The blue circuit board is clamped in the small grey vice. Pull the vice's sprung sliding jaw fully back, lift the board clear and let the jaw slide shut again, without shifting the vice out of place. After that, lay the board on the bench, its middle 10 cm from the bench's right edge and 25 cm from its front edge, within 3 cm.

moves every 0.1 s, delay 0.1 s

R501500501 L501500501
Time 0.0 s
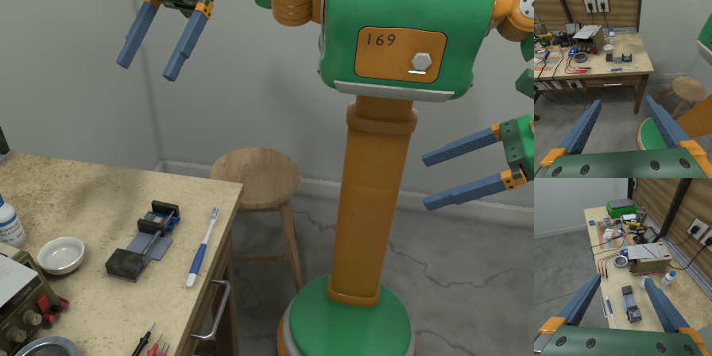C539 R457576403458563435419506558080e472553490 L554608379422559522522494597080e629598400

R500501502500503499500
R499503503501507497500
R497508504503511495500
R495513505504515494500
R494518506503517493500
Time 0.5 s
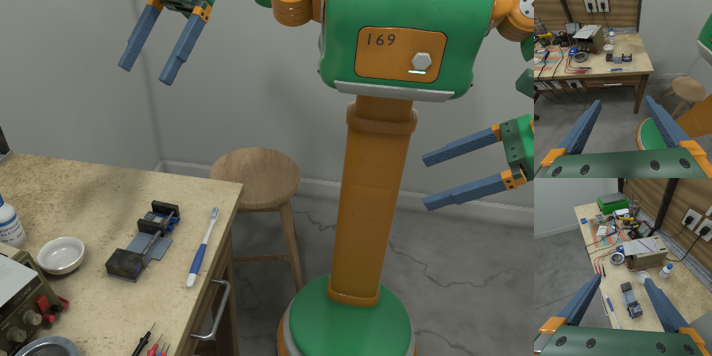C539 R455581404452569445431509572080e470549486 L554608379422559522522494597080e629598400

R494522507503517493500
R493525509504517492500
R493528509504518492492
R492531509504518492500
R492533509504517493484
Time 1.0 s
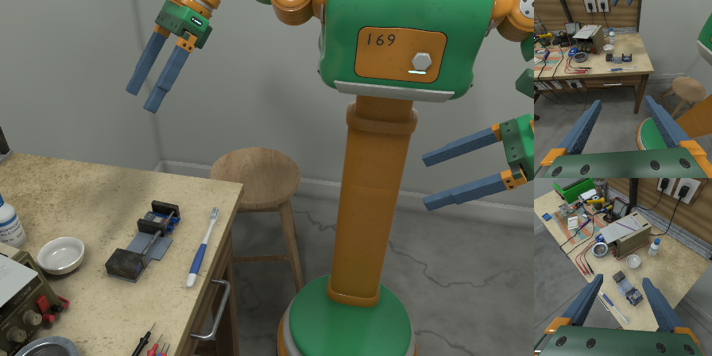C539 R451595408448578466459512590062e466546478 L554608379422559521522494597080e629598400

R492536509504517493500
R492539510504517493485
R493540509503517492500
R493541509503517492485
R493543509504517493500
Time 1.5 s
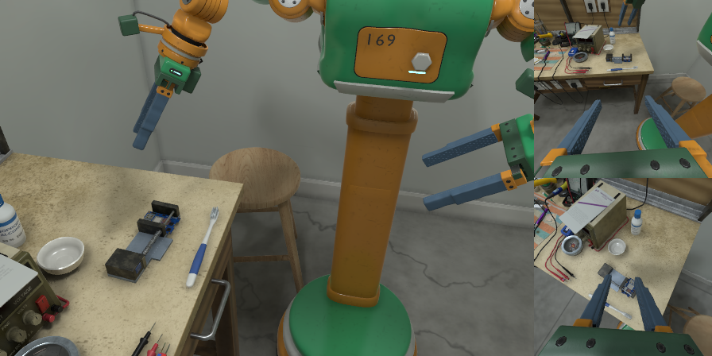C539 R446616412452587487490509599027e460553468 L554608379422559521522494597080e629598400

R493544509504517493484
R494544508503518493500
R495543508503517493500
R496539507503515493500
R497533505503513494500
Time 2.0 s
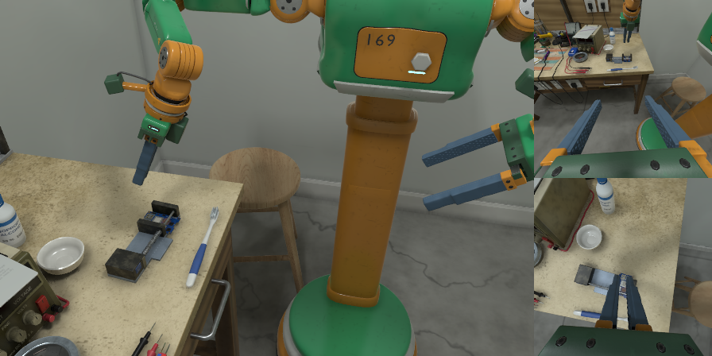C539 R443637416462592504518503598011e457571462 L554608379422559521522494597080e629598400

R498525503502511496500
R499517502501508497500
R500510501
R501504501500501500500
hold
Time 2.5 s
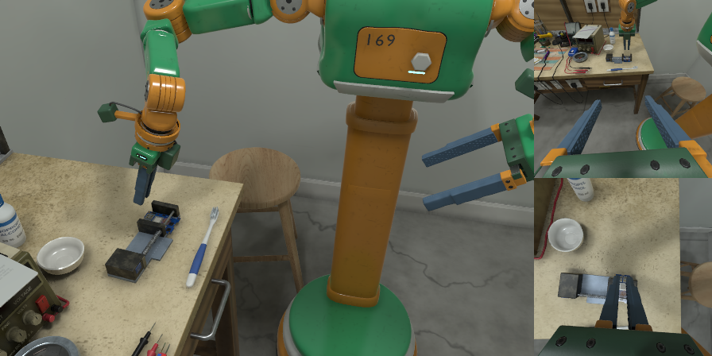C539 R442646417468594511530499595011e457580460 L554608379422559522522494597080e629598400

hold
R501499500
hold
R502503501500501500500
R503510501500502500500
R504516501
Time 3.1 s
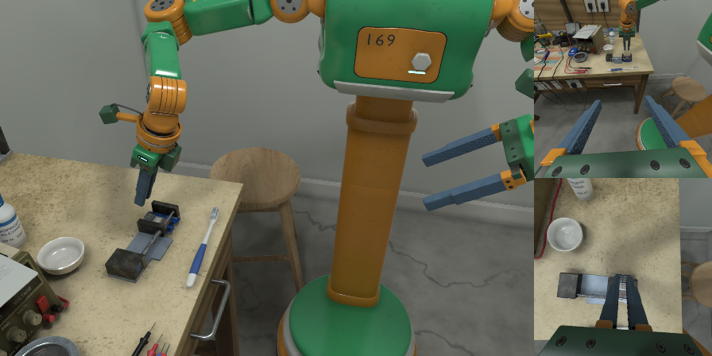C539 R443649417468594512532499595011e458581460 L554608379422559522522494597080e629598400

R503519501
R502519501
R501516501
R501510501
R501504501
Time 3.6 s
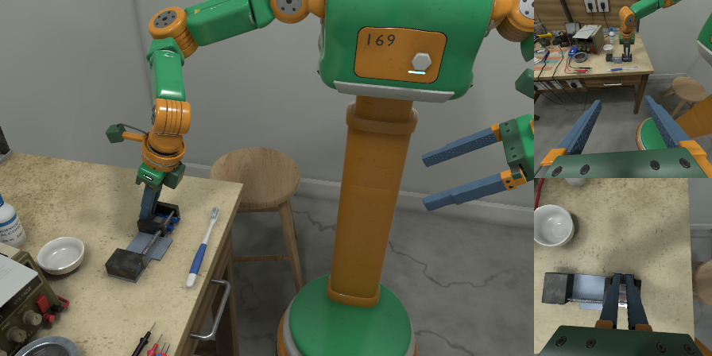C539 R443656417468594512532499595011e459586459 L554608379422559522522494597080e629598400

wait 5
R501499501
hold
hold
hold
R501501501
R501503501
R501505501
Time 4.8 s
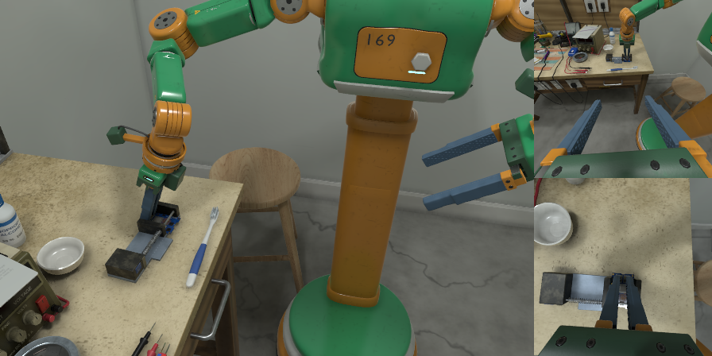C539 R443657417468594512532499595011e459587459 L554608379422559522522494597080e629598400

R501506500
R501506500
R501499501
hold
hold
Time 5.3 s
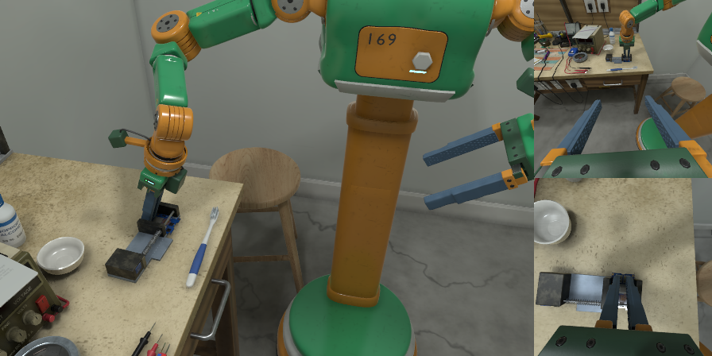C539 R443658417467594512532499595011e460587459 L554608379422559522522494597080e629598400

hold
hold
hold
R501498500
R500497499500501500512
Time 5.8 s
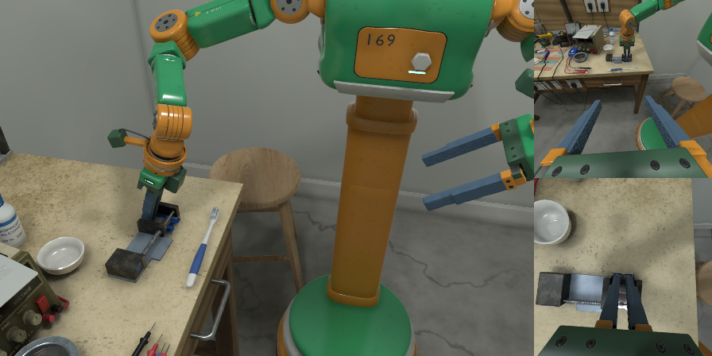C539 R443658417468594512532499595011e459587459 L554608379422559522522494597080e629598400

R500497498
R500498498500500500518
R499499497
R499499497500500500511
R500499496
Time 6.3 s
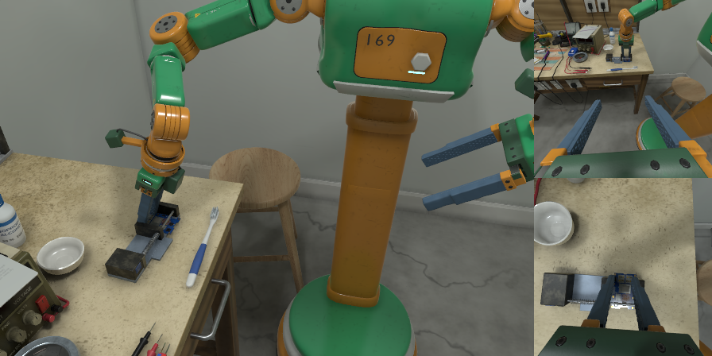C539 R442657416468594512532498595038e460588457 L554608379422559522522494597080e629598400

R500499497500500500512
R500499498
R500500500
R500503500502500500500
R500507500503500499500
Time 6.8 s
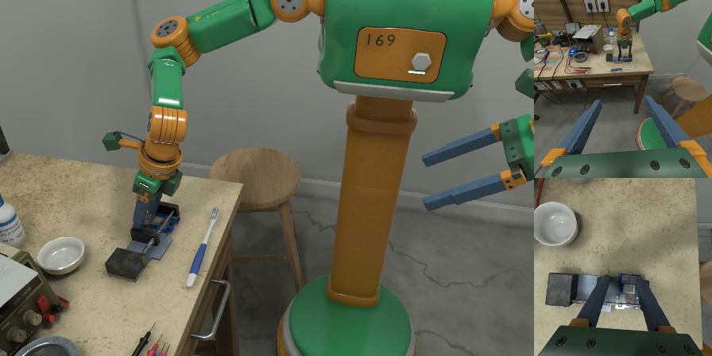C539 R442657414468594513532498595047e460590456 L554608379422559522522494597080e629598400

R500510499504500499500
R500513499504500498500
R499513498503498498500
R498512497503496498497
R497512496502495498500
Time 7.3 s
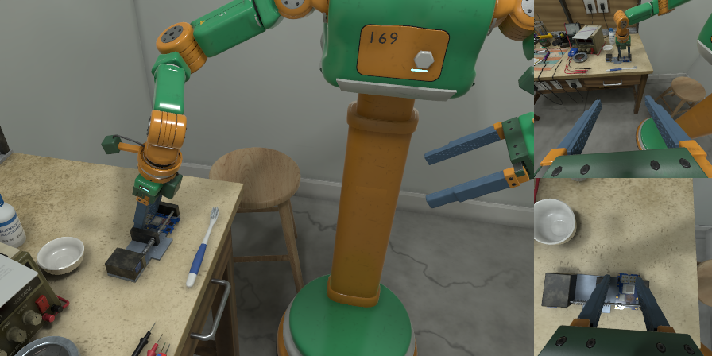C539 R442658415468593516531494595045e461592453 L555607380422558521522494597080e629598400

R496511496502495498490
R497510497502495499497
R497510498502495499500
R498510498502496498496
hold
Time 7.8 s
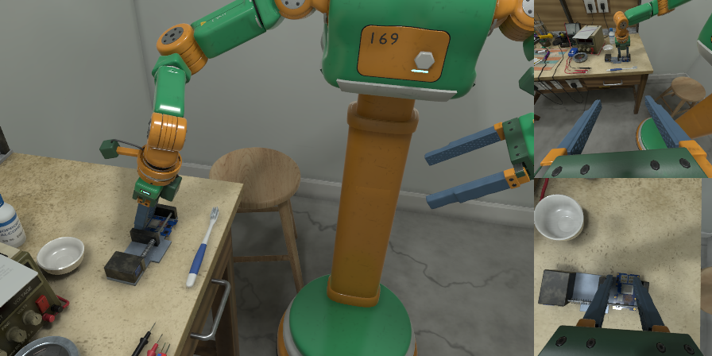C539 R441658413467593514524493597037e461592453 L555607380422558521522494597080e629598400

hold
hold
hold
hold
hold
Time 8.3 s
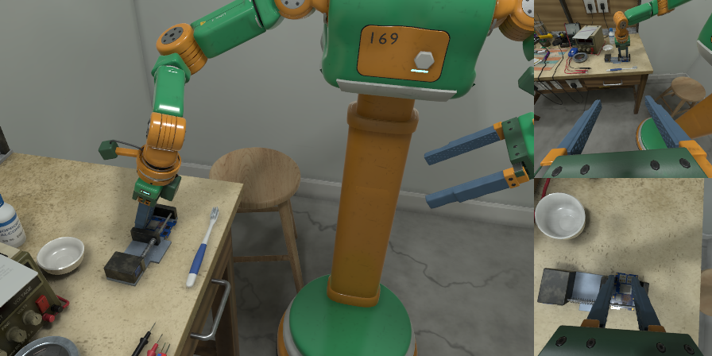C539 R441658413468593515523493597031e461592453 L555607380422558521522494597080e629598400

R498512499500499499500
R498513499
R498513499500500499500
hold
hold
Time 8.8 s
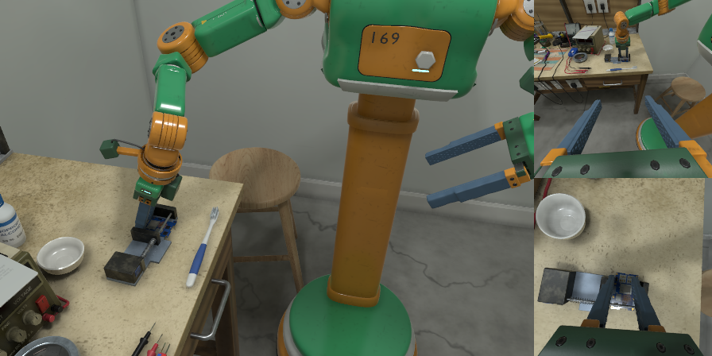C539 R441658413467593514523494597031e461592454 L555607380422558521522494597080e629598400

hold
R498512499501498498500
R498512499501497498500
R497511499501493499500
R495511499501489499500
R494511499501486499500
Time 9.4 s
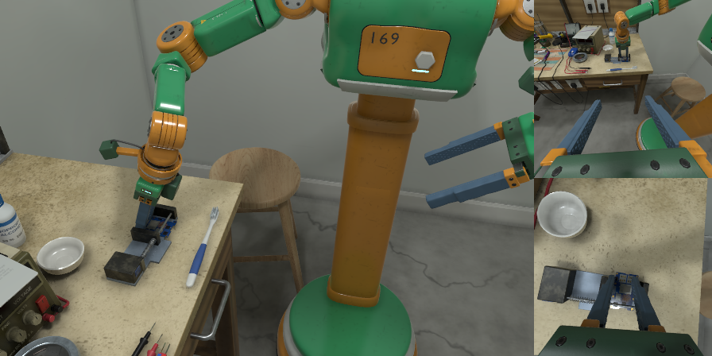C539 R441658413466593511515494599031e461591455 L555607380422558521522494597080e629598400

R494512498501485499500
R493512498501486499500
R492512498502487499500
R492511499504491500500
R497503498500500500500
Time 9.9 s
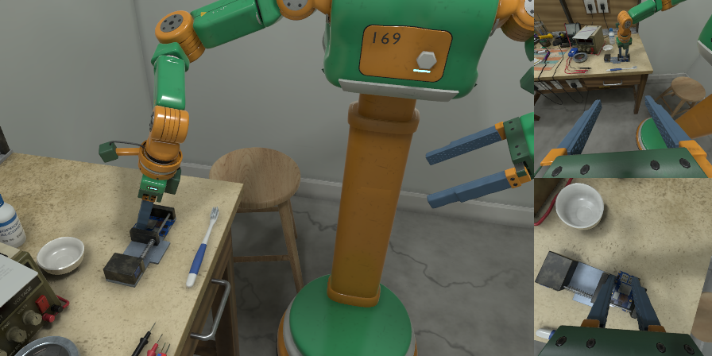C539 R440658413466594506499493600031e460588457 L555607380422558521522494597080e629598399

hold
hold
hold
hold
R502502501501506500500
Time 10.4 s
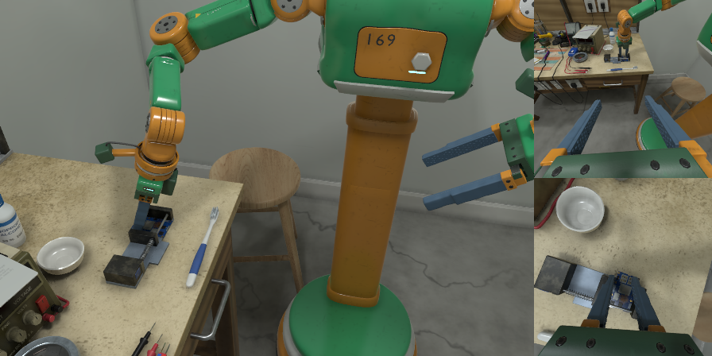C539 R439658412465594506499493600031e460588457 L554608379422559522522494597080e629598400

R504502501502512499500
R505501501503516499500
R505501501503515499500
R503501502502510500500
R502501503501504500507
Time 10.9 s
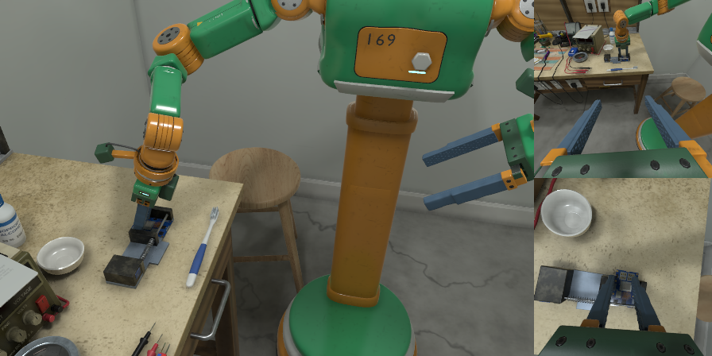C539 R441658412469593517520490597031e462592452 L554608379422559522522494597080e629598400

R502501504500503500500
R504501505500505500509
R505501505500507500500
R505501506500507500507
hold
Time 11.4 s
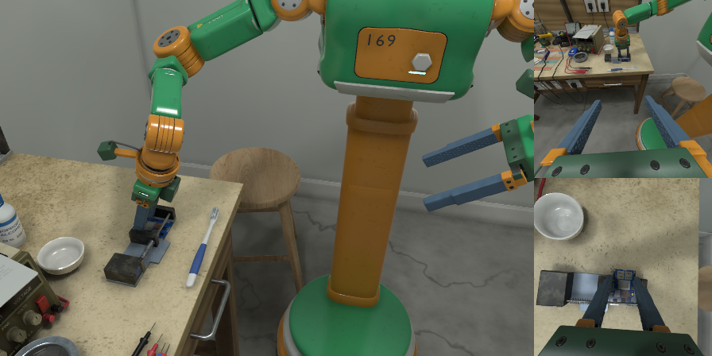C539 R442658413469593518530491595042e462592453 L554608379422559522522494597080e629598400

R502501503500502500500
hold
hold
hold
R501501502501501499508
R501500503503501498500
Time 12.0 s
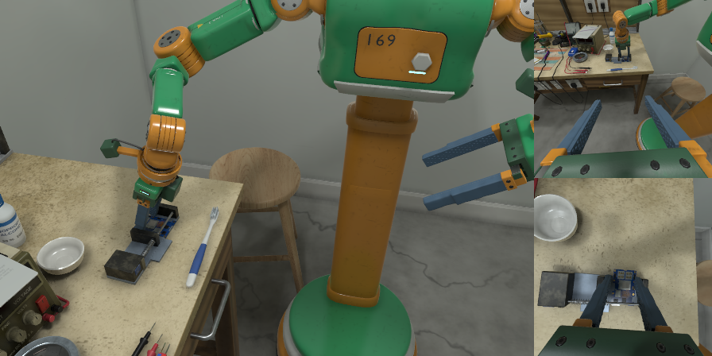C539 R443658414470593519531491595043e462592453 L554608379422559522522494597080e629598400

R501500503
hold
R501504503
R500506503503501499500
R499508503
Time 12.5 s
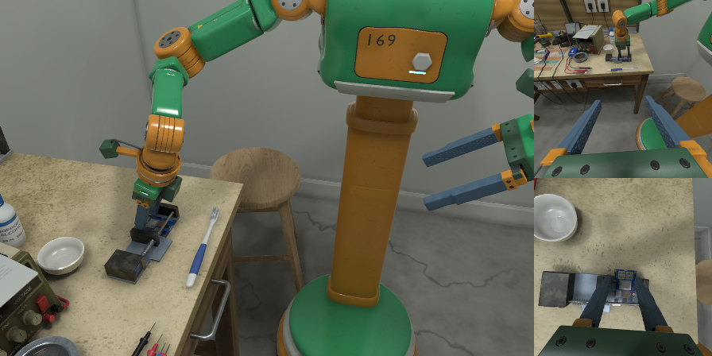C539 R443658414470593519532491594043e462593452 L554608380422559522522494597080e629598400

R499510502505500498500
R499511502
hold
hold
R499511503
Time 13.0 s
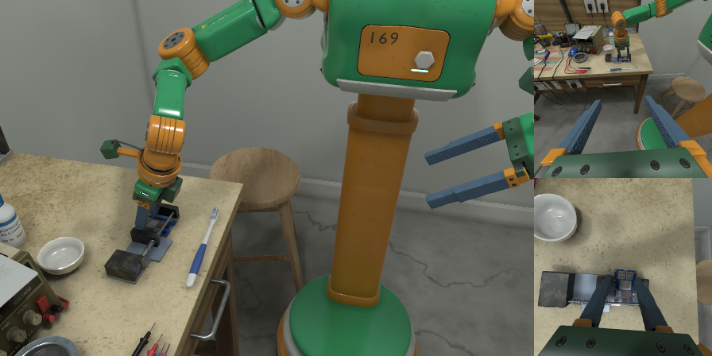C539 R443658414470593520532490594043e462593451 L555607380422558521522494597080e629598400

hold
hold
hold
hold
hold
R499511502
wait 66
R498511501504500498497
R498511500504501498500
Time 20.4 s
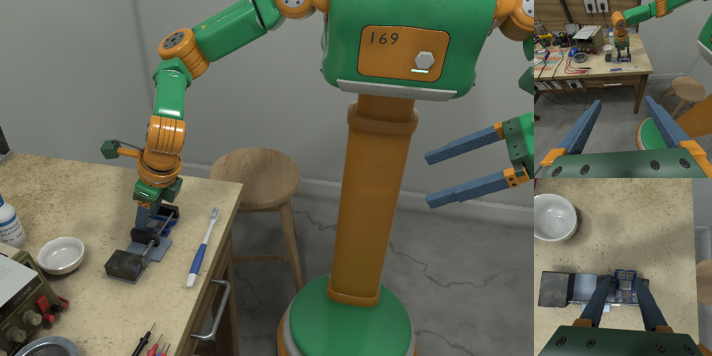C539 R443658414470593520532491594041e462594451 L555607380422558521522494597080e629598400

R498511499504502498495
R499511500504504498500
R500511501504506498500
R500511500503508497500
R500511500503509497496
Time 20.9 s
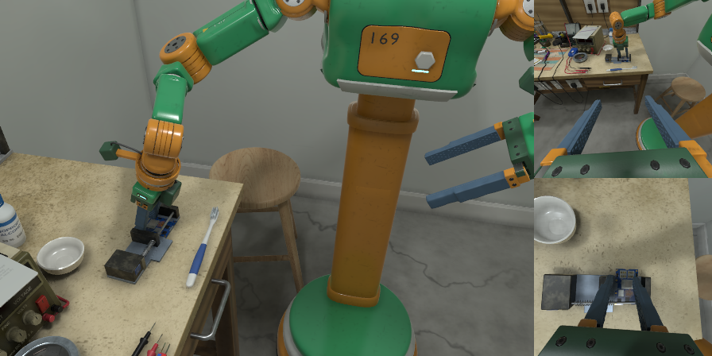C539 R443658413472593523539489591034e463595448 L555607380422558521522494597080e629598400

R500512500503510498500
R500511501503510498500
R500511501502509498500
R499512502502507497500
hold
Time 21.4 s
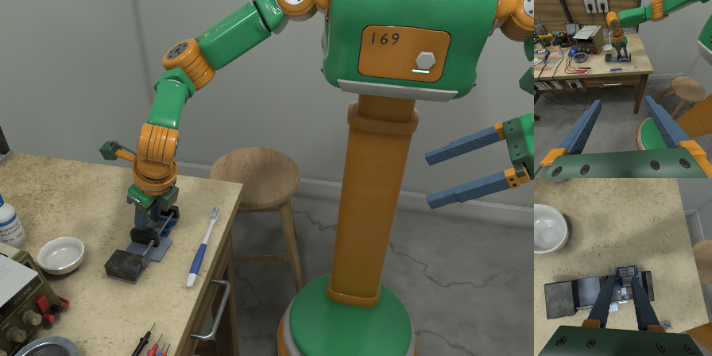C539 R444658412476593527552489584030e465596445 L555607380422558521522494597080e629598400

R498511502
hold
hold
R498512502501501499500
R499512502499501500500
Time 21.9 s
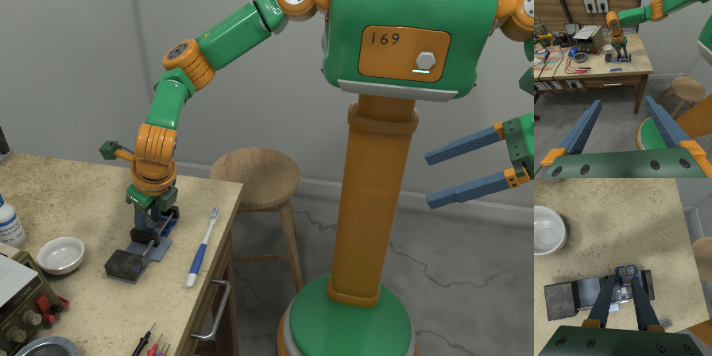C539 R444658412475593526553491584030e464596446 L555607380422558521522494597080e629598399

R499512502499500500500
R499511502501500499500
hold
hold
R498511502502497498500
R497511502502494498500
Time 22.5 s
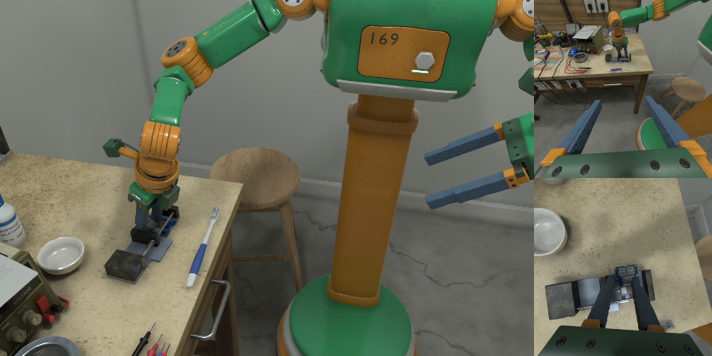C539 R444658412474594524553493585030e464596448 L555607380422558521522494597080e629598400

R497511502502492499500
R497511502502490499504
R497511503502488499500
R496511502502487499500
R496511502502487498500
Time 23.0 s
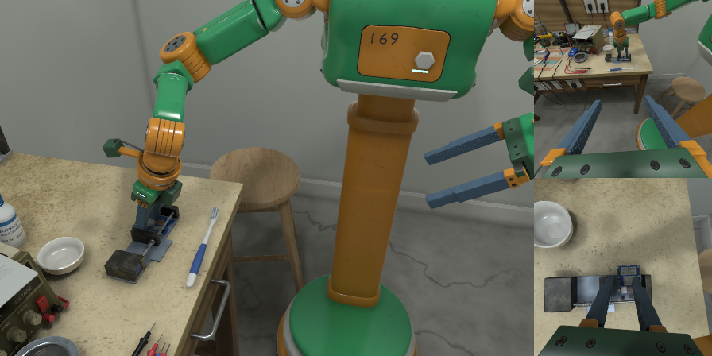C539 R443658413469593518536494593034e462594451 L555607380422558521522494597080e629598400

R496511501502487498500
R496511501502487499500
R496511501502488499500
R496511501504492498500
R497510501506496498500
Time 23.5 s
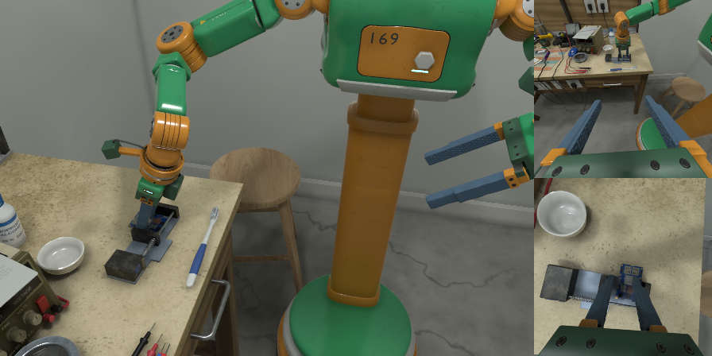C539 R442658413467593513518493598034e461591454 L555607380422558521522494597080e629598400

R497510501506498498500
hold
R498511501
hold
R498511501503501499500
R499511501503505499500
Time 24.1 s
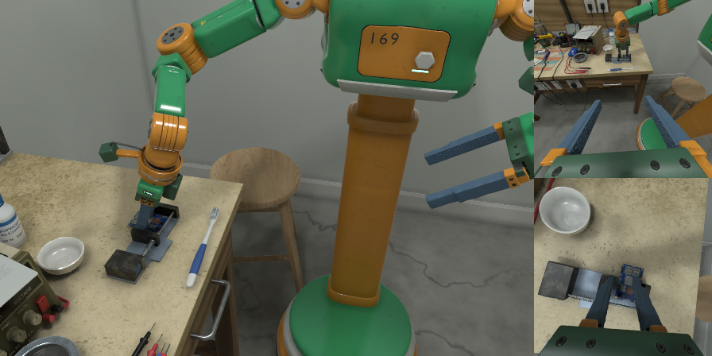C539 R442658413467593515517490598033e461592453 L555607380422558521522494597080e629598400

R500511501503510499500
R501511501503512498500
R501511501503513498500
R501511500502513498500
R501511500502513498500
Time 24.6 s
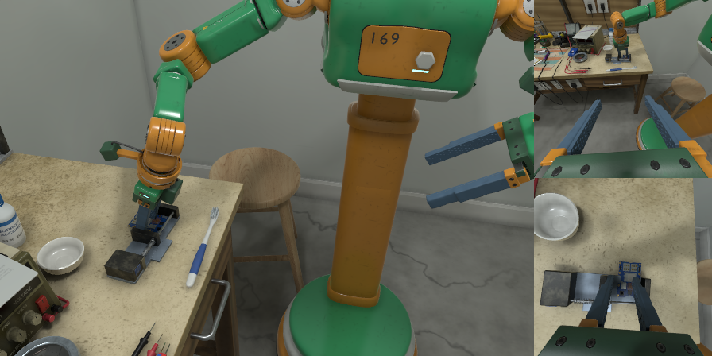C539 R443658413471593521536490593033e463595450 L555607380422558521522494597080e629598400

R501511500502514498500
R501511500503514498500
R501511500502514498500
R501511499502514497500
R501511499502514497500
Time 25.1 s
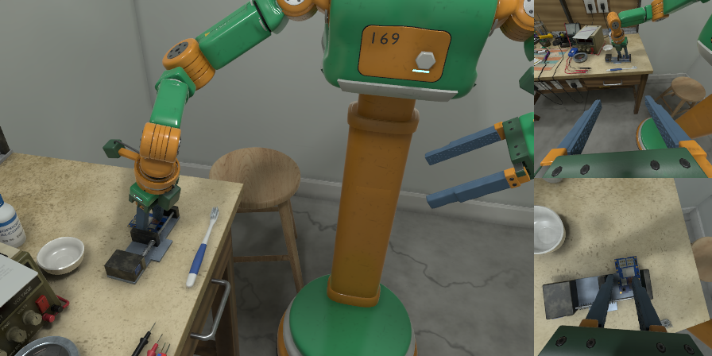C539 R445658413476593527557490582033e465597445 L555607380422558521522494597080e629598400

R500511499502513498500
R499512500499509500500
R499513500497504501500
hold
hold
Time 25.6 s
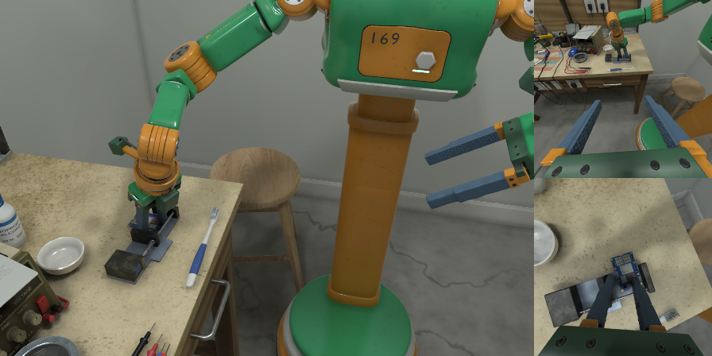C539 R446658412478594527566494575032e465597446 L555607380422558521522494597080e629598399

hold
R497511500502498498500
R496511500502495498500
R495511500502492498500
R494511500502489498500
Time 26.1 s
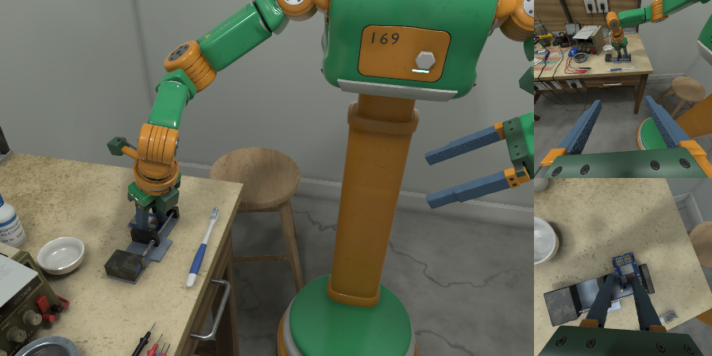C539 R446658412477594526562493578033e465597446 L555607380422558521522494597080e629598400

R494511500502487499500
R494511500502486499500
R494511500502486499500
R494511500502486499500
R494511500501486499500
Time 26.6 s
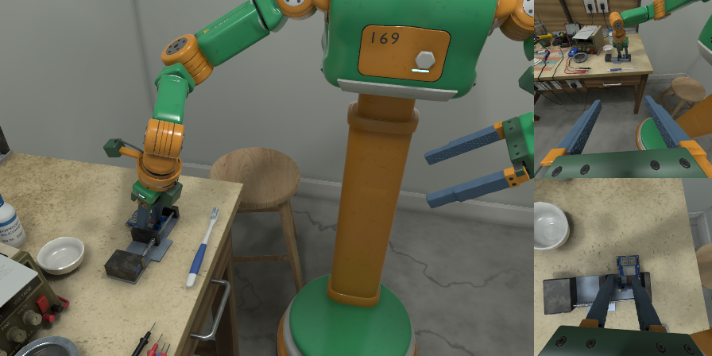C539 R444658413471593521542493591032e463595450 L555607380422558521522494597080e629598399

R494511500502486499500
R494511500502486499500
R495511500502486499500
R495512500502487498500
R495512500502487498500
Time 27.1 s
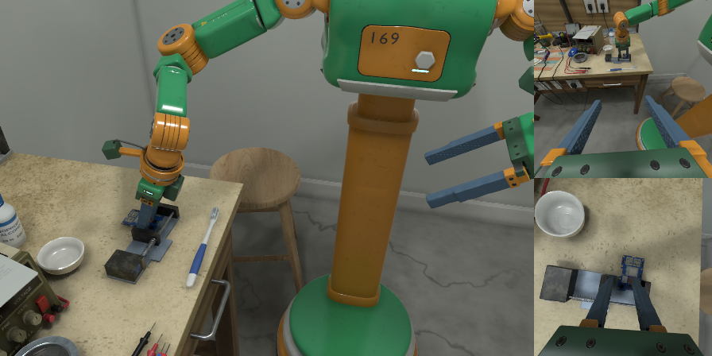C539 R442658413467593513520493598033e461592454 L555607380422558521522494597080e629598399

R495512500502487499500
R495512501502488499500
R496512501502491499500
R497512501502494499500
hold
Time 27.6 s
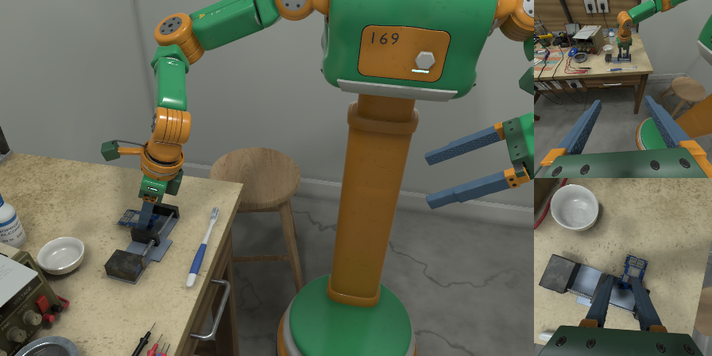C539 R441658413465593507503494600034e460589457 L555607380422558521522494597080e629598400

hold
R497511500502496499500
R497511500502493499500
R496511501501492498500
R497512501501493498504
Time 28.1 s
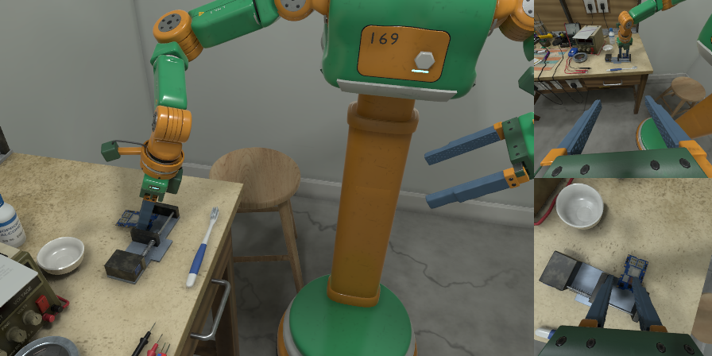C539 R441658413465594504495494600034e459587458 L555607380422558521522494597080e629598400

R497512502501493499500
R497512502500493499506
R497512502500493499500
R497512502500493499505
R497512503501493499500
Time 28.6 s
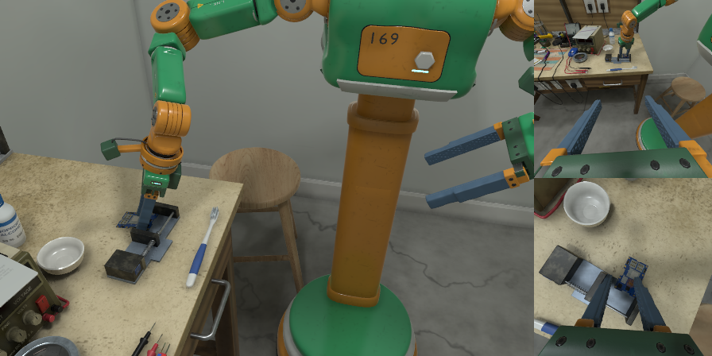C539 R440658414464593499485496599042e458583461 L555607380422558521522494597080e629598400

R497512502501494498500
hold
hold
hold
R497511501505499500500
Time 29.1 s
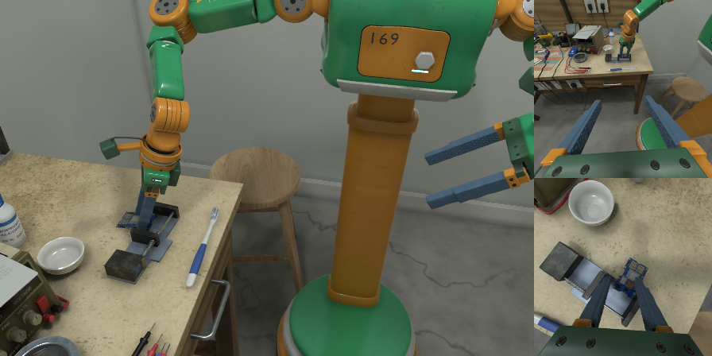C539 R439658414465594496480497598043e458581461 L555607380422558521522494597080e629598400

R497510501508500501500
R498510500509503501500
R499510500508506500497
R500510499507510500500
R500510500506512500497
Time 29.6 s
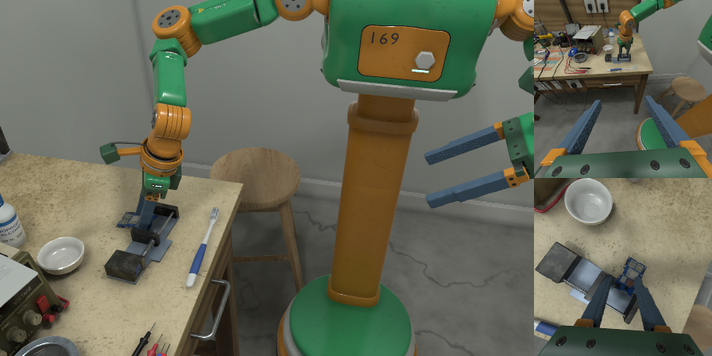C539 R440658414464593508488487598039e460588457 L555607380422558521522494597080e629598399

R500511500504513499500
R500511500503514499500
R500511499502514499500
R499511499502514499500
R499511499502514499500
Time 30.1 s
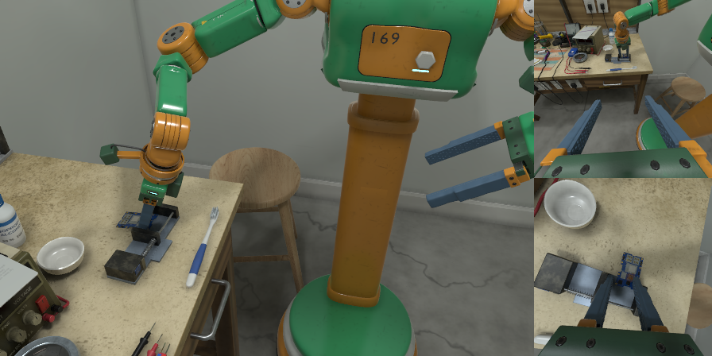C539 R443658414467593518514486598036e462593452 L555607380422558521522494597080e629598399

R499511499502515499500
R500511500503515498500
R500511500502515498500
R500511499502515499500
R500511499501514499500
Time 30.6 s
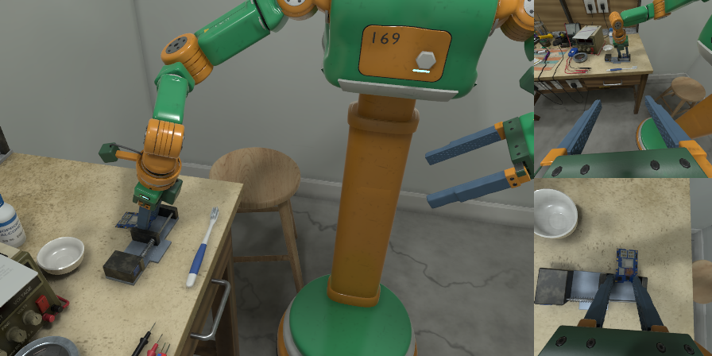C539 R444658413472593525536486592035e464595448 L555607380422558521522494597080e629598399

R499511499500514499500
R499512499498513500500
R498512499497510501500
R499512501497505501500
R498512501497501501497
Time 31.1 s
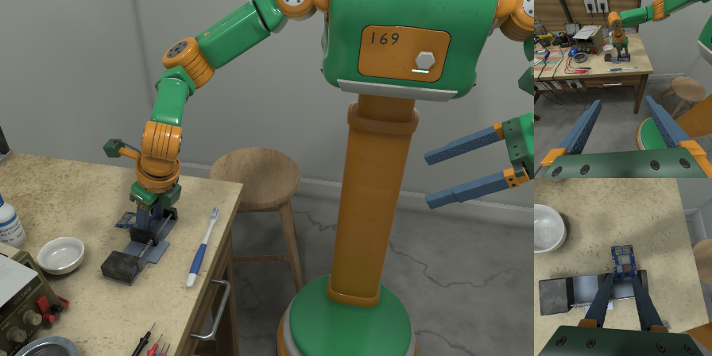C539 R445658413473593524551493586035e464596448 L555607380422558521522494597080e629598399

R498512501498498501490
R498511503499494499503
R498511504501490498500
R497511504502488498500
R497511504503488499500
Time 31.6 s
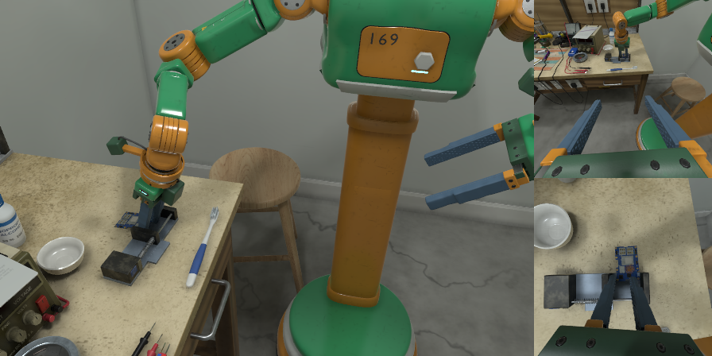C539 R444659412469594515538499592025e462594453 L555608380422558522522494597080e629598400

R496511504503488499500
R495511503502488498500
R494511501503489498500
R495511501503490499500
hold
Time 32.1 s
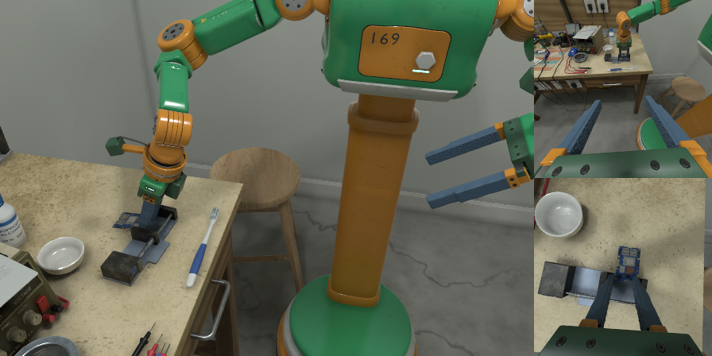C539 R443659413466594510522498598033e461591456 L555607380422558521522494597080e629598400

R496511502502497499500
hold
hold
hold
hold
R496511501502498499500
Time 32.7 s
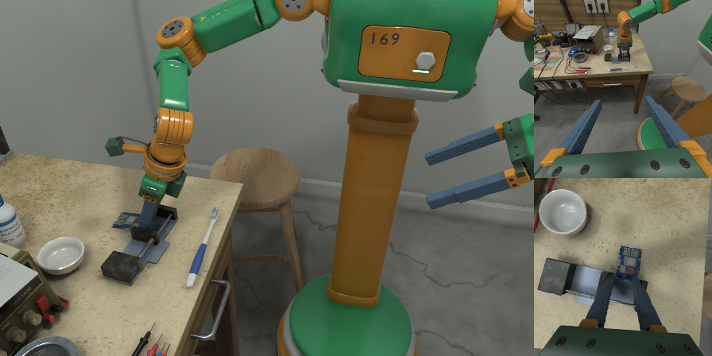C539 R443659413466594509520498598033e461591457 L555607380422558521522494597080e629598399

R496511501503495499500
R495511501503492499500
R495511501503491499500
R495511501502492499500
R495511501502492500500
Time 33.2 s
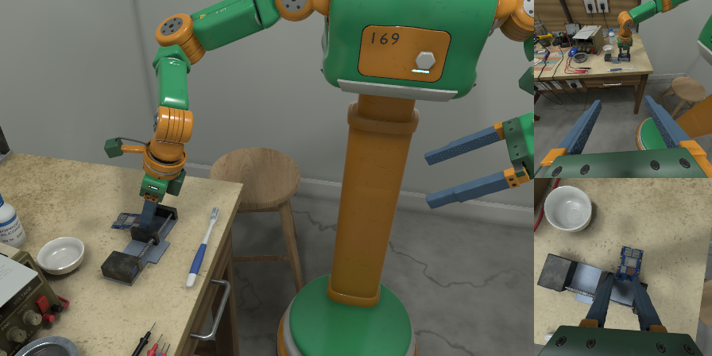C539 R442658413466594506510497599033e460589458 L555607380422558521522494597080e629598399

R495511501502493500500
R495511501502495499500
hold
hold
R496511501503498500500
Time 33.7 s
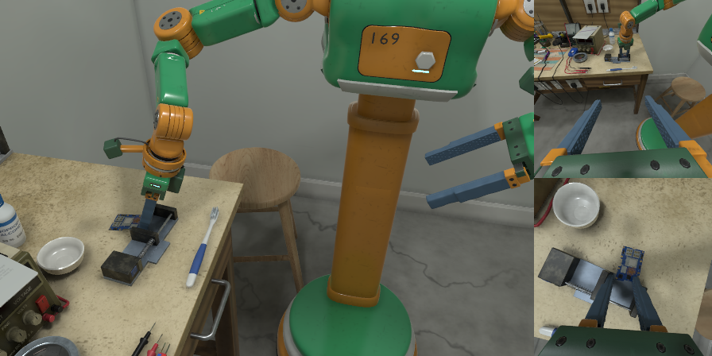C539 R442658413465594503502497600034e459587459 L555607380422558521522494597080e629598400

R495511500503496500500
R495511500503494499500
R495511500502494499500
R495512500502494500500
R495512500502496500500
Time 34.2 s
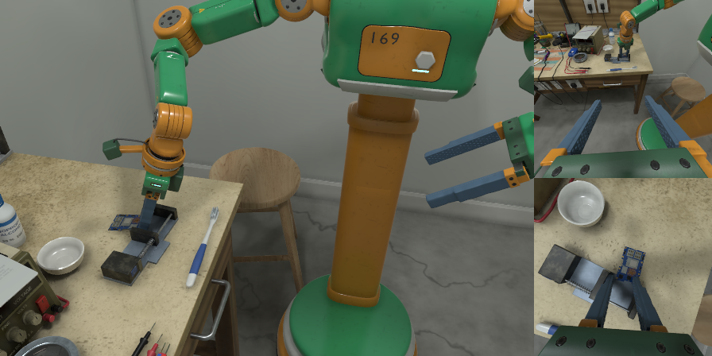C539 R441658413465594501493496600034e459586460 L555607380422558521522494597080e629598399

hold
R496511501503499499500
hold
hold
R496511500505500500500
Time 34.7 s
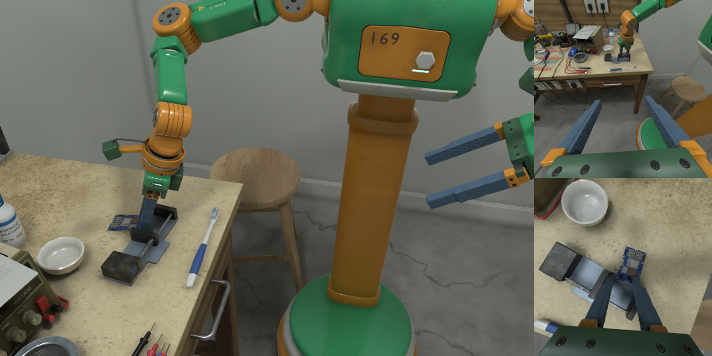C539 R441658413465594501491496600034e459586460 L555607380422558521522494597080e629598399

R496509500508500501500
R497509500510502501500
R497508500511505500500
R497508500511507500500
R497508500511509500500
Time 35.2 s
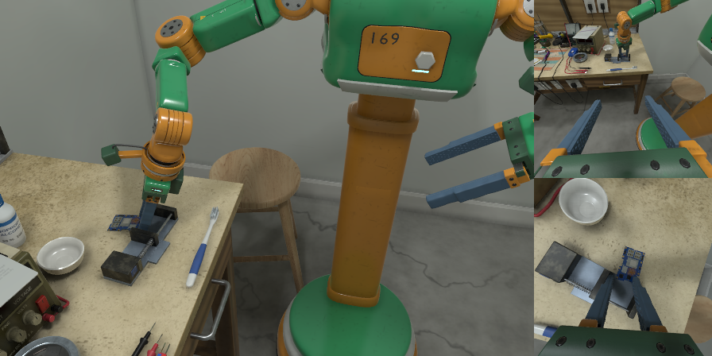C539 R442658413465593513496484599033e461592453 L555607380422558521522494597080e629598399

R497508500512510500500
R497508500512511500500
R497508500511511499500
R497508500510512499500
R497508500510512498500
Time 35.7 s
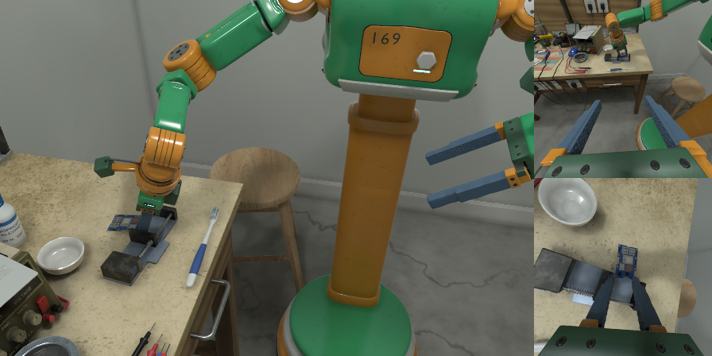C539 R443656413471588536515467593033e466597440 L555607380422558521522494597080e629598399

R498508500510511498506
R499507502509510498500
R499507502507509498509
R499508503505506498500
R498509503503504498507
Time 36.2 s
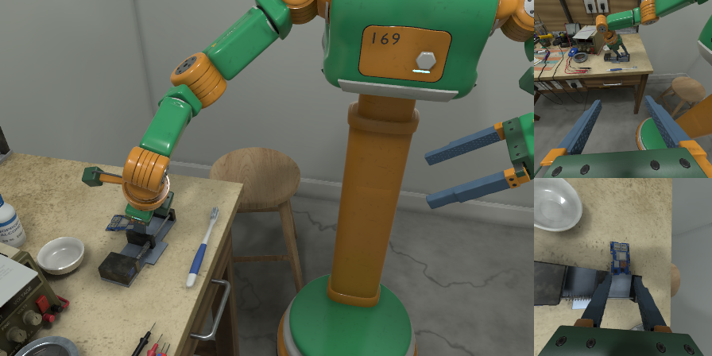C539 R444655413480584551528456585041e471596430 L555607380422558521522494597080e629598399

R498508504
R497509503500501499500
R498509503498500500500
R499508503497500500500
R499507503498501500500
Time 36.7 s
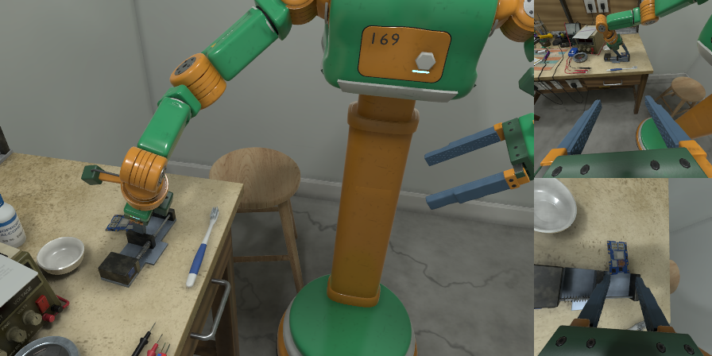C539 R444655414480585548530458586046e469596433 L555608379422558522522494597080e629598399

hold
hold
hold
hold
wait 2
R499507503498500499496
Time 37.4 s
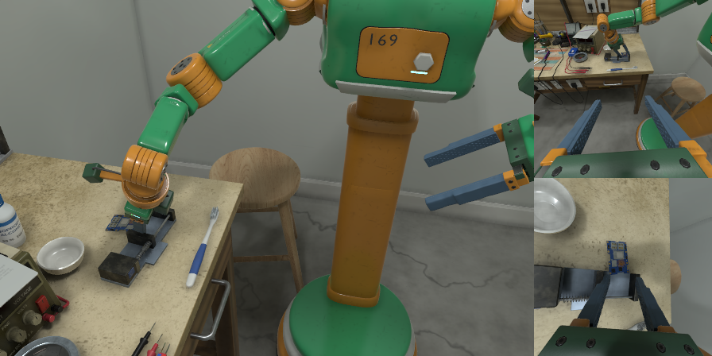C539 R444655414480585549530458586046e469596433 L555608379422558522522494597080e629598400

R499506505
R499506505498500500494
R499506505
R499506504498500500495
R500506506
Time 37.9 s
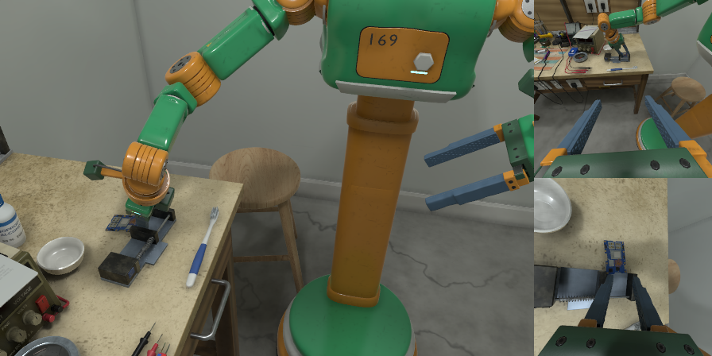C539 R445654416481585549530458585029e468596435 L555608379422558522522494597080e629598400

R499506505498500500495
R500506506
R499506505499500500494
R500506506
R499506505498499500494
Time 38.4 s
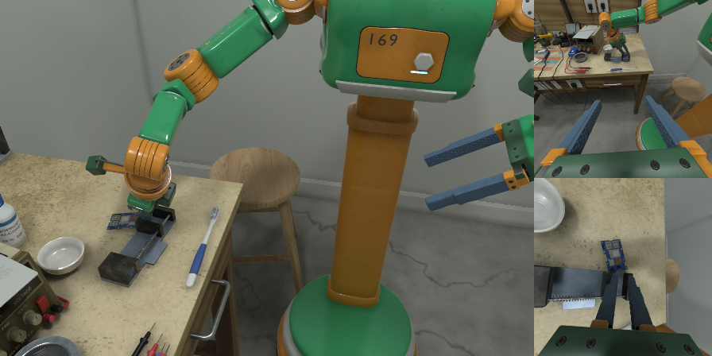C539 R446654417481585549530458585012e467596437 L555608379422558522522494597080e629598400

R500506506
R500506506499500500496
R500506506
R499507505e497498505
R500507506e496497506
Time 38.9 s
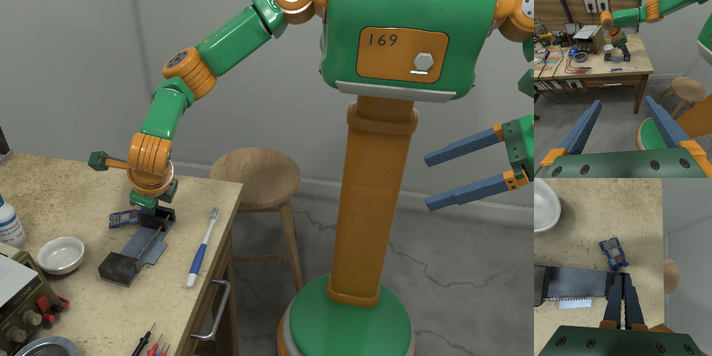C539 R446653418480585548530459586004e466596439 L554608379422558522522494597080e629598400

R501506507e497498506
R503507509e498499506
R503507509e497498506
R503507509e497498506
R503507507e498499505
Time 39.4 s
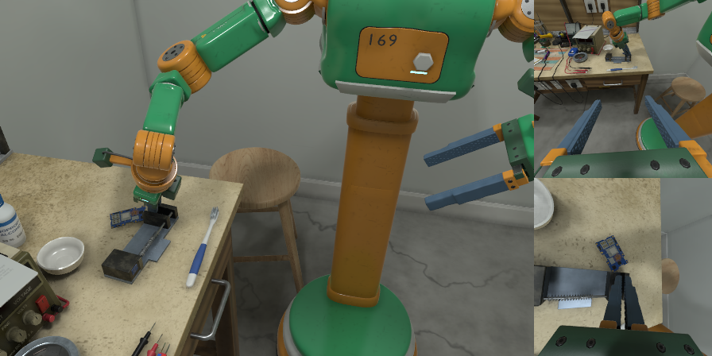C539 R447653421480585548531459586004e464594442 L554608379422558522522494597080e629598400

R502507506
hold
R500507504
hold
hold
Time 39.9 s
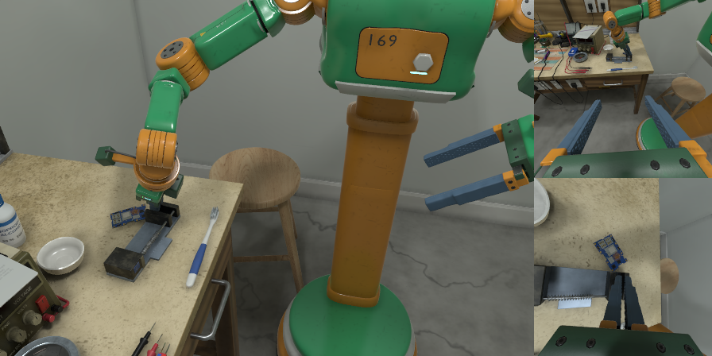C539 R448653421480585548531459586004e464593443 L555608379422558522522494597080e629598400

hold
hold
R500505503
R500503503
R500501502e498496500
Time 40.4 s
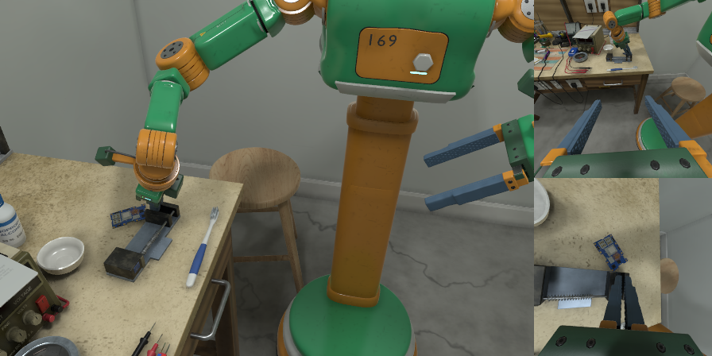C539 R448653421480586548530459586004e464593443 L554608379422558522522494597080e629598400

R501498502e497494499
R501494502e497493500
R500490501499499500500e497492501
R499489500497496500500e494488506
R497489499494492500509e492487512
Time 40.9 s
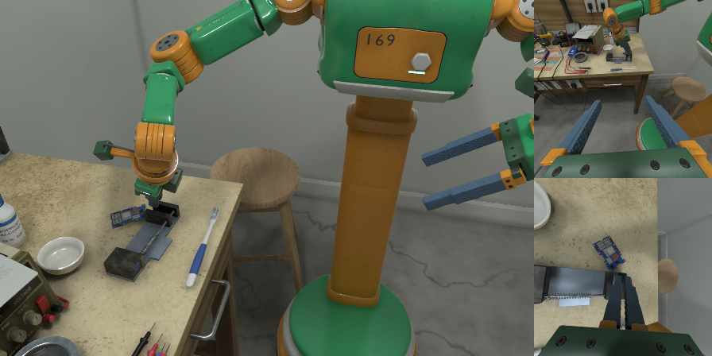C539 R447650421479586546528461587005e461589444 L554608379422559522522494597080e629598400

R495491500492488499500
R493493502491486498513
R493497504490484498500
R492499504489484498512
R492502503490484496500
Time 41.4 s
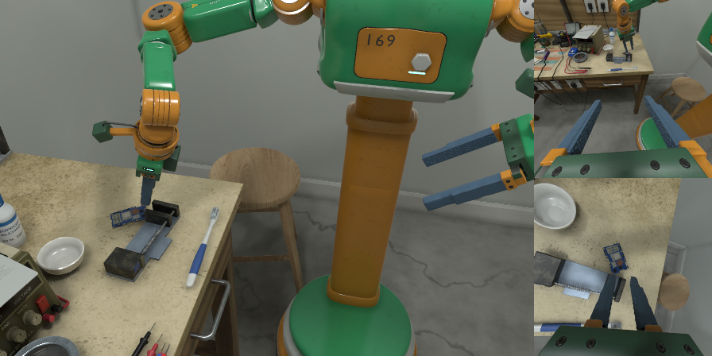C539 R443647422472594521501478598038e457579457 L554608379422559522522494597080e629598400

R491505503490484496510
R490509502490484495500
R490512501491484495504
R491515500491486495500
R492516499492488496500
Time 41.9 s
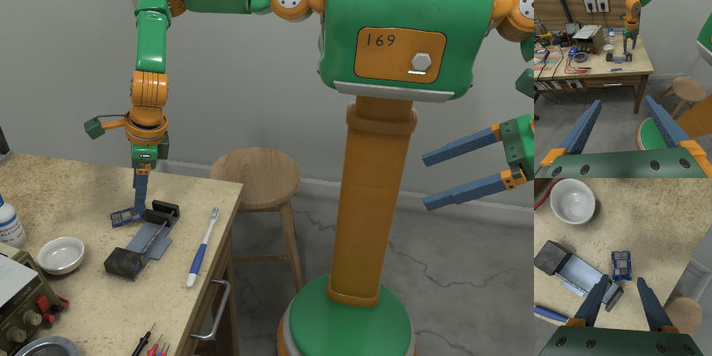C539 R437653422478597499473495596052e457567465 L554608379422559522522494597080e629598400

R495515498495492497500
R497512499497495498500
R500507500
hold
hold
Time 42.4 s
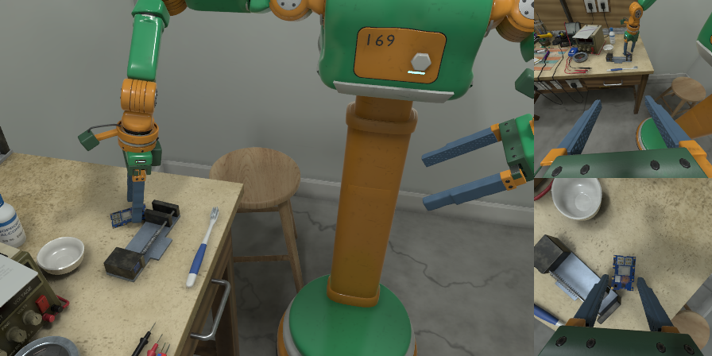C539 R436657422480598494466499594052e457568465 L554608379422559522522494597080e629598400

hold
hold
hold
R501500500
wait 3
R499501500
R497503499500499500500
R498505499
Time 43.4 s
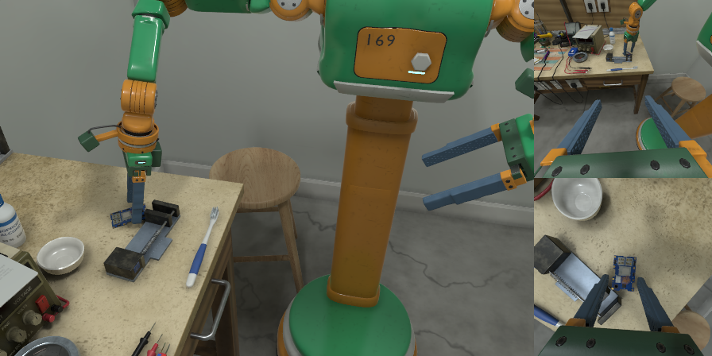C539 R435658421480598494466499594052e457569465 L554608379422559522522494597080e629598400

R500506500
hold
R501501501
hold
hold
R501501500
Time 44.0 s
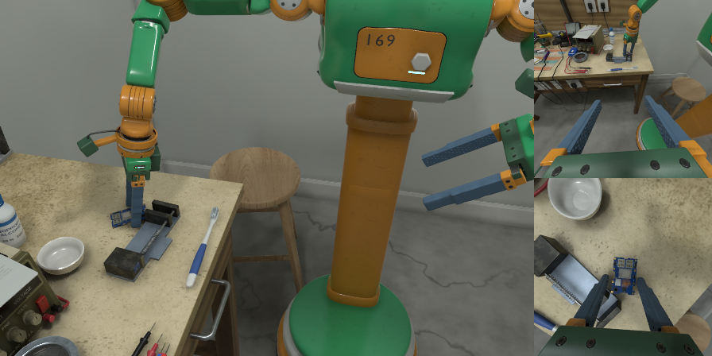C539 R435660421480598494466499594052e457570464 L554608379422559522522494597080e629598400

R501503500
R500505500
R500506501
R501500501
hold
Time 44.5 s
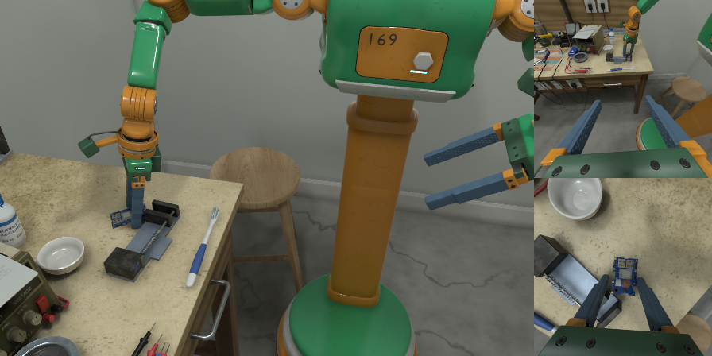C539 R435660421480598494466499594052e457571464 L554608379422558522522494597080e629598400

hold
hold
hold
hold
R499500501500500501496
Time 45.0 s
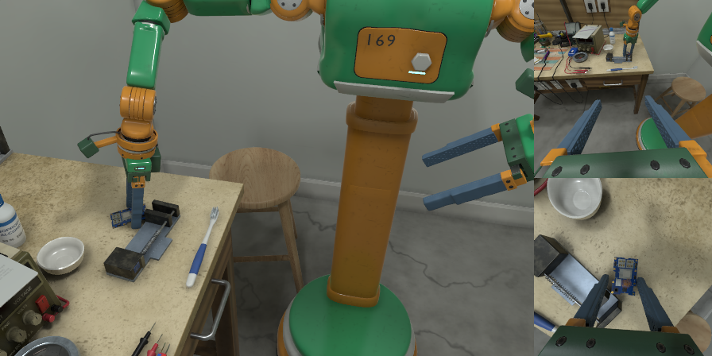C539 R435660421480598494466499594050e457571464 L554608379422559522522494597080e629598400

R498500500
R498500500500501500496
hold
R500500500500500500496
hold
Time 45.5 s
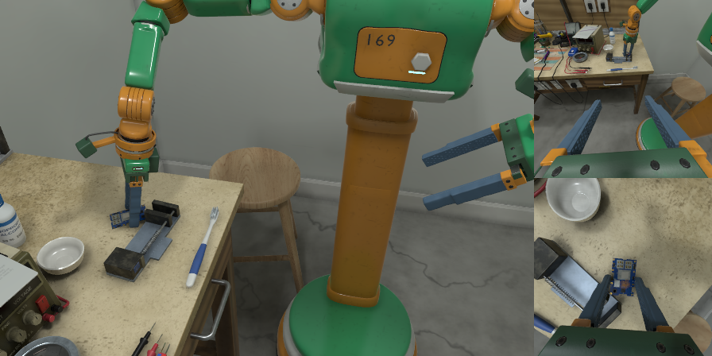C539 R434660421480598494466499594043e457571464 L554608379422559522522494597080e629598400

R501500501500500501496
hold
R501500501500500500500
hold
hold
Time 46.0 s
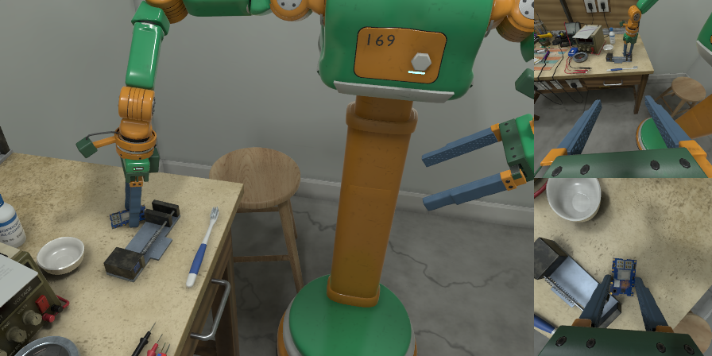C539 R434660421480598494466499594043e457571464 L554608379422559522522494597080e629598400

R500498500
R499495500
R497490500
R495485500
R494477502
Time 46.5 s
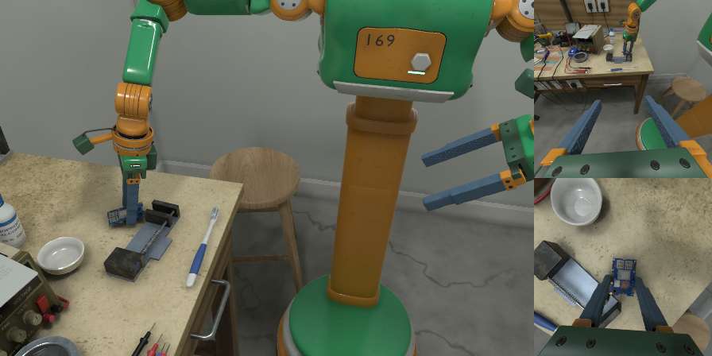C539 R432655420480598494466499594043e457569464 L554608379422559522522494597080e629598400

R493471504
R492468505
R492471507
R494478507
R496487506
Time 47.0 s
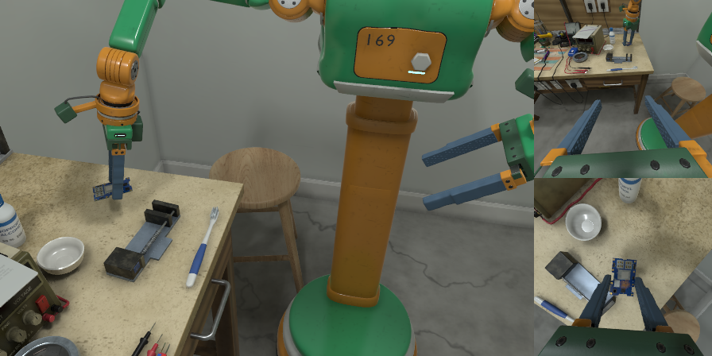C539 R428642423480598494466499594043e459560468 L554608379422559522522494597080e629598400

R498494503
hold
R500499501
hold
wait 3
R498501509
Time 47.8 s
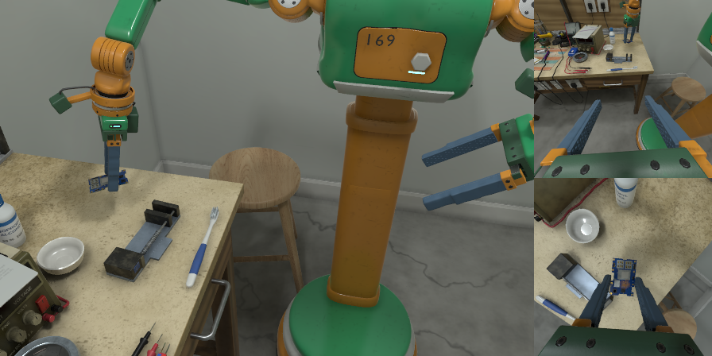C539 R428641424480598494466499594043e459559469 L554608379422559522522494597080e629598400

R495503517
R493508521
R493513520
R494519517
R496523514
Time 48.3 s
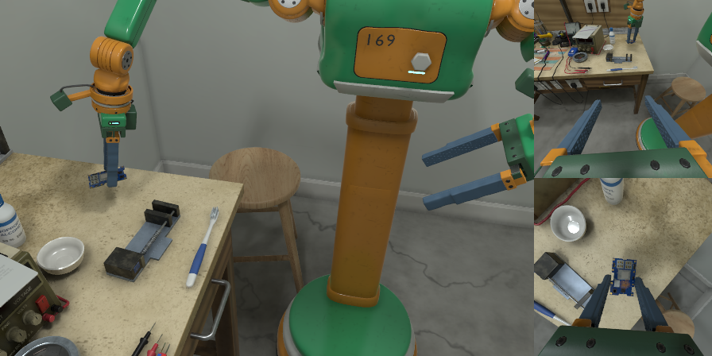C539 R424645432480598493466499594043e460558470 L554608379422559522522494597080e629598400

R498525510
R499524506
R500520504
R500516502
R501509501
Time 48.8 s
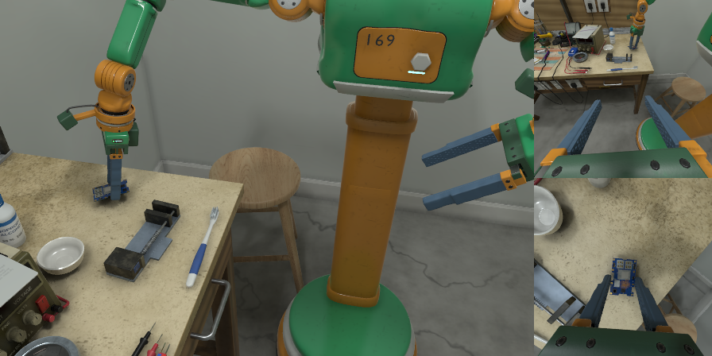C539 R423658435480598494466499594043e458564468 L554608379422559522522494597080e629598400

R501503501
hold
hold
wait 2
R501500500
R501503500
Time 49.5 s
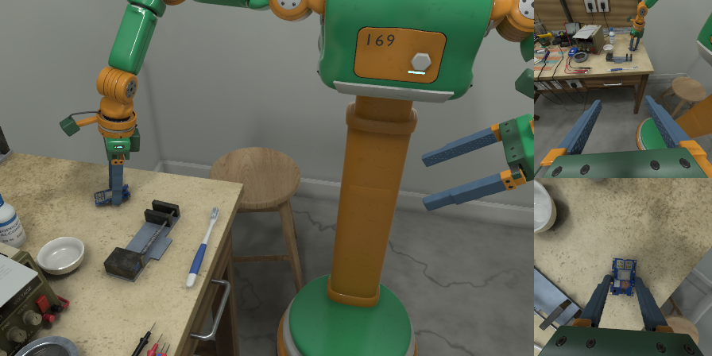C539 R423659435480598494466499594043e458565467 L554608379422559522522494597080e629598400

R501505501
R501506501
R501500501
hold
hold
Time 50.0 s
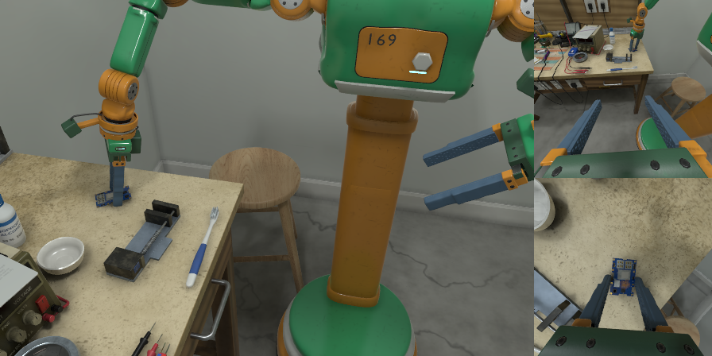C539 R423660435480598494466499594043e458565467 L554608379422559522522494597080e629598400

hold
hold
hold
R501499501500501500517
hold
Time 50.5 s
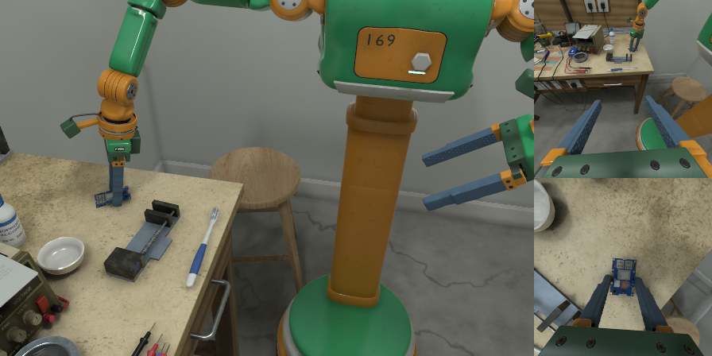C539 R423660435480598494467499594054e458565467 L554608379422559522522494597080e629598400

hold
R501496500
R501489500
R501480501
R503468501499500504500
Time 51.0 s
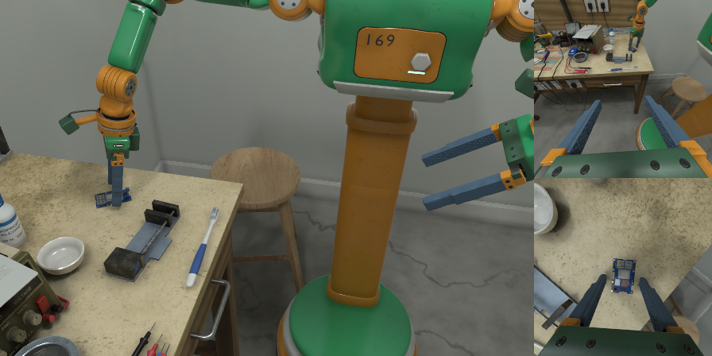C539 R423656435480598494467499594060e458562468 L554608379422559522522494597080e629598400

R505457502498500509500
R508452502497500513500
R511452503496500515500
R512456503496500516500
R511461502496500516500e522480521
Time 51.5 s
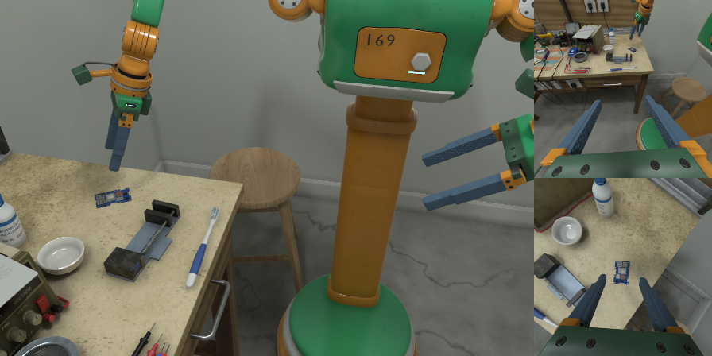C539 R426632436458590489467496594060e467543476 L554608379422559522522494597080e629598400

R509471502496500514500
R506481501497500510500
R504490501499500505500
hold
hold
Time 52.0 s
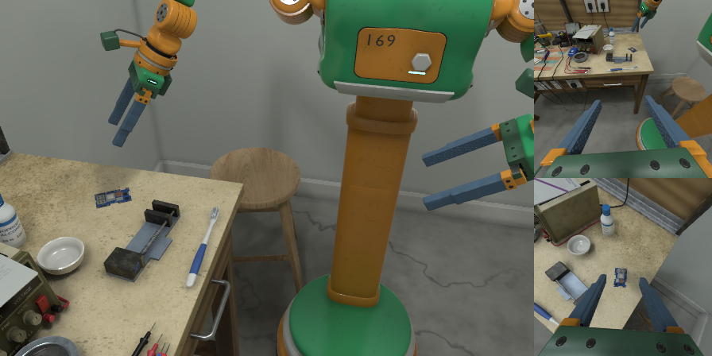C539 R429623437444582486468494595060e473540482 L554608379422559522522494597080e629599399

hold
hold
hold
R501500502
hold
R501500502
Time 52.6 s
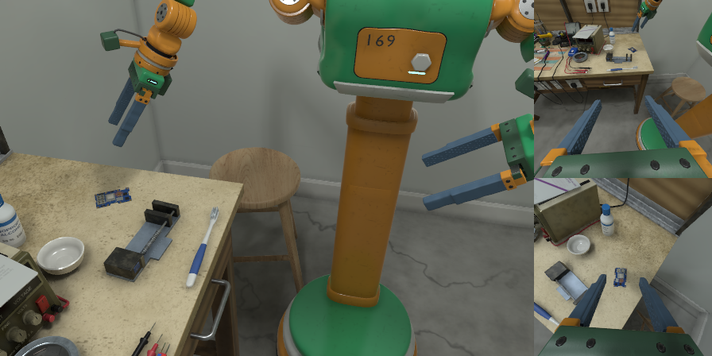C539 R429623437445582486468494595060e473540482 L554608379422559522522494597080e629599400

hold
hold
hold
hold
hold
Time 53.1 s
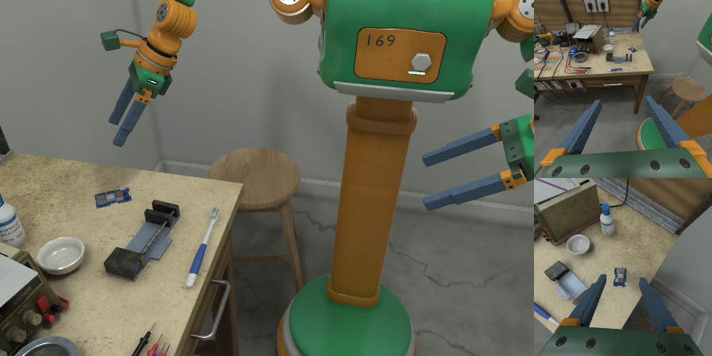C539 R429623437445582486468494595060e473540482 L554608379422559522522494597080e629599400

hold
hold
hold
hold
hold
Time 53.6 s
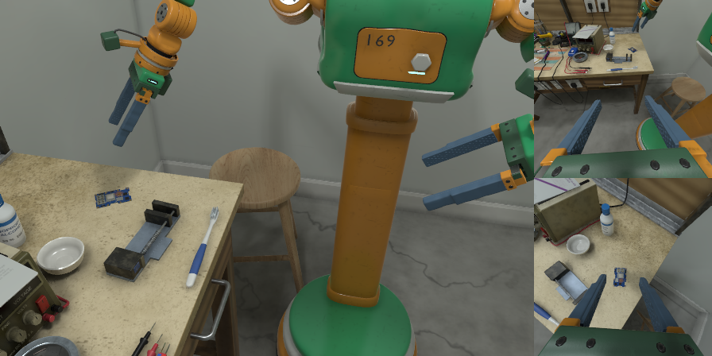C539 R429623437445582486468494595060e473540482 L554608379422559522522494597080e629599400

done
